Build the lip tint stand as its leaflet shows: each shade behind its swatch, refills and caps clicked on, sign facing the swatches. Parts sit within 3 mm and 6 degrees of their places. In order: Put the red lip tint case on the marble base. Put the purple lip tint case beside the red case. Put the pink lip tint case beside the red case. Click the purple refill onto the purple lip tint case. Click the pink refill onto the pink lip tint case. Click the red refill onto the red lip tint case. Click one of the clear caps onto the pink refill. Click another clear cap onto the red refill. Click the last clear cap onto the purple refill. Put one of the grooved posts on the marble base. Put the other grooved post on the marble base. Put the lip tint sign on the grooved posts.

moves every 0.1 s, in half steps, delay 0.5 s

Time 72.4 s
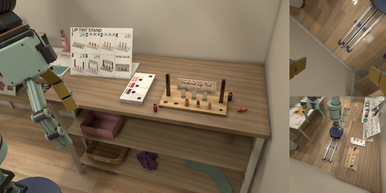C538 R439607361529594483480524595176e347434402

hold
B500497500
B500488500
B500475500
B500463499
B500453499
B500446499
B500440500
B500438500
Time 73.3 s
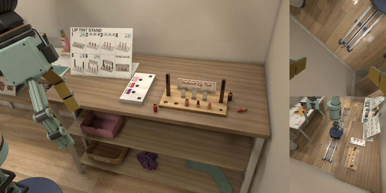C538 R441607360529594482481524595176e348434402

B500439499
B500442499
B500448499
B500456500
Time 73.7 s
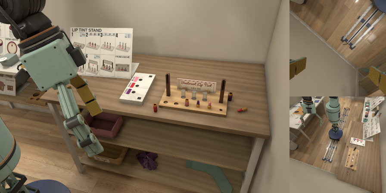C538 R461607353529594482481524595176e366434396

B500467500
B500478500
hold
hold
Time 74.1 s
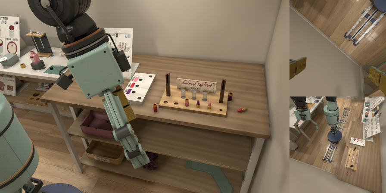C538 R485607344529594483481524595176e390434387

hold
hold
hold
hold
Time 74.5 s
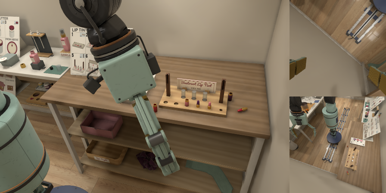C538 R497607340528594483481523595176e405435382

R502504518498488498460
R507512539496474498460
R508520569490458497460
R512526593486444495460
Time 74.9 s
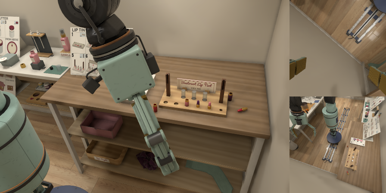C538 R497607340529594482481524595176e405434382

R512532614485434493460
R509534621483430492460
R507536619483436492460
R503538619485444493460
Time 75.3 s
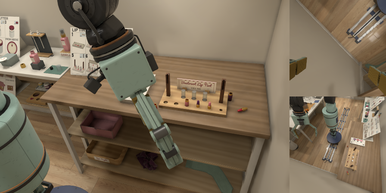C538 R498609345532593484469526592169e405434383

R502536611485448493460
R500532610483446492460
R502532617481442492465
R499534620476438494500
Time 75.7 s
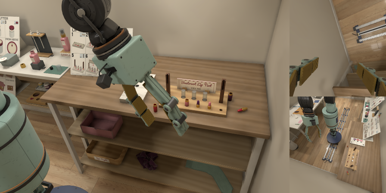C538 R500615370543590490430540559104e410435391

R495538624472434494500
R493538628468434493500
R489540627468436493500
R489542626466438493500
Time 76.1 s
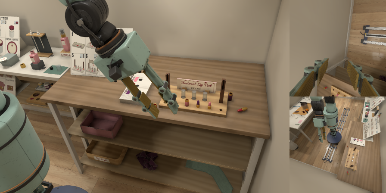C538 R500621390549587494417549526054e415437398

R487546623466438493500
R484548617466440493500
R480548613466442493500
R480556613464444493500
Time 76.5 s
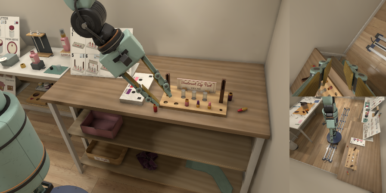C538 R499629416555584498419552475041e424442413

R478564608464446495500
R479576601464450495500
R478584592464452495500
R481594573466458497500
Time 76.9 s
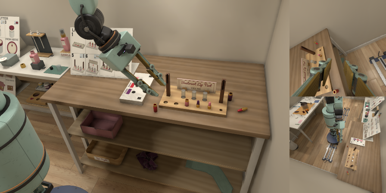C538 R496638441559581500442543431041e434451434

R485600553468464497500
R491598533476474498500
R494590518488486499500
R498568504
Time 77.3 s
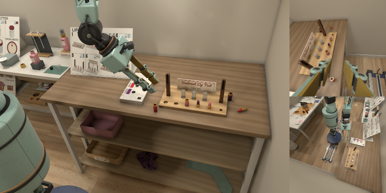C538 R492653463562579501475521405041e442466461

R500546500
R500524500
hold
hold
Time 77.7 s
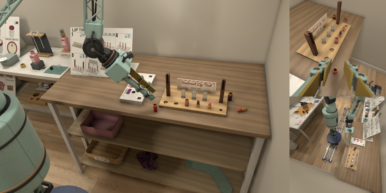C538 R489676474563577498499499400041e452494487

R510524503
R522548504
R522550504500500502500
R512530501
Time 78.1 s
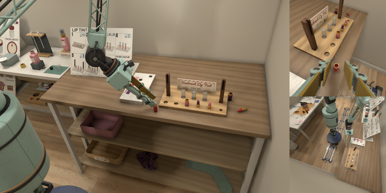C538 R489682474563577499499500400041e456501489

R504512500
R502506500
hold
R500500500500500500460
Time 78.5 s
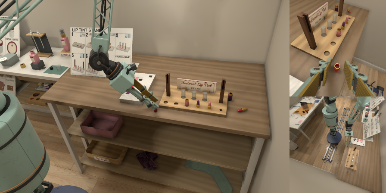C538 R492689475563578499499500400041e459506490

R500500500
hold
hold
hold
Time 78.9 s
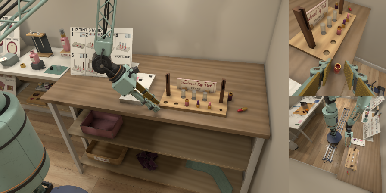C538 R493691475563578499499500400041e462510490

hold
hold
hold
R500484500
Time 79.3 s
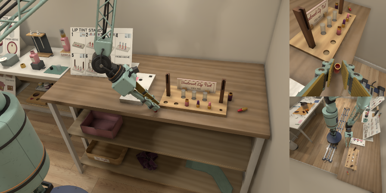C538 R493691475563578499499500400020e462510490

R497466506
R485450531502500502500
R473448560500500504500
R460458585499500506500
R455472598499502508500
R453482604499500510500
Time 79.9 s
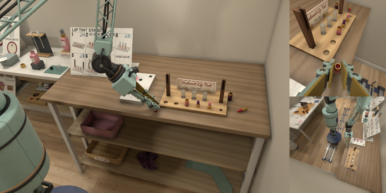C538 R493690475563578499499500400019e461509490

R452484606499500510500
R450486606501498510500
R453490604501498510500
R458506593501498508500
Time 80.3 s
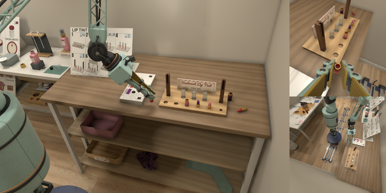C538 R488680485561579500499501400019e448496495

R467520577503498506500
R484530547
R495530516
R502520500
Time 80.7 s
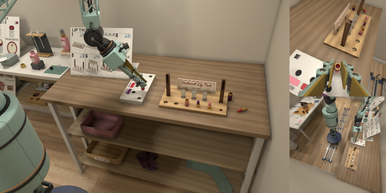C538 R477677508556583498498499400019e429489508

R502506496502500502500
R500500498
R500500500
hold
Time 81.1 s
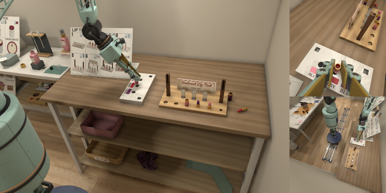C538 R470680524553585498498499400019e420491517

R500502498
R502508498
R502510498
R502508500
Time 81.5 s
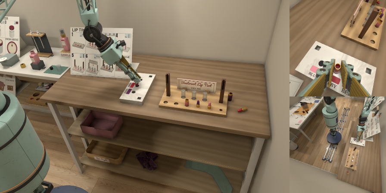C538 R470682524552585500499500400019e421492518

R502506500
R504506500
R502504500
hold
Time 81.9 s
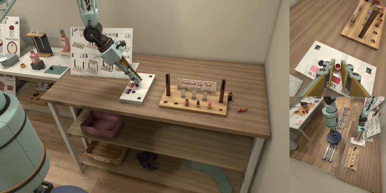C538 R470683524552585500499500400019e422493518

hold
R498504500499500492500
R494508499499500486500
R494512499500500482500
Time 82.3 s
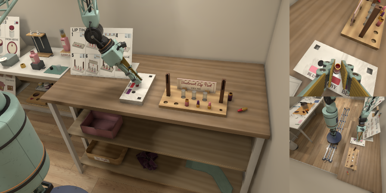C538 R471685524552585500499500400019e422495518

R494512499498500482500
R496512500497500488500
R498510500499500492514
R498506500
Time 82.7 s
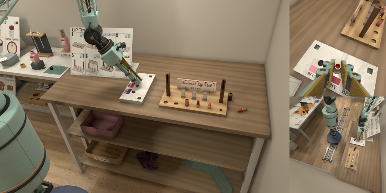C538 R470685524554584500499500400019e422495519

hold
hold
hold
hold
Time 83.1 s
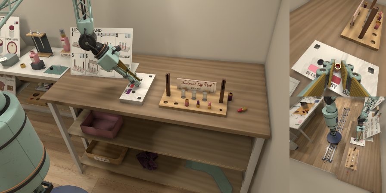C538 R469688524562578499499500400019e419503527

R500482500
R504460500500502500507
R522438500500508500500
R546430500500516500500
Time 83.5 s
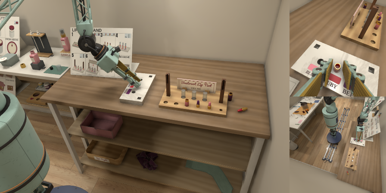C538 R469688524563577499499500400033e418505528

R576440501498522500500
R598458503498526500500
R612478504498530498500
R612486502500530498500
R613492498500532496500
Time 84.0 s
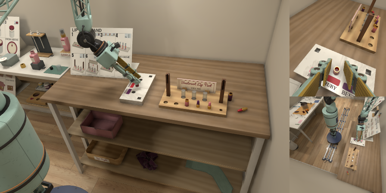C538 R472679524564577497496500400040e417494522

R615494494500534496500
R613494490498534496500
R614492484499534494500
R612494480499536494500
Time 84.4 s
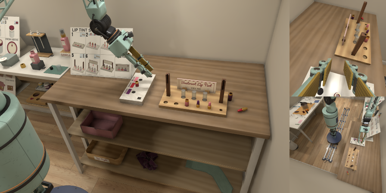C538 R490671524562577486479499402040e422490515

R611496476499536494500
R611496470499536494500
R612494464499536494500
R608496459499534494500
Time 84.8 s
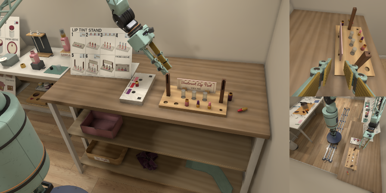C538 R514669523556577471455499411040e433497511

R606496455497534494500
R605496451497534492500
R603496449497532492500
R595498446497530494500
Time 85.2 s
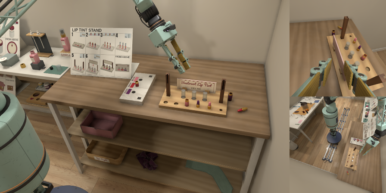C538 R537668518546577455432498427040e447509508

R587504448497528494500
R579518449495524493500
R571530452495520493500
R558540457495516493500
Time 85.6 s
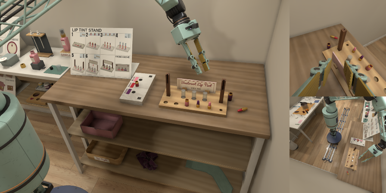C538 R560667510532576444414498448040e461526502

R541548464495512493500
R529552472494510495500
R520552478494508495500
R512546481494506495500
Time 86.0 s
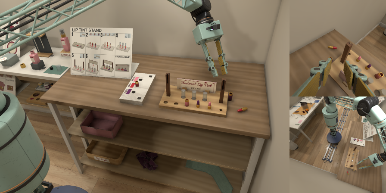C538 R578667499519575437405498469040e474549495

R503532488496504496500
hold
R502504500
hold
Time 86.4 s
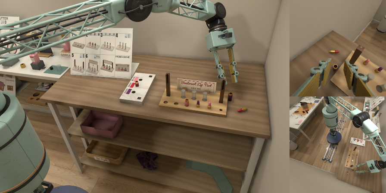C538 R588676492512575435402498480040e481576490

hold
R499518490
R501534484
R504538482
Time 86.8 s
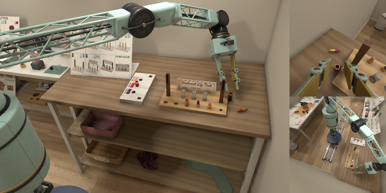C538 R589683489510574433401499484040e482589489

R503526490
R500512496
hold
hold
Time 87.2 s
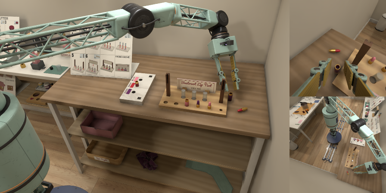C538 R589684489511574433401500484040e482589489

R500498500500500500460
R500500500
hold
hold
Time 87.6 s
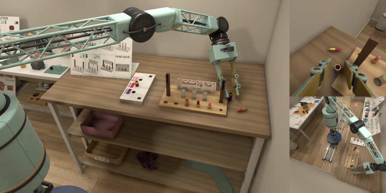C538 R590690486511573433401500484040e482593487

hold
hold
hold
hold
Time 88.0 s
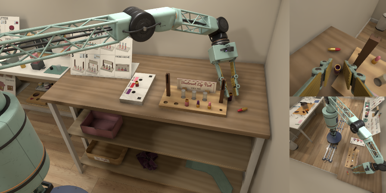C538 R590690486511573433401500484028e482592487

R500482500
R500462502500498500500
R497442506500494500500
R493436507502490500500
R487432511504488502500
R476430520504486502500
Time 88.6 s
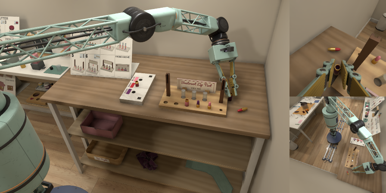C538 R590690486511573433401500484019e482593487

R465432531504484502500
R448440544504482502500
R433458558504478504500
R422478569504474504500
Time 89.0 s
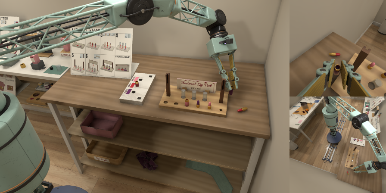C538 R589678487516572433402501478019e482575489

R415494573504474504500
R411502570504472504500
R408508566503470506500
R402508562503470506500
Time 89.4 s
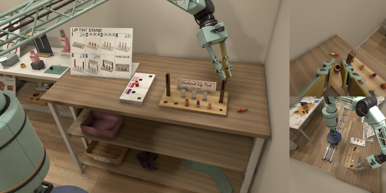C538 R580665494525574437407501464019e475546492

R401510555505468507500
R398510545503468508500
R394510535503468508500
R391510526503468508500
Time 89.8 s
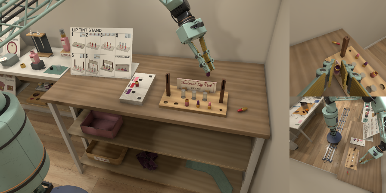C538 R562664509538574445417501444019e462525500

R390510516503468506500
R389510508501468506500
R390510498501470508500
R391510488499470508500
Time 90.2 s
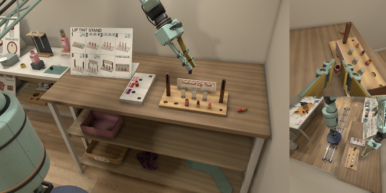C538 R540667520549576457434501425019e448510507

R391510480499470508500
R392512474499472506500
R395512466499474506500
R397514463499476506500
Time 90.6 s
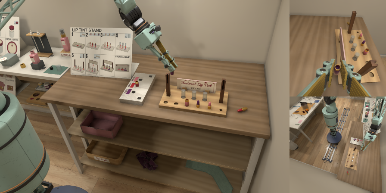C538 R517669524557577472455501411019e436498510

R397516461497476506500
R403522463497478506500
R417532466498482504500
R442540477500488504500
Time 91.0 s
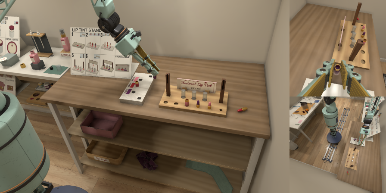C538 R493671520560579486476501403019e426490511

R471540489500494502500
R492530495500498502500
R502516498
R502504500
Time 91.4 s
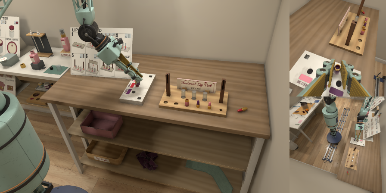C538 R471674512560580497494501400019e421488514

hold
hold
R502504500
R504508502
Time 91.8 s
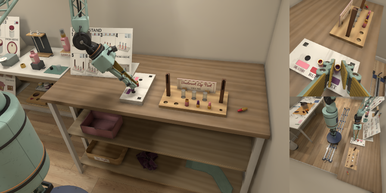C538 R465681509559581499499500400019e422495519

R504510502
R502508500
R502506500
R504508500
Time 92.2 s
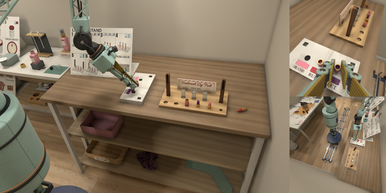C538 R465682509559581500499500400019e423496519

hold
hold
hold
R498504500499500494500
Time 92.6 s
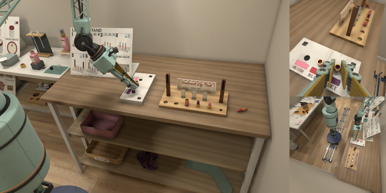C538 R466683510559581500499500400019e423498520

R494508499499500488500
R492510501499500484500
R492510499499498484500
R494512499499498488500
R498510500499500492514
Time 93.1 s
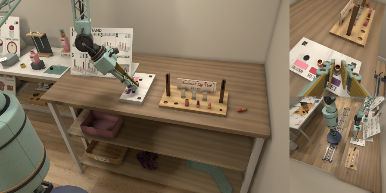C538 R466684510559581500499500400019e424498520

R498506502
hold
hold
hold
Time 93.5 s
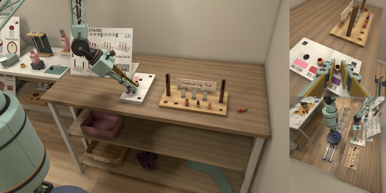C538 R465686510565576500499500400019e421506527

hold
hold
hold
R500484498
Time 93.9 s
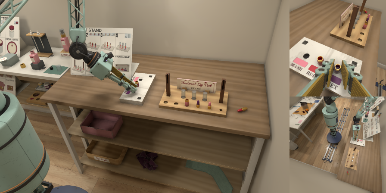C538 R464687510568573499499500400029e420510531

R502468496500500500507
R514450481
R527444462500498502500
R544456438500496502500
R557474421500496502500
R568488418500496502500
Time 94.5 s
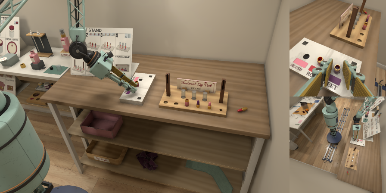C538 R464685510568573499499500400033e420509530

R573490420500496502500
R578490431502494502500
R588492440500494502500
R593490448500494502500
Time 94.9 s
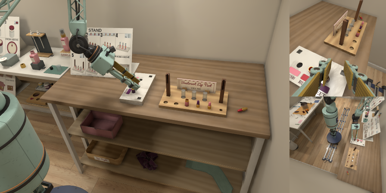C538 R471675500567574500501500400040e425497518

R598490463502494502500
R597490473502494502500
R594492482500494502500
R593500492500494502500
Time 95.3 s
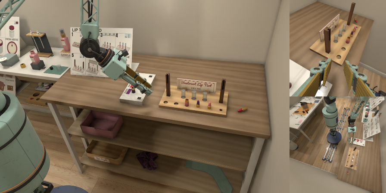C538 R487673484566575503505500400040e445494497

R593512498502496502500
R580530501502496502500
R562542502
R538540501
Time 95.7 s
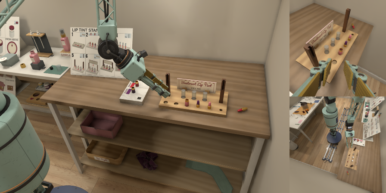C538 R508671477564577506509500400040e456489476

R518530502
R504516502
R500506502
hold
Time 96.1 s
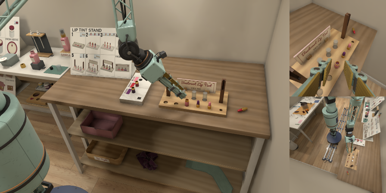C538 R526676476562578507512499401040e463491466

R500502500500498500500
R500502502
hold
hold
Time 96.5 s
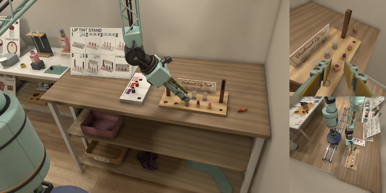C538 R530681476562578508512500401040e467497465

hold
R508520501
R516538503
R518542504
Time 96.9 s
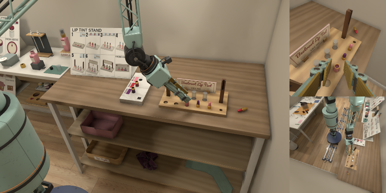C538 R530681476562578508513500401040e468498465

R510528501
R504512500
hold
hold
R500500500500500500460
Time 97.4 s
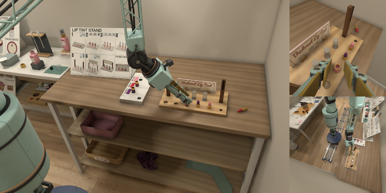C538 R532687477562578508513500401040e471504466

hold
hold
hold
hold
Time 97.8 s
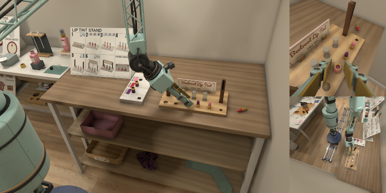C538 R533689477562578508513500401040e472505466

hold
hold
hold
R500482500
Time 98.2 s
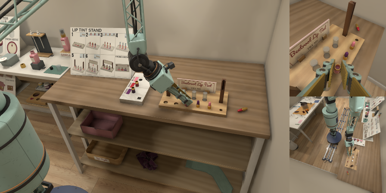C538 R533689477562578508513500401019e472505466

R494464499
R464450503500496502500
R431450506500490502500
R405462510500486502500
R390478512500486504500
R388490518500484504500
R385492524499482506500
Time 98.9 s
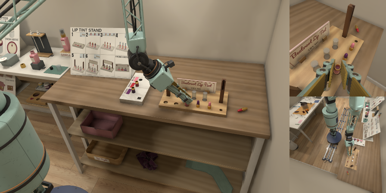C538 R532684477562578508513500401019e468499465

R392490537499480506500
R397490551497478508500
R410490568497478508500
R422490581499480508500
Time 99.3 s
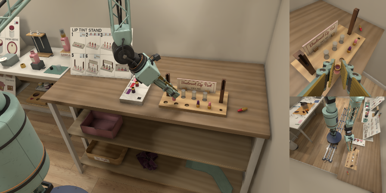C538 R514677479561578513521500402019e463493467

R439490595499480506500
R454488606499478506500
R472488614499478506500
R484490615499480506500
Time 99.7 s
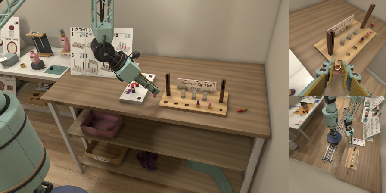C538 R489674488556580521536499407019e453488480

R491498618499480506500
R496508614502482504500
R498530592502484504500
R498550568502488502500
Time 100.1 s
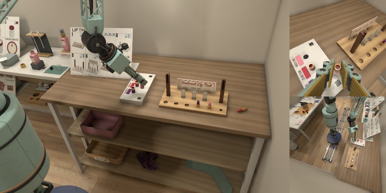C538 R478672505551582526547499412019e443485489

R501552536504492500500
R501540514504494500500
R500522500
hold
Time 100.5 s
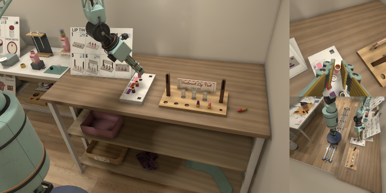C538 R475672529544584530558499419019e433483499

hold
hold
R500506500
R500510500
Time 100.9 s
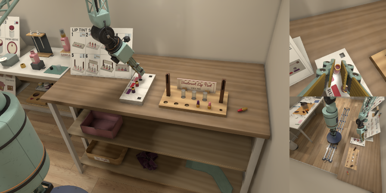C538 R475681538542585533563499422019e435492505

R502510500
R502508502
R502506502
R502506502
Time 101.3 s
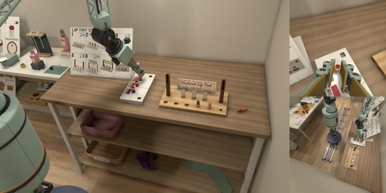C538 R475682538541585534564500423019e436493505

R502504500
hold
hold
R498504498503500494500
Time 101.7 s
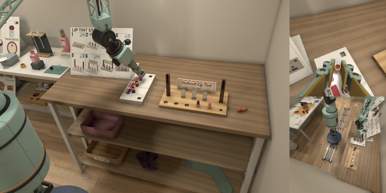C538 R475684538541585534564500423019e437495506

R496508498507500491500
R494512495509502487500
R494512495509502487500
R496512498507500491500
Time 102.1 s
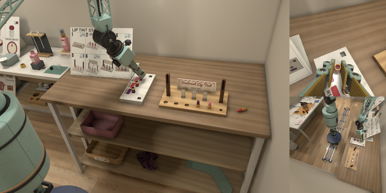C538 R475685539541585534564500423019e437495506

R496510498505500494514
hold
R500502500
hold
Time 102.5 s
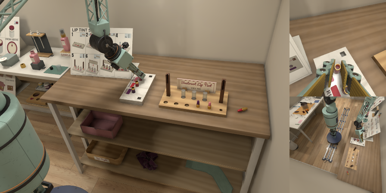C538 R475687538546580538563500423019e438500509

hold
hold
R491486493
R483472482
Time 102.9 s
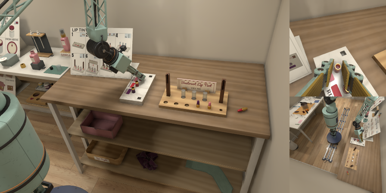C538 R474688538549577540563500422033e440505512

R478458456500504500500
R482456432500506500500
R494466409500510500500
R507478394500512500500
R520492387500514502500
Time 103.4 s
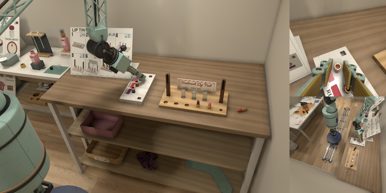C538 R474688537549577540563500422033e440504511

R526496386498516500500
R534496391498518500500
R545496396498520500500
R559496401498520500500
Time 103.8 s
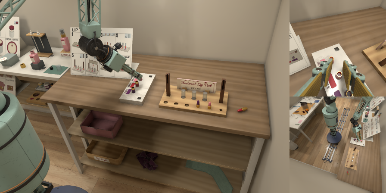C538 R470679524551577538560500420033e440497505

R570496412498520500500
R583494423498520500500
R592492434498520500500
R601494451498520500500
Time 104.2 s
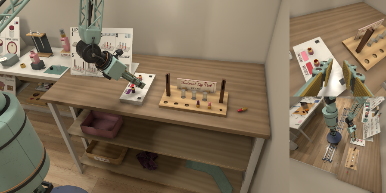C538 R475677501554578532551500414033e452497490

R604494463498520500500
R609494476498518500500
R612494486498518498500
R613496492498518498500
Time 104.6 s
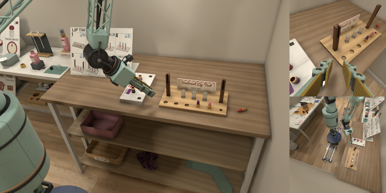C538 R492676480558578524537501407033e463493468

R611498496498516498500
R601508497498514500500
R586520500498510498500
R556526501498506498500
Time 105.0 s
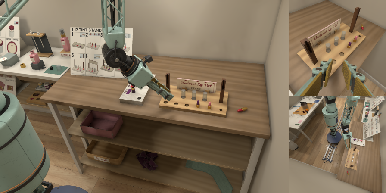C538 R512675473560578518527501404033e465491460

R528526502500504498500
R510514503
R502506502
hold
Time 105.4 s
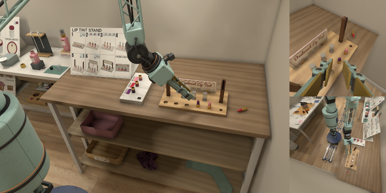C538 R535675471561578510516500401033e467492457

hold
hold
hold
hold
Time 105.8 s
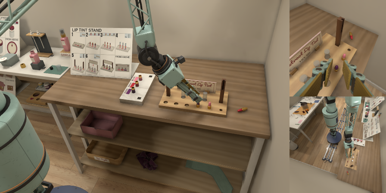C538 R543680471562578508513500401033e471497457

R498502502
hold
hold
hold
R506516501
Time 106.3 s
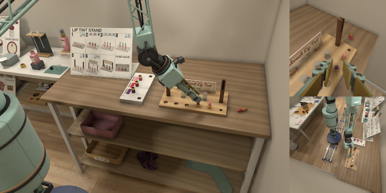C538 R543680472562578508513500401033e471498457

R512532501
R514542501
R512538501
R508532501
R508522503
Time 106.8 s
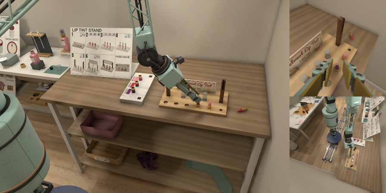C538 R543680472562578508513500401033e471498458

R502510502
hold
hold
R500500498500500500467
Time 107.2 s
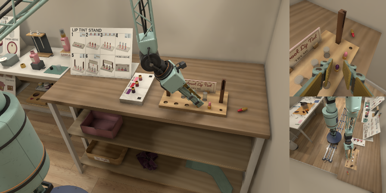C538 R545688472562578508513500401033e475505459

hold
R500500500
hold
hold
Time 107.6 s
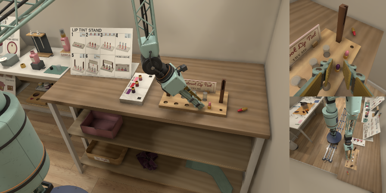C538 R546691472562578508513500401033e476508459

hold
hold
hold
R500484500
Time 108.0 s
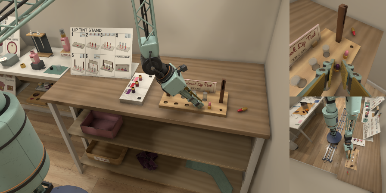C538 R546691472562578508513500401016e477508459

R496468500
R474450502
R447446503
R421456505
R403472505
R397484509
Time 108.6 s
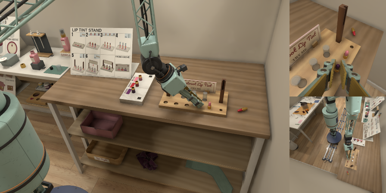C538 R546690472562578508513500401015e476507459

R394486513
R394488521
R397490527
R400488535
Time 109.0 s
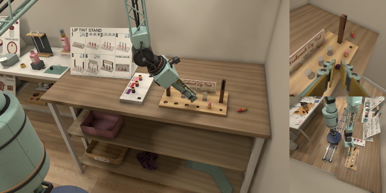C538 R536679473562578509513501401015e469496460

R402488541
R405488550
R409488556
R414488563
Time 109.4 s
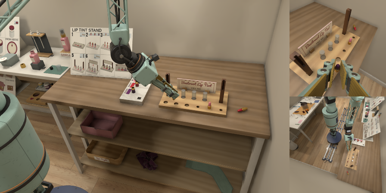C538 R514676476563577509513501401015e462492469

R416488569
R421490573
R425496576
R436510567
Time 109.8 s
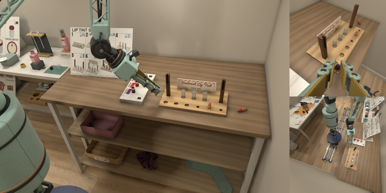C538 R493673484563578509513501401015e451490484

R449524554
R471532530
R489530511
R500518502
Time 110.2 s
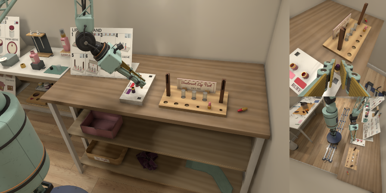C538 R475670498563578508513500401015e434487502

hold
hold
hold
R500504500
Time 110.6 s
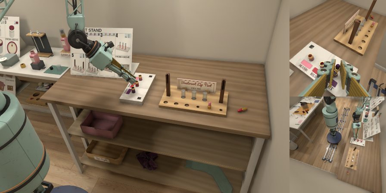C538 R464674509563578507512499401015e421491516

R500510498
R500514500
R500516500
R500522500
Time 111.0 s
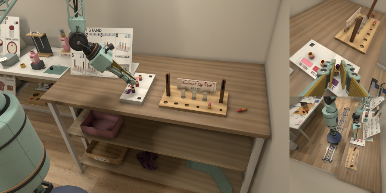C538 R464676510562578508513500401015e423493517

R500526500
R500524500
hold
R500504498
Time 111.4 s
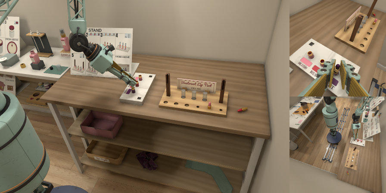C538 R464678509562578508513500401015e424495518

R500492498498500502500
R502490498
R500492500
hold
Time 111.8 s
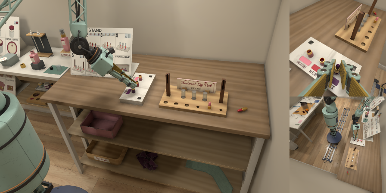C538 R464681510563577508513500401015e425500521

hold
R500504500
R500506500500500500515
hold
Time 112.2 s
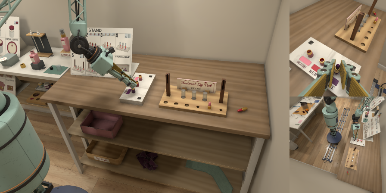C538 R465680509562578508513500401015e425498520

R500502500
R500500500
hold
hold
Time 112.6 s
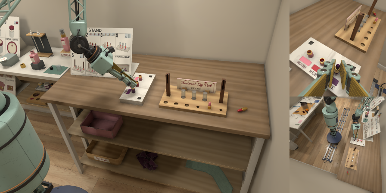C538 R464680509562578508513500401015e425498520

hold
hold
R500484500
R502462500500500500503
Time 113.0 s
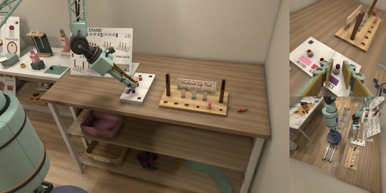C538 R464681509562578508513500401031e425499520

R505434492
R516418483
R537422463
R559442443500500498500
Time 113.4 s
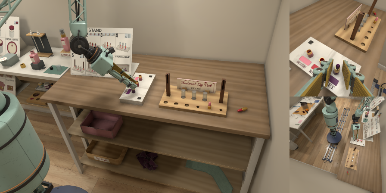C538 R465680509562578508513500401031e424498519

R574476430
R579500425500500496500
R585514425
R587516429
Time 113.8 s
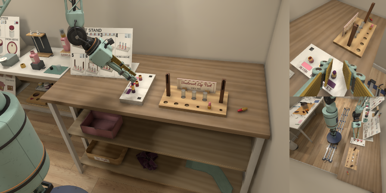C538 R467666507563578508513500401034e421485512

R590516436500502496500
R594516440
R597518448500500496500
R601516453
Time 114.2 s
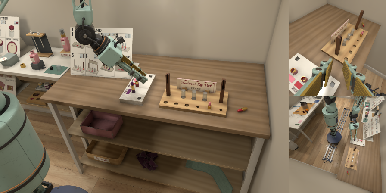C538 R485662490563577508513500401034e438479489

R602516461500500496500
R605516467500500496500
R605516473500500496500
R608516480502500496500
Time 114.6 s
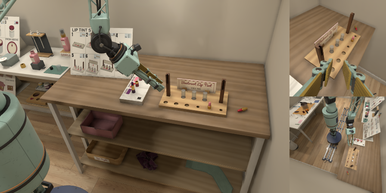C538 R502665479564576508513499401034e450482477

R606516487502500496500
R601520491500500496500
R591528494500500496500
R577534495
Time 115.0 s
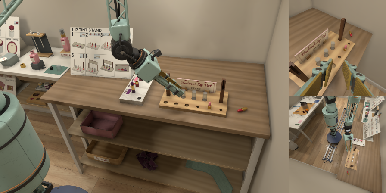C538 R527669470566575508513499401034e463488460

R552534499
R524530502
R508516503
R502506502
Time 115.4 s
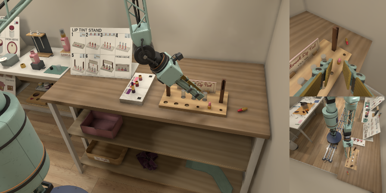C538 R546673468567574508513499401034e469493454

hold
hold
hold
hold
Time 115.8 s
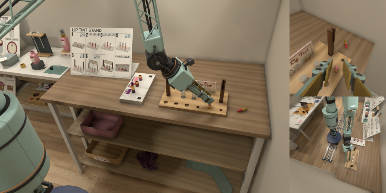C538 R555680467567574508513500401034e475501452

R504518502
R508534503
R512544503
R510540501500500498500
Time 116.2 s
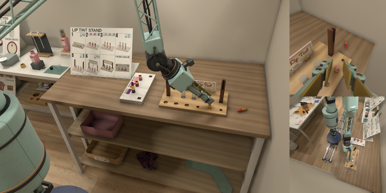C538 R556680467567573508513500401034e475502452

R508532501
R508522501
R502510500
hold
hold
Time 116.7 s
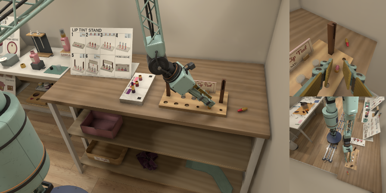C538 R557686468567574508513500401034e478508453

R500500500500500500467
hold
hold
hold
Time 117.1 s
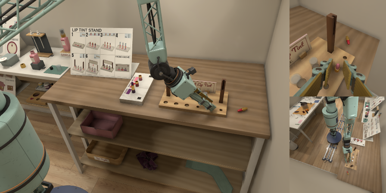C538 R558691468568573508513500401034e481513454

hold
hold
hold
hold
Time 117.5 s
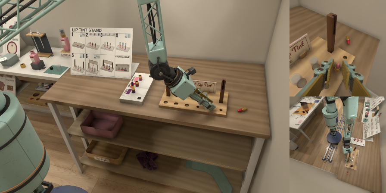C538 R558691468568573508513500401016e481513454

R500482500
R494464499
R468450503500498502500
R439450507500496502500
R411460508500496500500
R397474511500494500500
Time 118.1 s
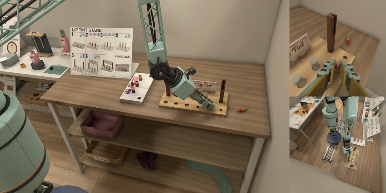C538 R558691468568573508513500401015e481513454

R392488512500494500500
R390490514500494500500
R390490520500492500500
R393492529500492502500
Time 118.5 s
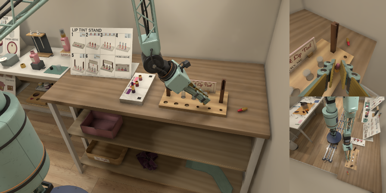C538 R547680469567573510515500401015e474501455

R396492539500492502500
R399492549498492502500
R406490558500492500500
R414490569500492500500
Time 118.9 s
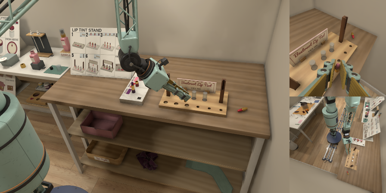C538 R527677471568572513519500402015e470498459

R421490577500490500500
R428490586500490502500
R437488593500490500500
R447488600500492500500
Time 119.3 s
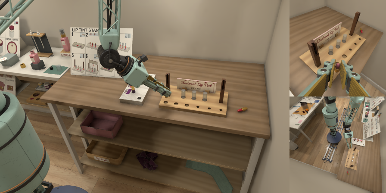C538 R505674480567573517525500403015e464496471

R455490602500492500500
R461490605500492502500
R464494605500492502500
R468498606502492502500
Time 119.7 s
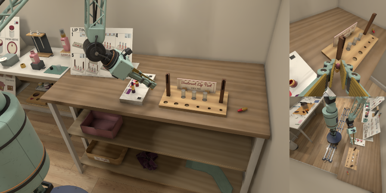C538 R489672496565573521531500405015e452495489

R474510594
R477520576502494500500
R486528547
R494530518
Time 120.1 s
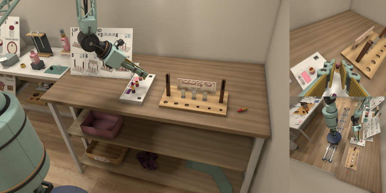C538 R478670521564573524536499407015e431491508

R500520500
hold
R500500498
hold
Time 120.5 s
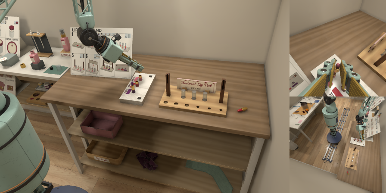C538 R474673537563573526539499408015e423492516

R500502500
R498504500
R500510500
R500516500
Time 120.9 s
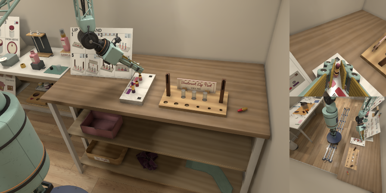C538 R474676538563573527539500408015e424497519

R500518498
R500522500
R500524500
R500522500
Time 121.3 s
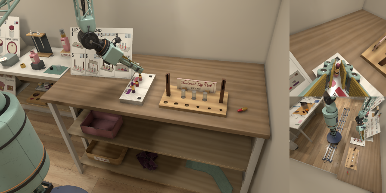C538 R474677538563573527539500408015e424498520

hold
R500506500
R500494500
R502490500
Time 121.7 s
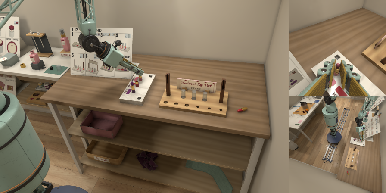C538 R474681538563572527539500408015e425502522

hold
hold
hold
hold
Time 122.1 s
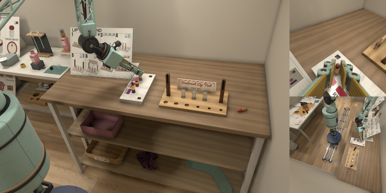C538 R473681538564572527539500408015e425503522

hold
R500504500
R500506500500500500515
R500506500
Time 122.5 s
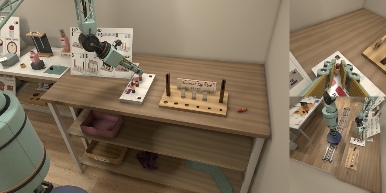C538 R474680538563573527539500408015e425501521

hold
hold
hold
hold
hold
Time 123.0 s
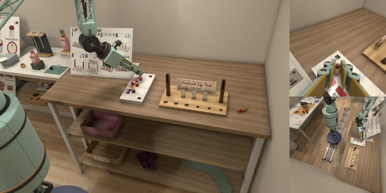C538 R474681538563573527539500408015e425501521

hold
R500482500
R502460498500500500497
R513432491498496498500
R530418483497492494500
R555422469489484491500
R576436457481476490500
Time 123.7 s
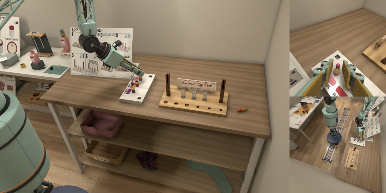C538 R474681538563573527539500408030e425500521

R591456448475468488500
R595468444471464487500
R597478444467462485500
R598484442465458483500
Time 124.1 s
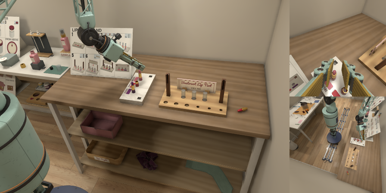C538 R476668536564572528542498409027e424490514

R598484442463454483500
R596484442462450481500
R593484444460448478500
R593486444458448478500
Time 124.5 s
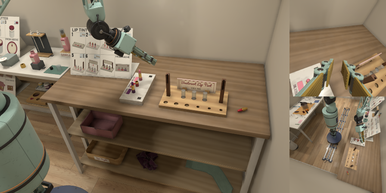C538 R494658526564571529560478423027e433480494

R593486446456446476500
R591484446456446476500
R591484446456444474500
R591484446454444474500
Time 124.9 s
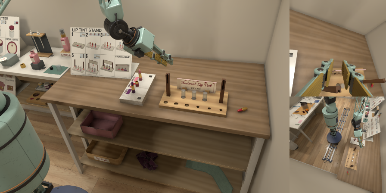C538 R515654514562572531576453456027e445477476

R589488446452444474500
R591490448450444471500
R595494444450444471500
R595498444450444471500
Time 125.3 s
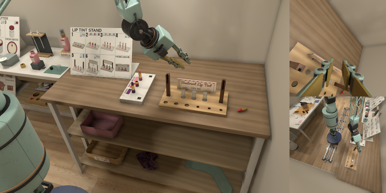C538 R535651502561572533574434507027e453477461

R596508442450446473500
R595518444450446473500
R593532446450448475500
R589546450454452478500
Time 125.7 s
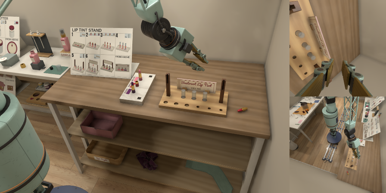C538 R554649490561572533547434559027e460479448

R580564455456456480500
R568578462461460484500
R553592471471472491500
R540600477478482496500
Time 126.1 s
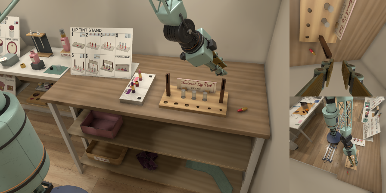C538 R575650478560573532504458590027e468485438

R525600490488492499500
R512590497
R506568501
R502546502
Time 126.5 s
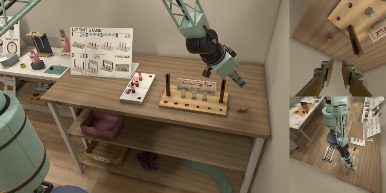C538 R592663468559576529467490594027e479500432

R500522502
R498508502
hold
hold
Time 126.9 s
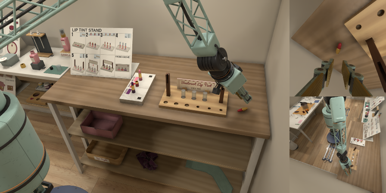C538 R598683464556578526458500591027e488517432

R500510500500508500500
R498520498500516500500
R498526498500514500500
R500524498
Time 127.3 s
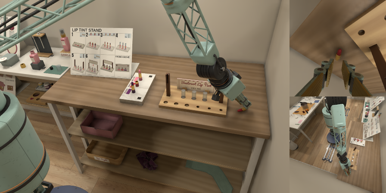C538 R598690464557578526459500591027e490522432

R500520498
R500514500
R500506500
hold
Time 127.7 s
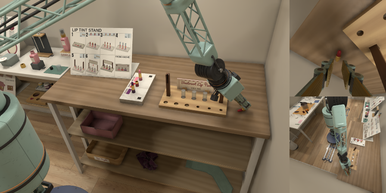C538 R598691464558578523464500593027e490523434

hold
R500500500500500500473
hold
hold
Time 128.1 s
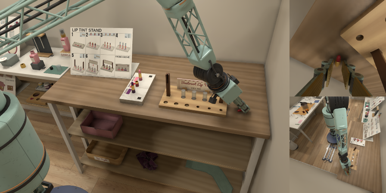C538 R598696464559578521466500594027e491527435

hold
hold
hold
R500482500
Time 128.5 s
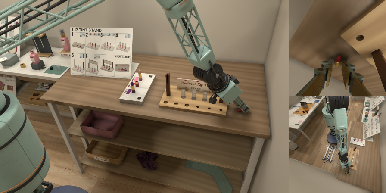C538 R598696464559578521466500594022e491527435

R496464500502502500500
R470450497512516505500
R442450497521530510500
R416458497531542515500
R400474497536550519500
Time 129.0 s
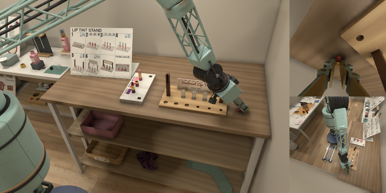C538 R598696464559578521466500594015e491527435

R392488496540558522500
R390490498540562524500
R390492500540564522500
R391496502540568522500
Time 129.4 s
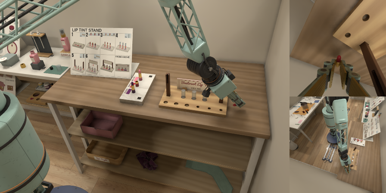C538 R590685463560577521481488597015e487517435

R397496505538568519500
R399494509539568518500
R400494515537566515500
R404494520535566513500
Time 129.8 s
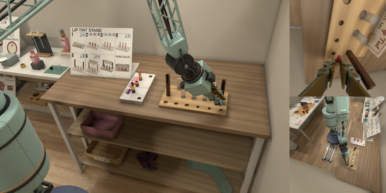C538 R567682462558579519526460588015e481505437

R410496524533564511500
R409494528531564509500
R413496534532562507500
R414496539530560505500
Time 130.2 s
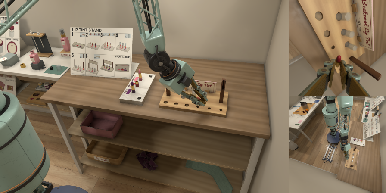C538 R545680463557581514567444549015e475497444

R416494543530558503500
R418494547530556501500
R421494551528554497500
R423494557529554495500
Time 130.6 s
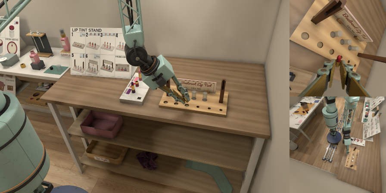C538 R526678469558581509582442498015e468492456

R422494563529552493500
R424494567529548491500
R425494572531544487500
R427492578533542485500
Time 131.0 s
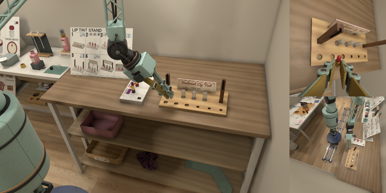C538 R508677478560580503571449452015e459491473

R430492582533540485500
R432494584533536485500
R432498586533530485500
R434504586531526485500
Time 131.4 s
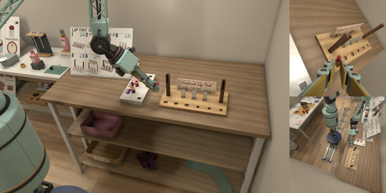C538 R492675491564576498544460420015e445492495

R441514577527522486500
R450522564523516490500
R471528538515508493500
R489530515506502497500
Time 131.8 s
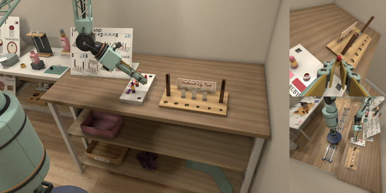C538 R477673508572570497515480403015e426496517

R498520502502500500500
hold
R498500500
hold
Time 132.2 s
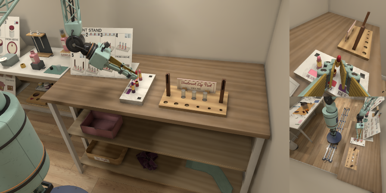C538 R465677523577563498499498400015e407505535

hold
hold
R502506500
R502510500
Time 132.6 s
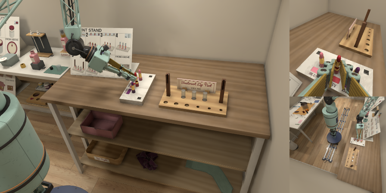C538 R465680524578563499499500400015e406510539

R502514500
R500516500
R500522500
R500526500
R500522500
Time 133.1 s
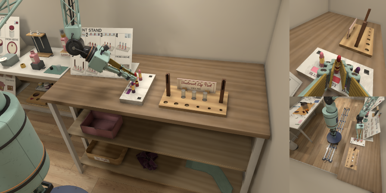C538 R465680524578563499499500400015e406510539

hold
R500504498
R500492498
R502490498
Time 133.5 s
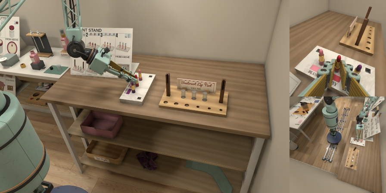C538 R465684524578563499499500400015e407514540

R500492500
hold
hold
R500504500
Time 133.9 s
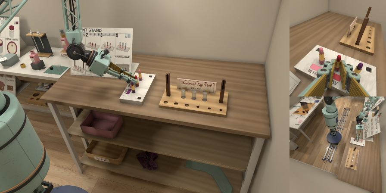C538 R465685524579562499499500400015e406517542

R500508500500500500515
R500508500
hold
hold
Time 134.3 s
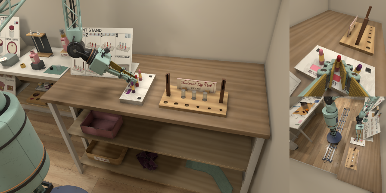C538 R465684524578563499499500400015e407514540

hold
hold
hold
hold
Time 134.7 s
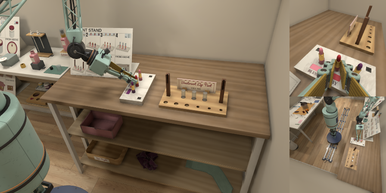C538 R465685524578563499499500400015e407515541

hold
hold
R500484500
R502464500500500500508
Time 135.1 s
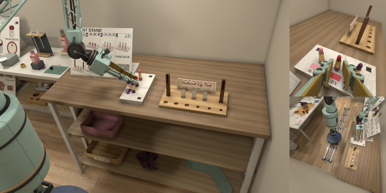C538 R465685524578563499499500400030e407515541

R506438497
R519422492500502502500
R540418481500504504500
R561424471501504506500
R577438465501504506500
R586450461500504504500
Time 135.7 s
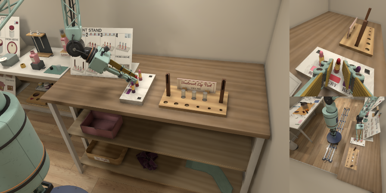C538 R465680524578563499499500400034e406512539

R592464460500504504500
R594472458500504504500
R594476454502504504500
R594478456501504506500
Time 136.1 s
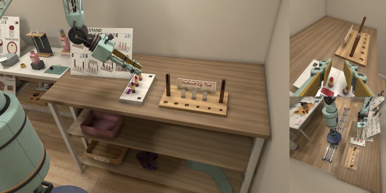C538 R475664519576565498497500400038e410493525

R594480456501504506500
R594482456502502504500
R594486458502502504500
R596492456502504504500
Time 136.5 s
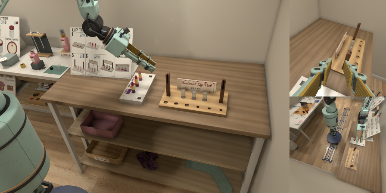C538 R494656511573568495494499400038e423482507

R596502456501504506500
R594514458502504504500
R590528460502504504500
R585544465502502504500
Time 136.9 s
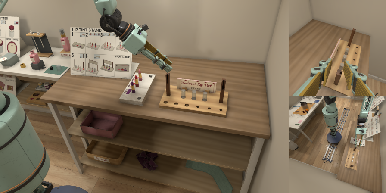C538 R514653501569572494491500400038e434477491

R575562471502502502500
R562576475502502502500
R544580484
R529574491502500500500
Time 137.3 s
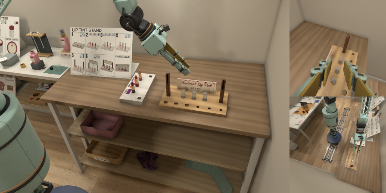C538 R537655491565575491487499401038e448480477

R514558497
R506538501
R500518500500500498500
R500506502
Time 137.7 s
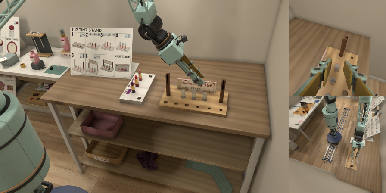C538 R550667486562578490485499401038e458490473

hold
hold
R502516500
R506530501
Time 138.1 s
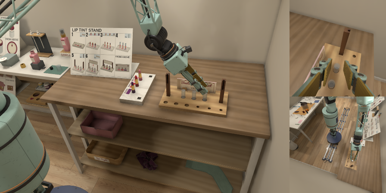C538 R553678485562578491485500401038e465501474

R510540501
R510534499
R508528499
R506520499
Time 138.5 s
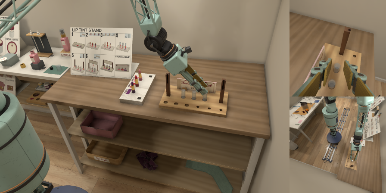C538 R553679485562578490485500401038e466502475

R504508500
hold
hold
R500500500500500500462
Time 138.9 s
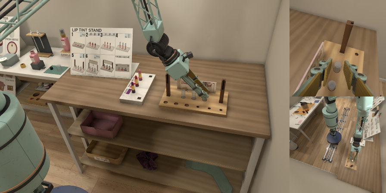C538 R555687485562578490485500401038e470509476

hold
hold
hold
hold
hold
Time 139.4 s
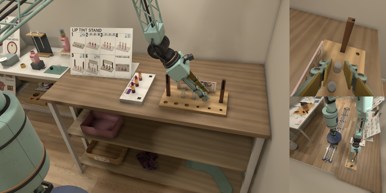C538 R556688485562578490485500401038e470510476

hold
hold
R500484500
R498462500500498500500
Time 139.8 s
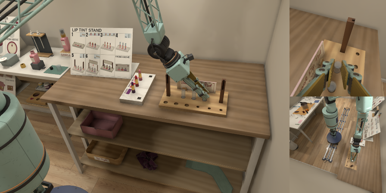C538 R556688485562578490485500401021e470510476

R491434505500492502500
R483414511500486502500
R464410521500482502500
R447416531500478502500
R432432544500474500500
R421446551500472500500
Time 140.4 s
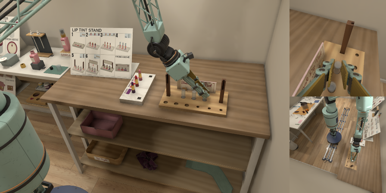C538 R556685485563577491486500401021e469507475

R415462557502472502500
R408474558502470504500
R406482560502468502500
R406488560502466502500
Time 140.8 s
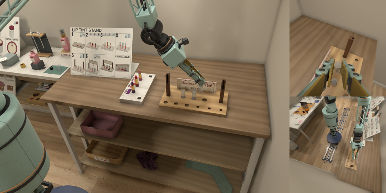C538 R549666489563577499499500400021e459490471

R406490562502466502500
R404492562502466504500
R404492562502466504500
R404494560502466504500
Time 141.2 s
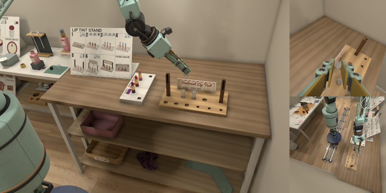C538 R531657501563577511519499402021e449479473

R406494560502468502500
R404496562502468502500
R404502562502470502500
R408514558502474504500
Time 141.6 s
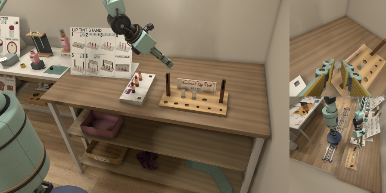C538 R511654513559577525541499409021e441474478

R425536550504478504500
R447552535502482502500
R472552520502486502500
R489538507
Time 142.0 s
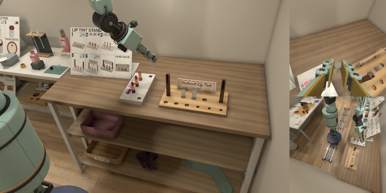C538 R488653527551577538562498421021e431471485

R498520498
R500508498502498502500
hold
hold
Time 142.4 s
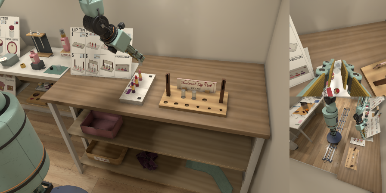C538 R475659536545577544571499430021e430476493

R500512502
R498524502
R500532502
R500530502
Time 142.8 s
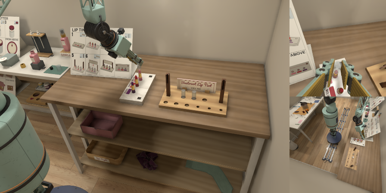C538 R474664537543577546573500432021e434480494

R500526500
R500524500
R500528498
R498536498
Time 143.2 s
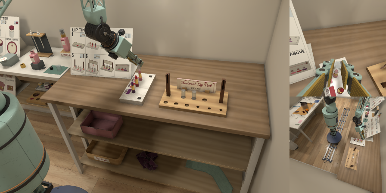C538 R474666537542578547574500432021e436483496

R500536500
R500526502
R500516500
hold
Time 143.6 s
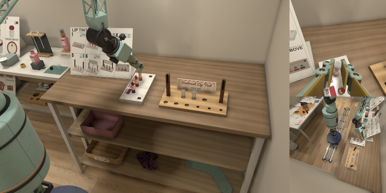C538 R474672537543577547574500432021e439489499

R500504500
R500494500
R500492500
hold
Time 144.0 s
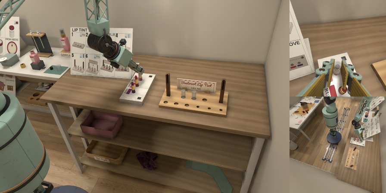C538 R474678537543577547574500432021e442495501

hold
hold
hold
hold
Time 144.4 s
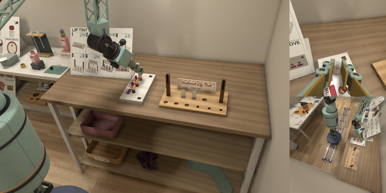C538 R474678537543577547574500432021e442495501

R500504500
R500506500500500500514
hold
hold
hold
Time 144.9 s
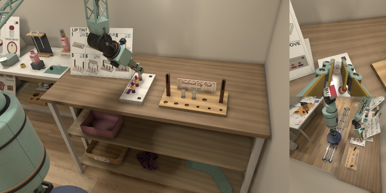C538 R474677537543577547574500432021e441494501

hold
hold
R493488493
R487472485500500500503
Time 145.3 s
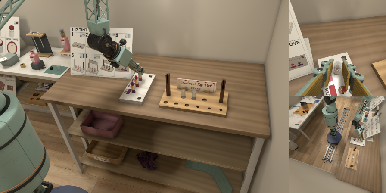C538 R474678537543577547574500432035e442495501

R484446473
R491428465
R512418455
R535420445
R556432437
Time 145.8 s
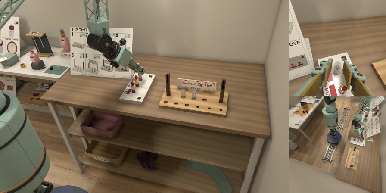C538 R473677537543578547574500432035e441494501

R566442436
R574452436
R578456437
R580460435
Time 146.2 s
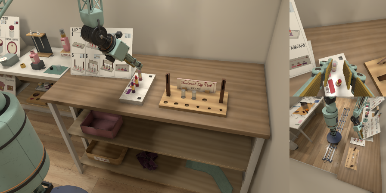C538 R472663529543577547573500432035e437480491

R580462433
R582472435
R584486437
R586510441
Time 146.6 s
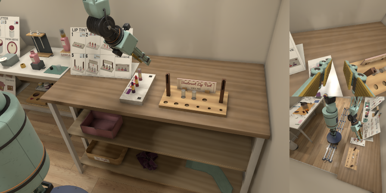C538 R485650516543578547574500432038e439467470

R583532447
R572558460498502498500
R559580473
R545596488
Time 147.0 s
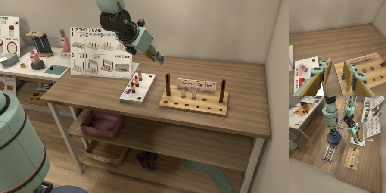C538 R502643502542578547574501433038e442462452

R535602495
R522594502
R514584505
R507560507
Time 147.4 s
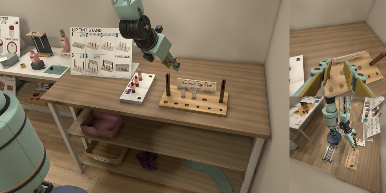C538 R519649491541578547574501433038e453469442

R503540506
R500520504
hold
hold
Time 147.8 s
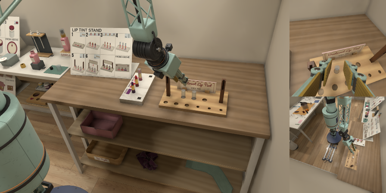C538 R527669489541578547574501433038e469487443

hold
R504514504
R505528507
R507538509
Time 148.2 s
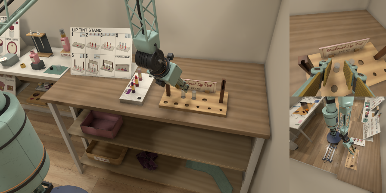C538 R528679490542578546574500432038e474496445

R507536509
R505528507
R504520504
hold
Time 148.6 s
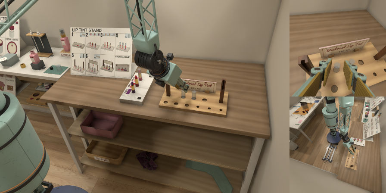C538 R528679490543578546574500432038e474497446

hold
R500500500
R500500500500500500462
hold
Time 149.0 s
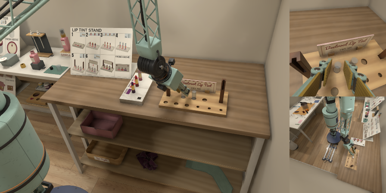C538 R530687492542578546574500432038e478504448

hold
hold
hold
hold
hold
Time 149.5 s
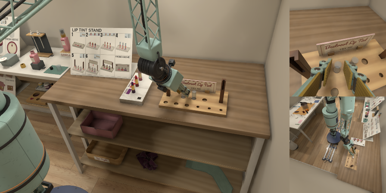C538 R530688492543578546574500432038e478505449

hold
R500484500
R500464500
R498436502
R498416504500498502500
R493400509500496502500
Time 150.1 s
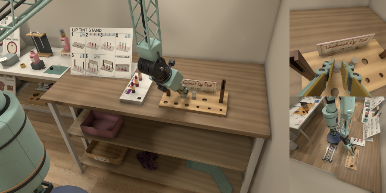C538 R530688492543578546574500432021e478505449

R489394515500494502500
R481400528500494500500
R470412544500494500500
R454446562
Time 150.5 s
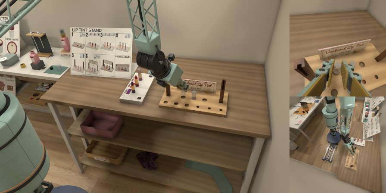C538 R530678492543577546573500432021e475499448

R439478577502494500500
R429500580502494500500
R419508573502494500500
R410508562502494500500
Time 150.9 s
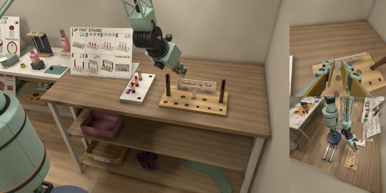C538 R527657497541578547576499435021e462480446

R403510550500494502500
R396510535500492502500
R395510525502492502500
R394512515502494502500
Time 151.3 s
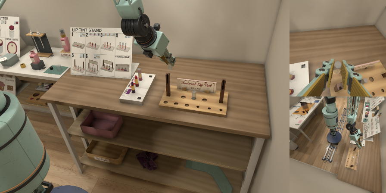C538 R513652512540578548578499437021e451473456

R393514507502494502500
R408526500
R432540500500496502500
R464544501
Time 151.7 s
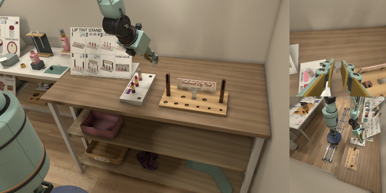C538 R493654521539578550580499440021e444472468

R488534499
R498520500
R500508500500498502500
hold
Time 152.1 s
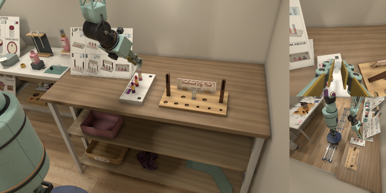C538 R472658523538577551581499442021e440473478

hold
R500512500
R500522498
R502530500
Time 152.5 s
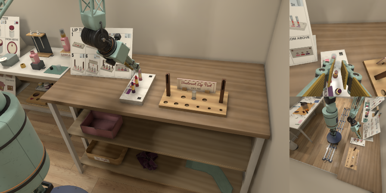C538 R469664523536578552582500443021e444480483

R502528500
R500526500
R500524498
R500528500
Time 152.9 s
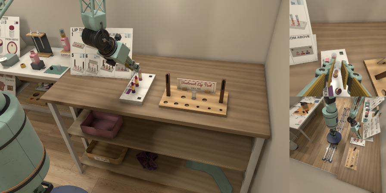C538 R469666523536578551582500443021e444481483

R500534500
R500534500
R500528500
R500516500
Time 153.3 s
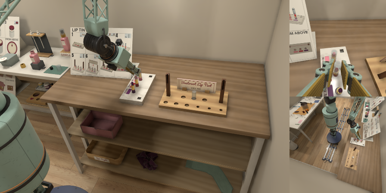C538 R469672522536578552582500443021e449489486

hold
R502504502
R500494502
R500492500
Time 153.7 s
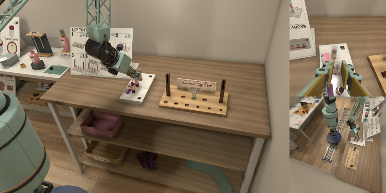C538 R469678522536578552582500443021e452495488

hold
hold
hold
hold
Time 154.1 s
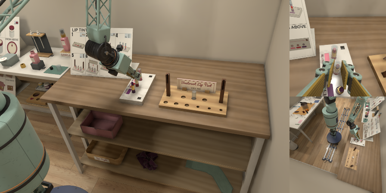C538 R469678522536578552582500443021e453496489

hold
R500502500
R500506500500500500514
hold
hold
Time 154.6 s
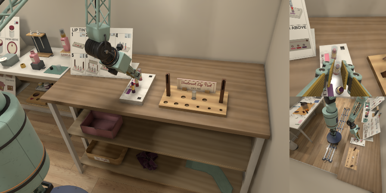C538 R469677522536578552582500443021e452494488

R500500500
hold
hold
hold
R495486491
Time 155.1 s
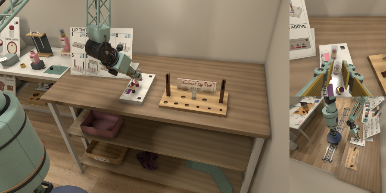C538 R469678522536578552582500443033e452495489

R489468483500500500503
R490440475
R502424478500502500500
R541428492500508500500
R576448507500512502500
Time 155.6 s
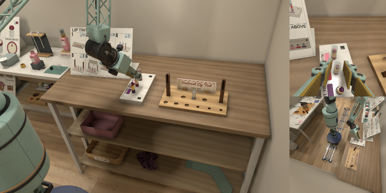C538 R469678522536578552582500443035e452495489

R601476521500514502500
R608492522500516500500
R611502518498518500500
R612506508498520498500
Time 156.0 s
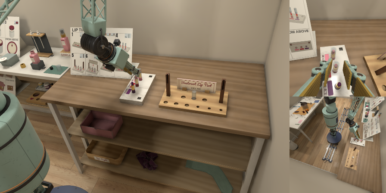C538 R469665518537577551581500442035e446480479

R610504488500522498500
R609504472500522496500
R602504455500522496500
R592504440500524496500
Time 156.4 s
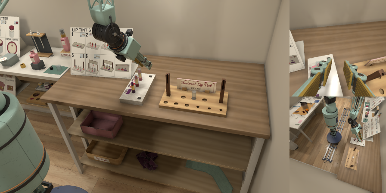C538 R487660521540578548576501435038e445476475

R581506425498522498500
R568506418498522498500
R546506434498522498500
R528508454498520498500
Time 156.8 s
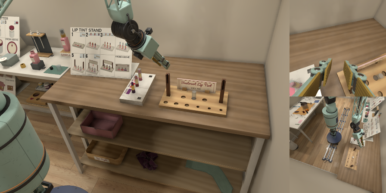C538 R510661519546578542566501425038e450479471

R531520449498518496500
R540538429498518498500
R542558435498514498500
R532566461498508498500
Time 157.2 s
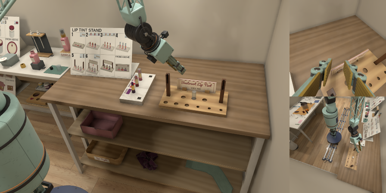C538 R528662505552578535554501416038e457481462

R518558483
R509540495
R502520500
hold
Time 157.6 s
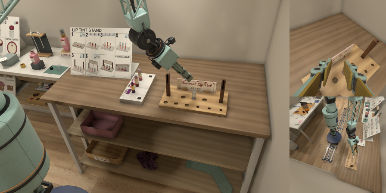C538 R535666492556578528543501410038e462485458

hold
R504516502
R508532505
R511540507
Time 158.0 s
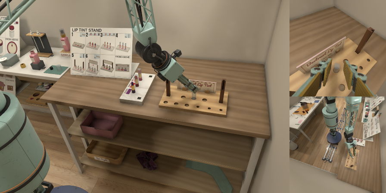C538 R540678487557578526540501408038e470496457

R510534505
R508528503
R506520503
R502508500
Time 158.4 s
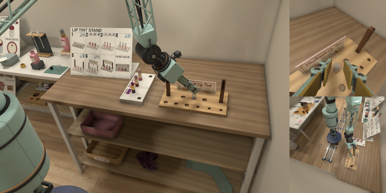C538 R540679487558578525540500408038e471498458

hold
R498502500500500500462
hold
hold
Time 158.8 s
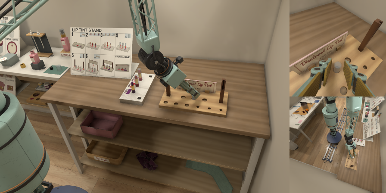C538 R543687488558578525540500408038e475505459

hold
hold
hold
hold
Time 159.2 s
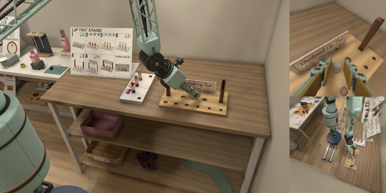C538 R543688488558578525540500408038e475506460

hold
R500482500
R496464498500502500500
R471448485500504502500
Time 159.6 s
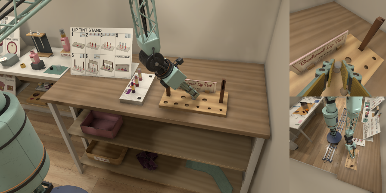C538 R543688488558578525540500408021e475506460

R444444471500508502500
R421452459500510500500
R408466454498512500500
R404476453498514500500
R399478459498514500500
R396476471498514502500
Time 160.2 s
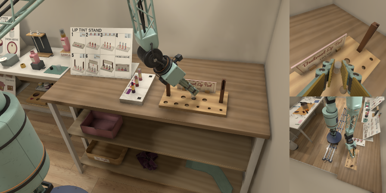C538 R541682487558578525539500408021e472500459

R393476484498516502500
R391474502498518502500
R396474521498518500500
R404476540496516500500
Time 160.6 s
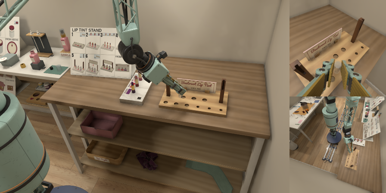C538 R522673478560577520531501405021e465490458

R415476553496516500500
R424476563496514502500
R433478572498514502500
R439480579498514502500
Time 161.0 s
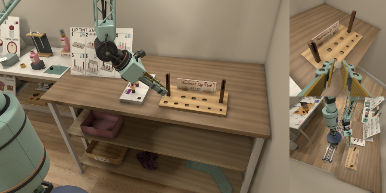C538 R497667475562577514520502402021e454483472

R442484587498512500500
R442492587500510500500
R449506580500508500500
R463520559500506502500
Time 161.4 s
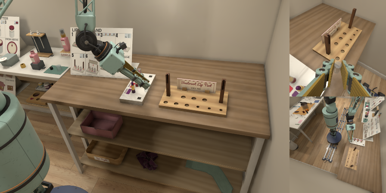C538 R479661486563577507510500400021e434478492

R481528532
R495526510502500500500
R502514502
hold
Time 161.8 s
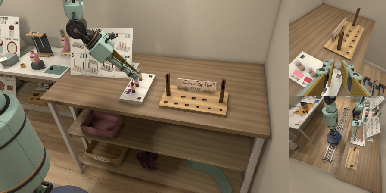C538 R467659504564577501501500400021e414476508

hold
hold
R500512500
R500522498
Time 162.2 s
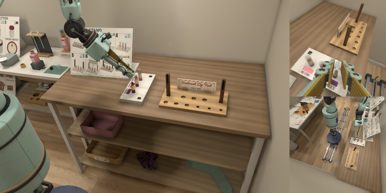C538 R464664510563577499499499400021e412480514

R500530500500500500500
R500528500
R500526500
R500524500
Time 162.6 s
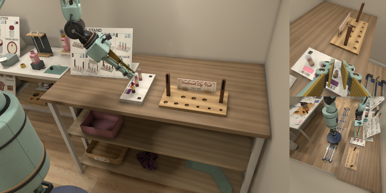C538 R464664510563577499499500400021e412481514

R498528500
R498536500
R500534500
R500526498
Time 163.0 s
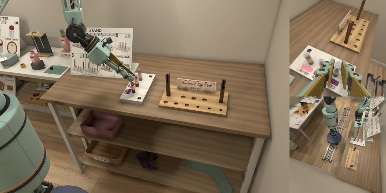C538 R463669510563577499499500400021e415486517

R500516500
R500512500
R500502500
R500492500
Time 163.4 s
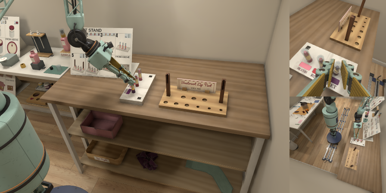C538 R463676510563577499499500400021e417493521

R502490500
hold
hold
hold
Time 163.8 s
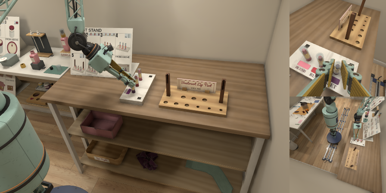C538 R463678510564577499499500400021e418496523

hold
hold
R498504500
R500506500500500500514
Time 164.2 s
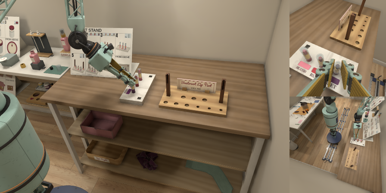C538 R464677510563578499499500400021e418494521

R500506500
hold
hold
hold
hold
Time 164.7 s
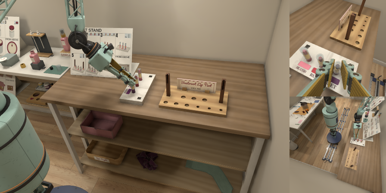C538 R463677510563578499499500400021e418494522

R500486500
R502470500500502500505
R508446499500504500500
R520432498500508500500
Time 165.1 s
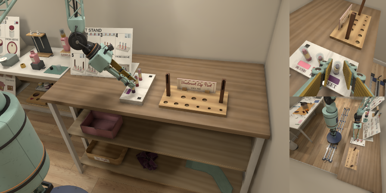C538 R463678509563577499499500400035e418495522

R545432494500514502500
R571442490500520502500
R591462490500522500500
R595476488500522500500
R596494486498522498500
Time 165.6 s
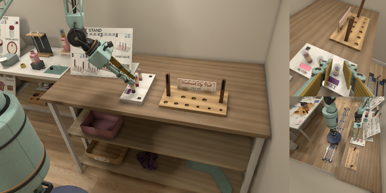C538 R464672510563577499498500400036e416489518

R596506484498520498500
R580522485500516498500
R564530486500512496500
R541528490500506496500
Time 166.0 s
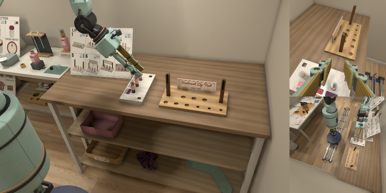C538 R478660508562578491485500401040e418476505

R523522494500502496500
R509510495
R502504500500500498500
hold
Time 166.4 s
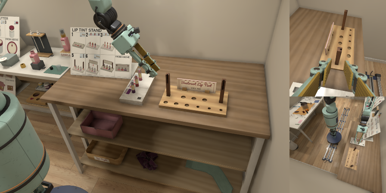C538 R497661505559579482471499404040e428479500

hold
R510518497
R523534492
R531544489
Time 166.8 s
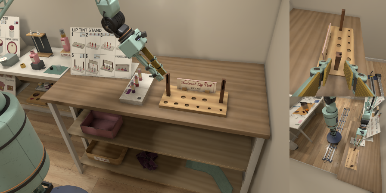C538 R503665503559578480467500405040e433485500

R531540489
R523530490
R516522495
R506510497
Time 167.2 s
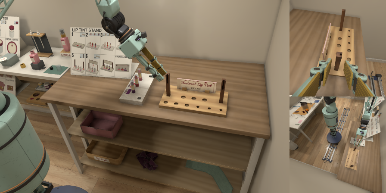C538 R503666503559578479467500406040e434486501

hold
R500498500
R500498502500500500460
hold
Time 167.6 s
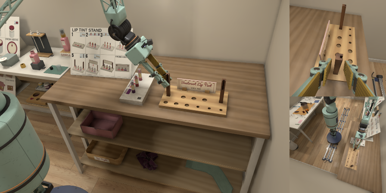C538 R510675501559578479467500406040e441494501

hold
hold
hold
hold
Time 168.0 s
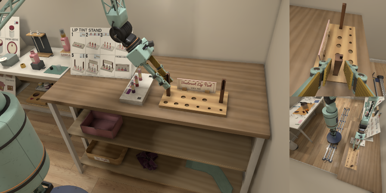C538 R511676500559578479467500406040e442495501

hold
hold
R500484500
R498468504
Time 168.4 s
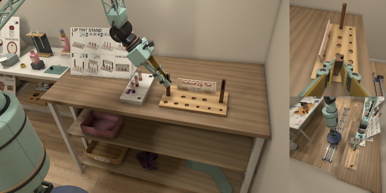C538 R511676500559578479467500406017e442495501

R488448521
R478442546500500500500
R466448571
R456462588
R451476596
R451480598
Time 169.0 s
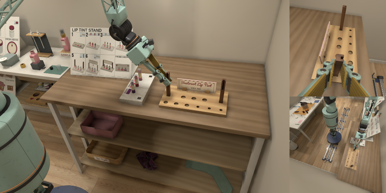C538 R510673501559578479467500405017e441492500

R451482598500498500500
R453486596
R458496587
R465508573502498500500
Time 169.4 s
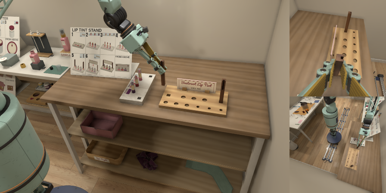C538 R504662514559578480467500405017e429484504

R478520546
R490522521
R500516504
R500506500
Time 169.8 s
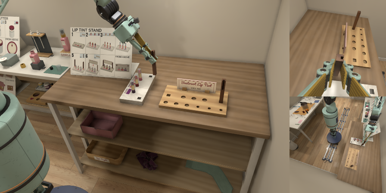C538 R493658535560577479467499405017e416484514

hold
hold
R500516500
R498532500
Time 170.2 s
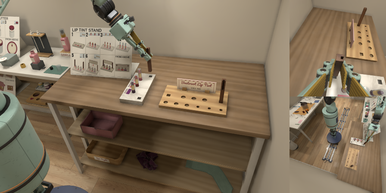C538 R488661545560577479468499405017e411489521

R498536500
R498530502
R500522500
R502520500
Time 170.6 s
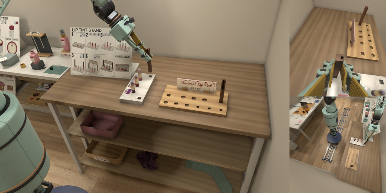C538 R488662546560578480468500405017e412489521

R500510500
hold
hold
hold
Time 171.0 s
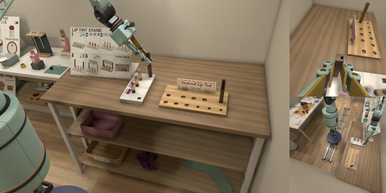C538 R487669545560578480468500405017e413494524

R500506500
R500512500
R500516500
R500516500
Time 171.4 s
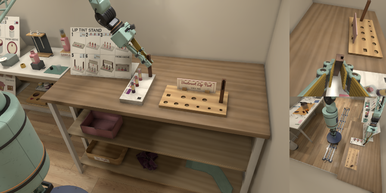C538 R488671546560578480468500405017e414496525

R500512500
R500510500500500500514
hold
hold
hold
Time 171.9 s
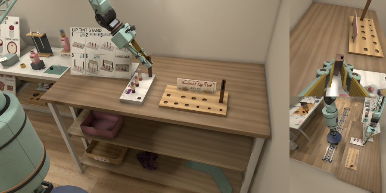C538 R488673546560578480468500405017e414498526

hold
hold
hold
hold
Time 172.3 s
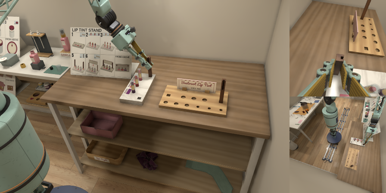C538 R488675545560577480468500405017e415499527

R496486502
R490466505
R477438508
R467422505500500502509
R452416496
R435424482502502504500
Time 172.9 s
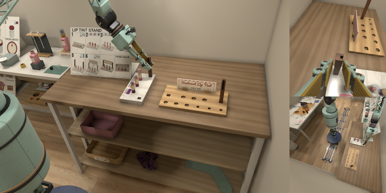C538 R488675545560578480468500405031e415499527

R418442469501502506500
R409460458499502506500
R404480451499502508500
R402494449499502508500
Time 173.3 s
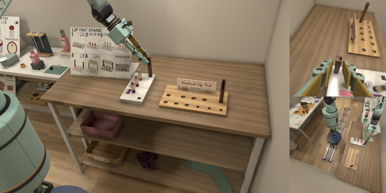C538 R483664547560578481469500405031e409490523

R404510447499504508500
R406526453497504510500
R417538460
R433544468497502508500
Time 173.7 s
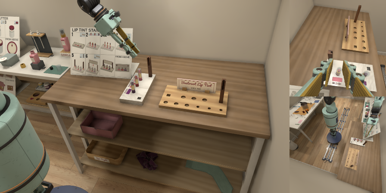C538 R465650540558580483469502405033e395472515

R452538478
R471524485
R487512493500502504500
hold
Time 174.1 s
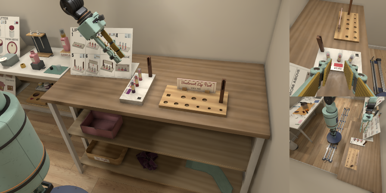C538 R447652531555582484469502405040e388469515

hold
hold
hold
B500497500
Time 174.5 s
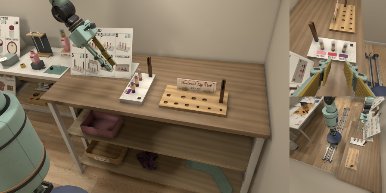C538 R436659527553583483469501405040e384472521

B500490500
B500482500
B500474499
B500467499
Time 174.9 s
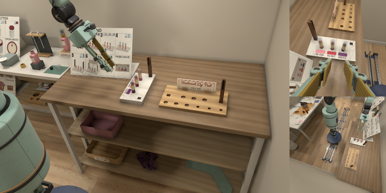C538 R436660526552584483468500405040e384473521

B500460499
B500454499
B500449499
B500444499
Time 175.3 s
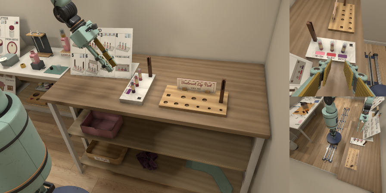C538 R439660525552584483468500405040e388473519

B500440498
B500436498
B501433499
B501432499
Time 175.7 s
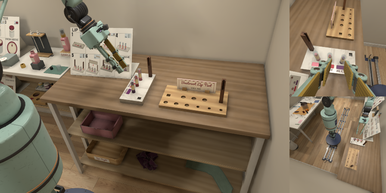C538 R455660519552584482468500405040e403473514

B500431498
B501431498
B501431498
B500433499
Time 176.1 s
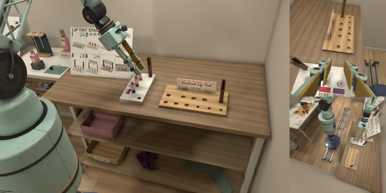C538 R479660511551584482467500406040e428473505

B501436499
B502439499
B501443498
B500447498
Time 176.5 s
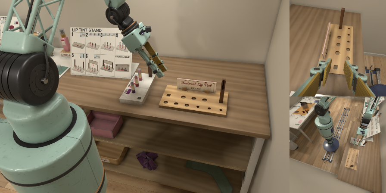C538 R507659501551584482467500406040e456472496

R498500500 B501453499
B501459500
B501466499
B501473499
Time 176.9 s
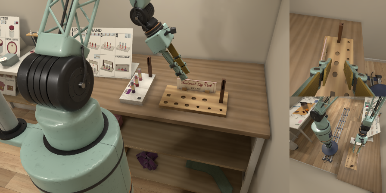C538 R534660492551584482467500406040e483472487

B500480499
B500487500
hold
hold
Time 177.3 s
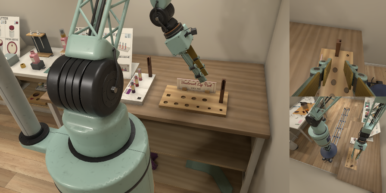C538 R555660484551584482466500406040e506472479

hold
hold
hold
hold
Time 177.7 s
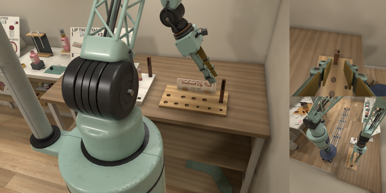C538 R563660481551584482466500406040e511472477

hold
R522522496500498500500
R543544492500496500500
R545550492
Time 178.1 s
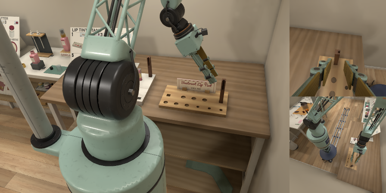C538 R563660482551584482466500406040e511473477

R529540493
R523536492
R525542492
R521534494
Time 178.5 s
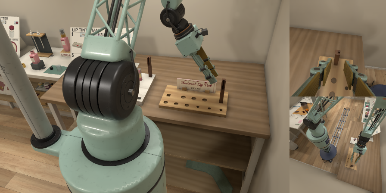C538 R564661481551584482466500406040e513474478

R514520495
R508510499
hold
hold
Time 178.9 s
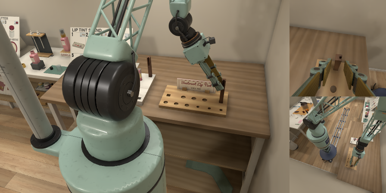C538 R572671479551584482467500405040e522483481

R498498500500500500460
R500500500
R500500500
hold
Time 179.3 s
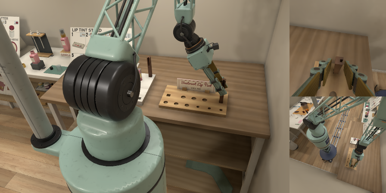C538 R575676478551584482467500405040e527488483

hold
hold
hold
hold
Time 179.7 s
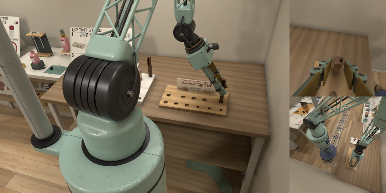C538 R575676478551584482467500405040e527487483

hold
hold
hold
hold
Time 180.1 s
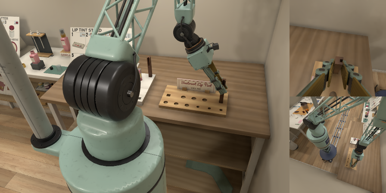C538 R575676478551584482467500405018e527487483

R500482500
R500462500
R496432502
R493412505500496500500
R487400511502480496500
R480404518507462493500
R469420529505450494500
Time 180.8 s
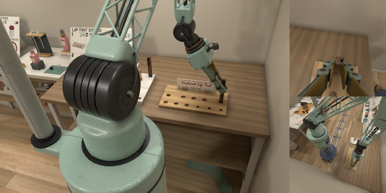C538 R575675478551584482468500405017e526486482

R458438538500446496500
R452460546496444498500
R450476548496444498500
R448492548496444500500
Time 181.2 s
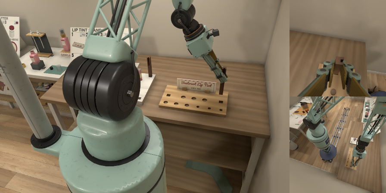C538 R574658480553584487474501404017e519471471

R448500548496444502500
R448504544496446504500
R448504542496448504500
R446504537498448504500
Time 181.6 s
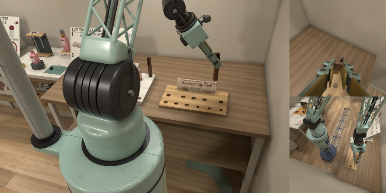C538 R566644487557582509512502401017e509458461

R445504533498448504500
R445504529497448506500
R445504527497448506500
R444504523499450506500
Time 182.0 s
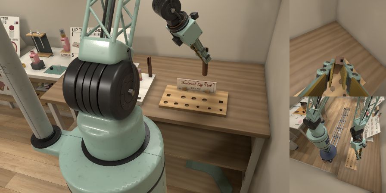C538 R555643497551582526549497413017e506456460

R442504519501450506500
R442506517499450506500
R441506513499450506500
R439506509499450506500
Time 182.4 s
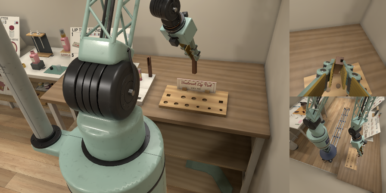C538 R542643505537584540580494440017e506455459

R439504505502450504500
R440504501502450504500
R438506498501450506500
R436506492501448506500
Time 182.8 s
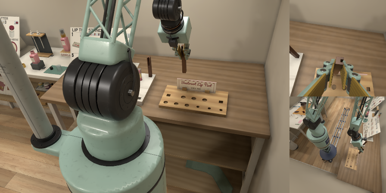C538 R531644508522585548594494466017e508454458

R437506488499448506500
R435506484500448504500
R435506482502448504500
R434506480502446504500
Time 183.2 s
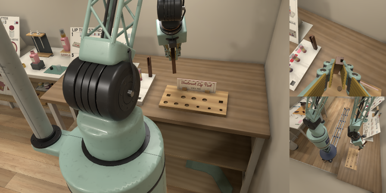C538 R519644509505585552600494501017e510455456

R434506474500446504500
R432508472500444504500
R428512470500442504500
R427524467500440504500
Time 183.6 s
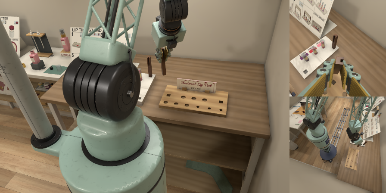C538 R506645507486585550593495536017e513455456

R427538467497442506500
R440556473493450507500
R456564478491462507500
R477558488493478505500
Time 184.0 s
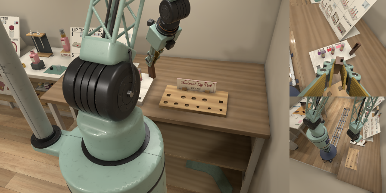C538 R492646503468585542573494568017e514456457

R490542495
R498520496
R500506498
hold
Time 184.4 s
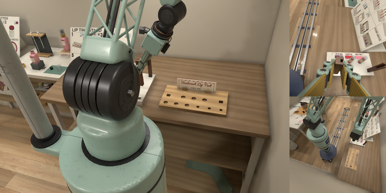C538 R477653496453585525541496591017e513464467

hold
R500516500
R500532500
R500536502
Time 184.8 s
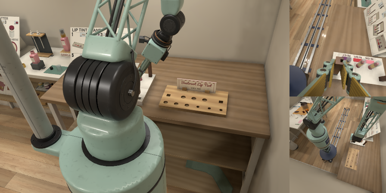C538 R474662495448584517531500595017e516473476

R500530500
R500522500
R500518502
R500510500
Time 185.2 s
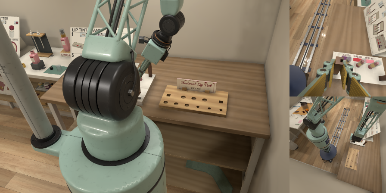C538 R474663495449584517532500595017e516474476

hold
hold
hold
hold
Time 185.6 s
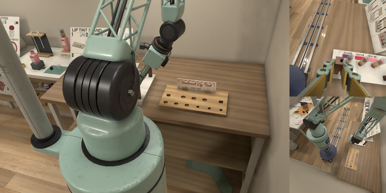C538 R474670495448584517532500595017e519481482

R500506500
R500512500
R500516500
R500516500
R502512500
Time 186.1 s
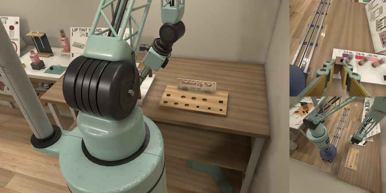C538 R474671495449584518532500595017e519482483

R500510500500500500514
hold
hold
hold
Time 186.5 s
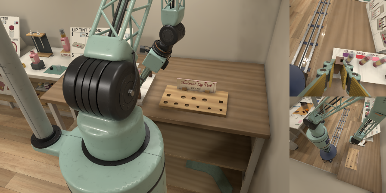C538 R474674495449584517532500595017e519484484

hold
hold
hold
hold
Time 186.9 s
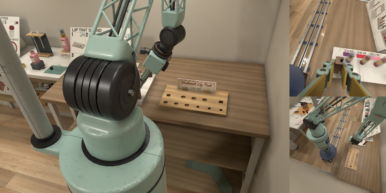C538 R474675495448584517532500595022e520486485

R506484499
R512466497
R523440492
R537432487
R564452476498500500500
R591482470498500498500
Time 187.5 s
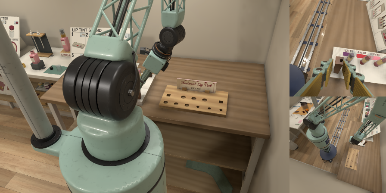C538 R474675495449584517532500595031e520485485

R607502471496498498500
R609506472496498498500
R608510480496500496500
R611510490497500494500
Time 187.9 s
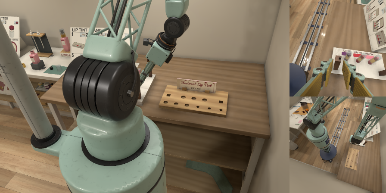C538 R481663493449584518532499595031e521475475

R610508502497500494500
R611508512497500494500
R608510524497500492500
R605508536497500492500
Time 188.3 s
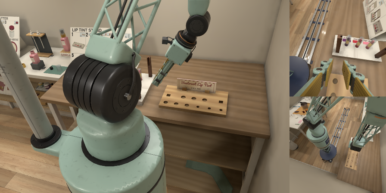C538 R503663487450585517532500595031e536473464

R602510547
R598512553499500494500
R584522552499500492500
R562530546
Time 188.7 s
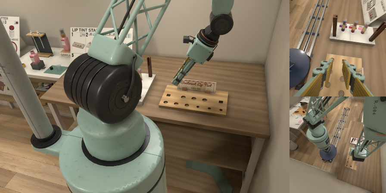C538 R529664488453587516532500595031e550476455

R535536531
R511532517
R497518506
hold
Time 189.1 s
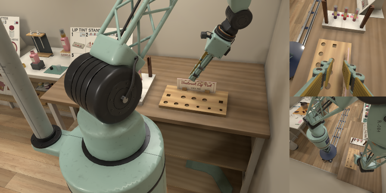C538 R547666497455588514531501595031e555480455

hold
hold
R496514504500502498500
R491526505
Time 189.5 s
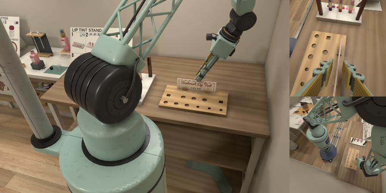C538 R553672503456589513531501595031e559488459

R490534505
R490532503
R492524503
R494518503
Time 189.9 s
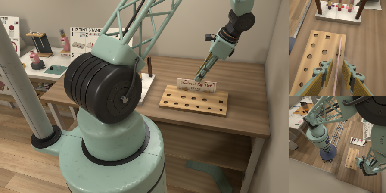C538 R553673503457589514532500595031e559488460

hold
hold
hold
R500500500500500500469
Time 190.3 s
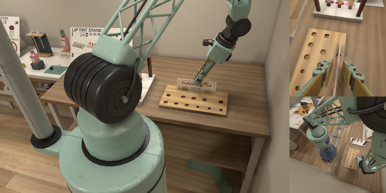C538 R551680504457589514532500595031e560493464

hold
hold
hold
hold
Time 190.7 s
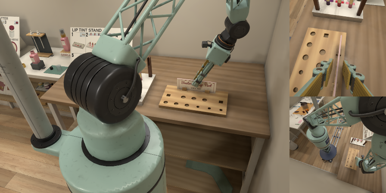C538 R550681504457589514532500595031e560494464

hold
hold
hold
R500484500
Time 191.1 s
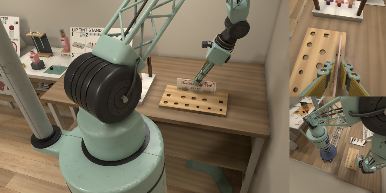C538 R550681504457589514532500595008e560494464

R498466500500502500500
R486444501500510500500
R471432505500520500500
R455434510500530500500
R445448513500534502500
R440462515500534502500
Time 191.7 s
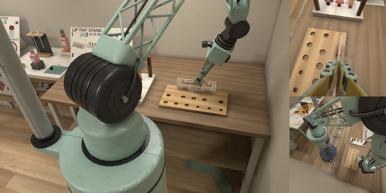C538 R551679504457589515533500595004e559491463

R442466515500534502500
R445470513500536502500
R445474511500536502500
R447474511500534502500
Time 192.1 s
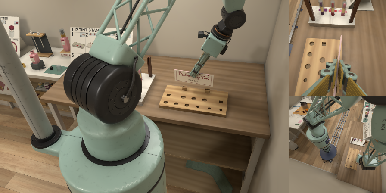C538 R545667505461590520545499589004e551480459

R447474511498534502500
R449474511498534500500
R449476511500534500500
R451476510500534500500
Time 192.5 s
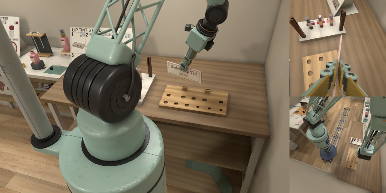C538 R533660508468590530567500574004e539470458

R451476512500536502500
R449476511500536500500
R449476509498536500500
R449474511498534500500
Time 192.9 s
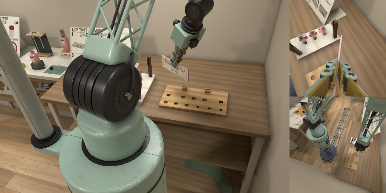C538 R521654511477590536584500554004e527463458

R447474511498534500500
R445474513500534500500
R445474511500534500500
R447476511498532500500
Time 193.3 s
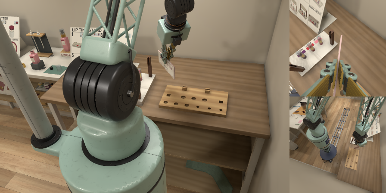C538 R511649513487590541596500529004e512457459

R449478513498530500500
R445484513498528500500
R443494513500526500500
R449508509500522500500
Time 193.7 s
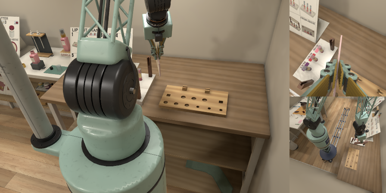C538 R499644515498591542600501504004e494451458

R471520507500514500500
R492522503502506502500
R500514500502502502500
hold
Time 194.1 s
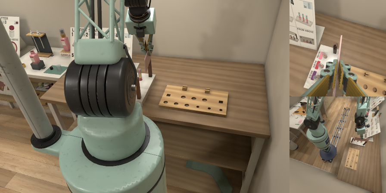C538 R488639518508591540598500481004e478447456

hold
hold
hold
R500504498
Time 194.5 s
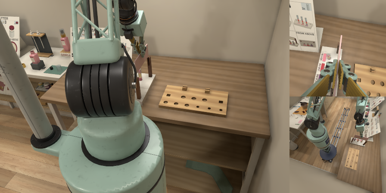C538 R481642520513591539595500470004e469450461

R502510498
R502514500
R500512500
R500508504
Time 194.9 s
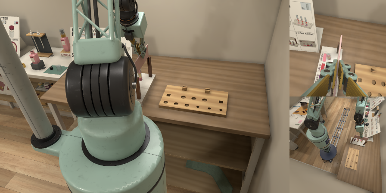C538 R481643519512591539595500469004e470450462

R499508506
R500508504
R500510502
R500508500
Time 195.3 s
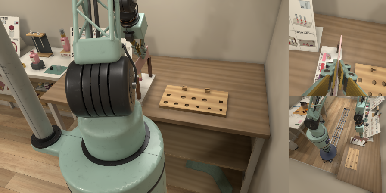C538 R481645519512591539595501469004e470452463

R500508500
hold
R500502498
hold
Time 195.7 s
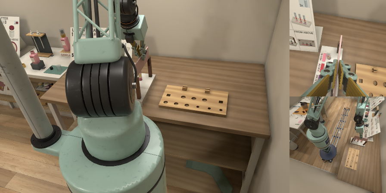C538 R481647520512591539595500469004e470453465

hold
R498510498502502498500
R498522496506502497500
R498534496506502497500
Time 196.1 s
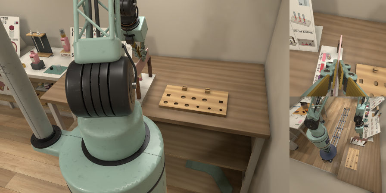C538 R481648520512591539595500469004e470455467

R498538498
R500538498
R500532500
R500522500
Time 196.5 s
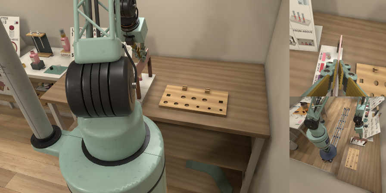C538 R481650520513591540595500469004e470455468

R500514500
hold
hold
hold
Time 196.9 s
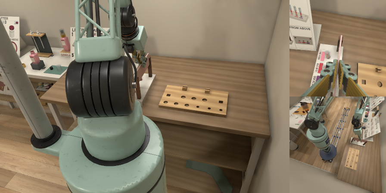C538 R481658519514590542595500468004e469463477

R500502500
hold
hold
R500502500498500500512
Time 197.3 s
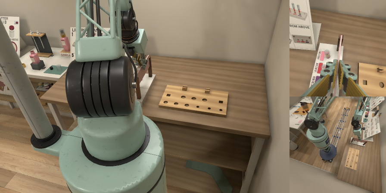C538 R481660519514589542595500468004e469466480

hold
hold
hold
hold
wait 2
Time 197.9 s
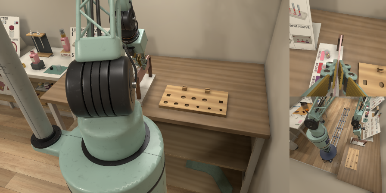C538 R481660519515589542595500468004e469466480

hold
R500488500
R500472500500500500540
R500448498500500500540
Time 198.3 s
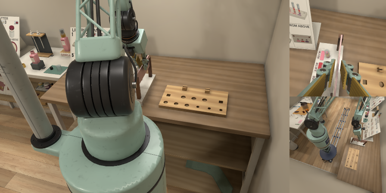C538 R481660519515590542595499468018e468466480

R500428496500500500540
R497414488500500500539
R492410479
R490420477
R492434477
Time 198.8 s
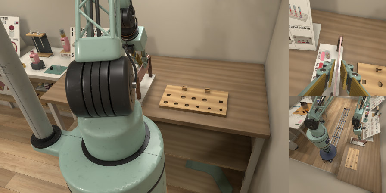C538 R481656519514590542595500468018e468464477

R495456484
R497474490
R498488496
hold
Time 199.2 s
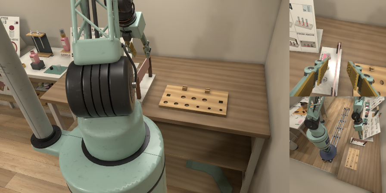C538 R480638516514589542595500468060e467449459

hold
hold
hold
hold
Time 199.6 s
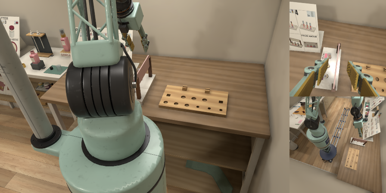C538 R479629513514589542595500468060e466440446

hold
hold
hold
hold
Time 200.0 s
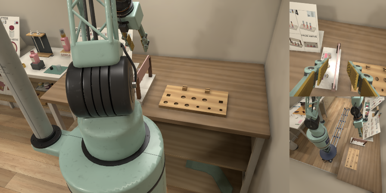C538 R479629513515590542595500468060e466440445

hold
hold
hold
hold
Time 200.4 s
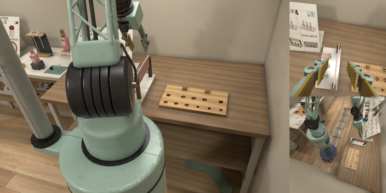C538 R479629513515590542595500468060e466440445

hold
hold
hold
hold
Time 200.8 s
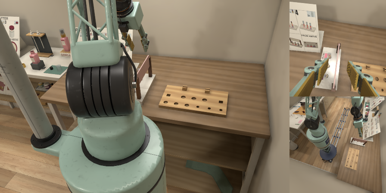C538 R479629513515590542595500468060e466440445

done
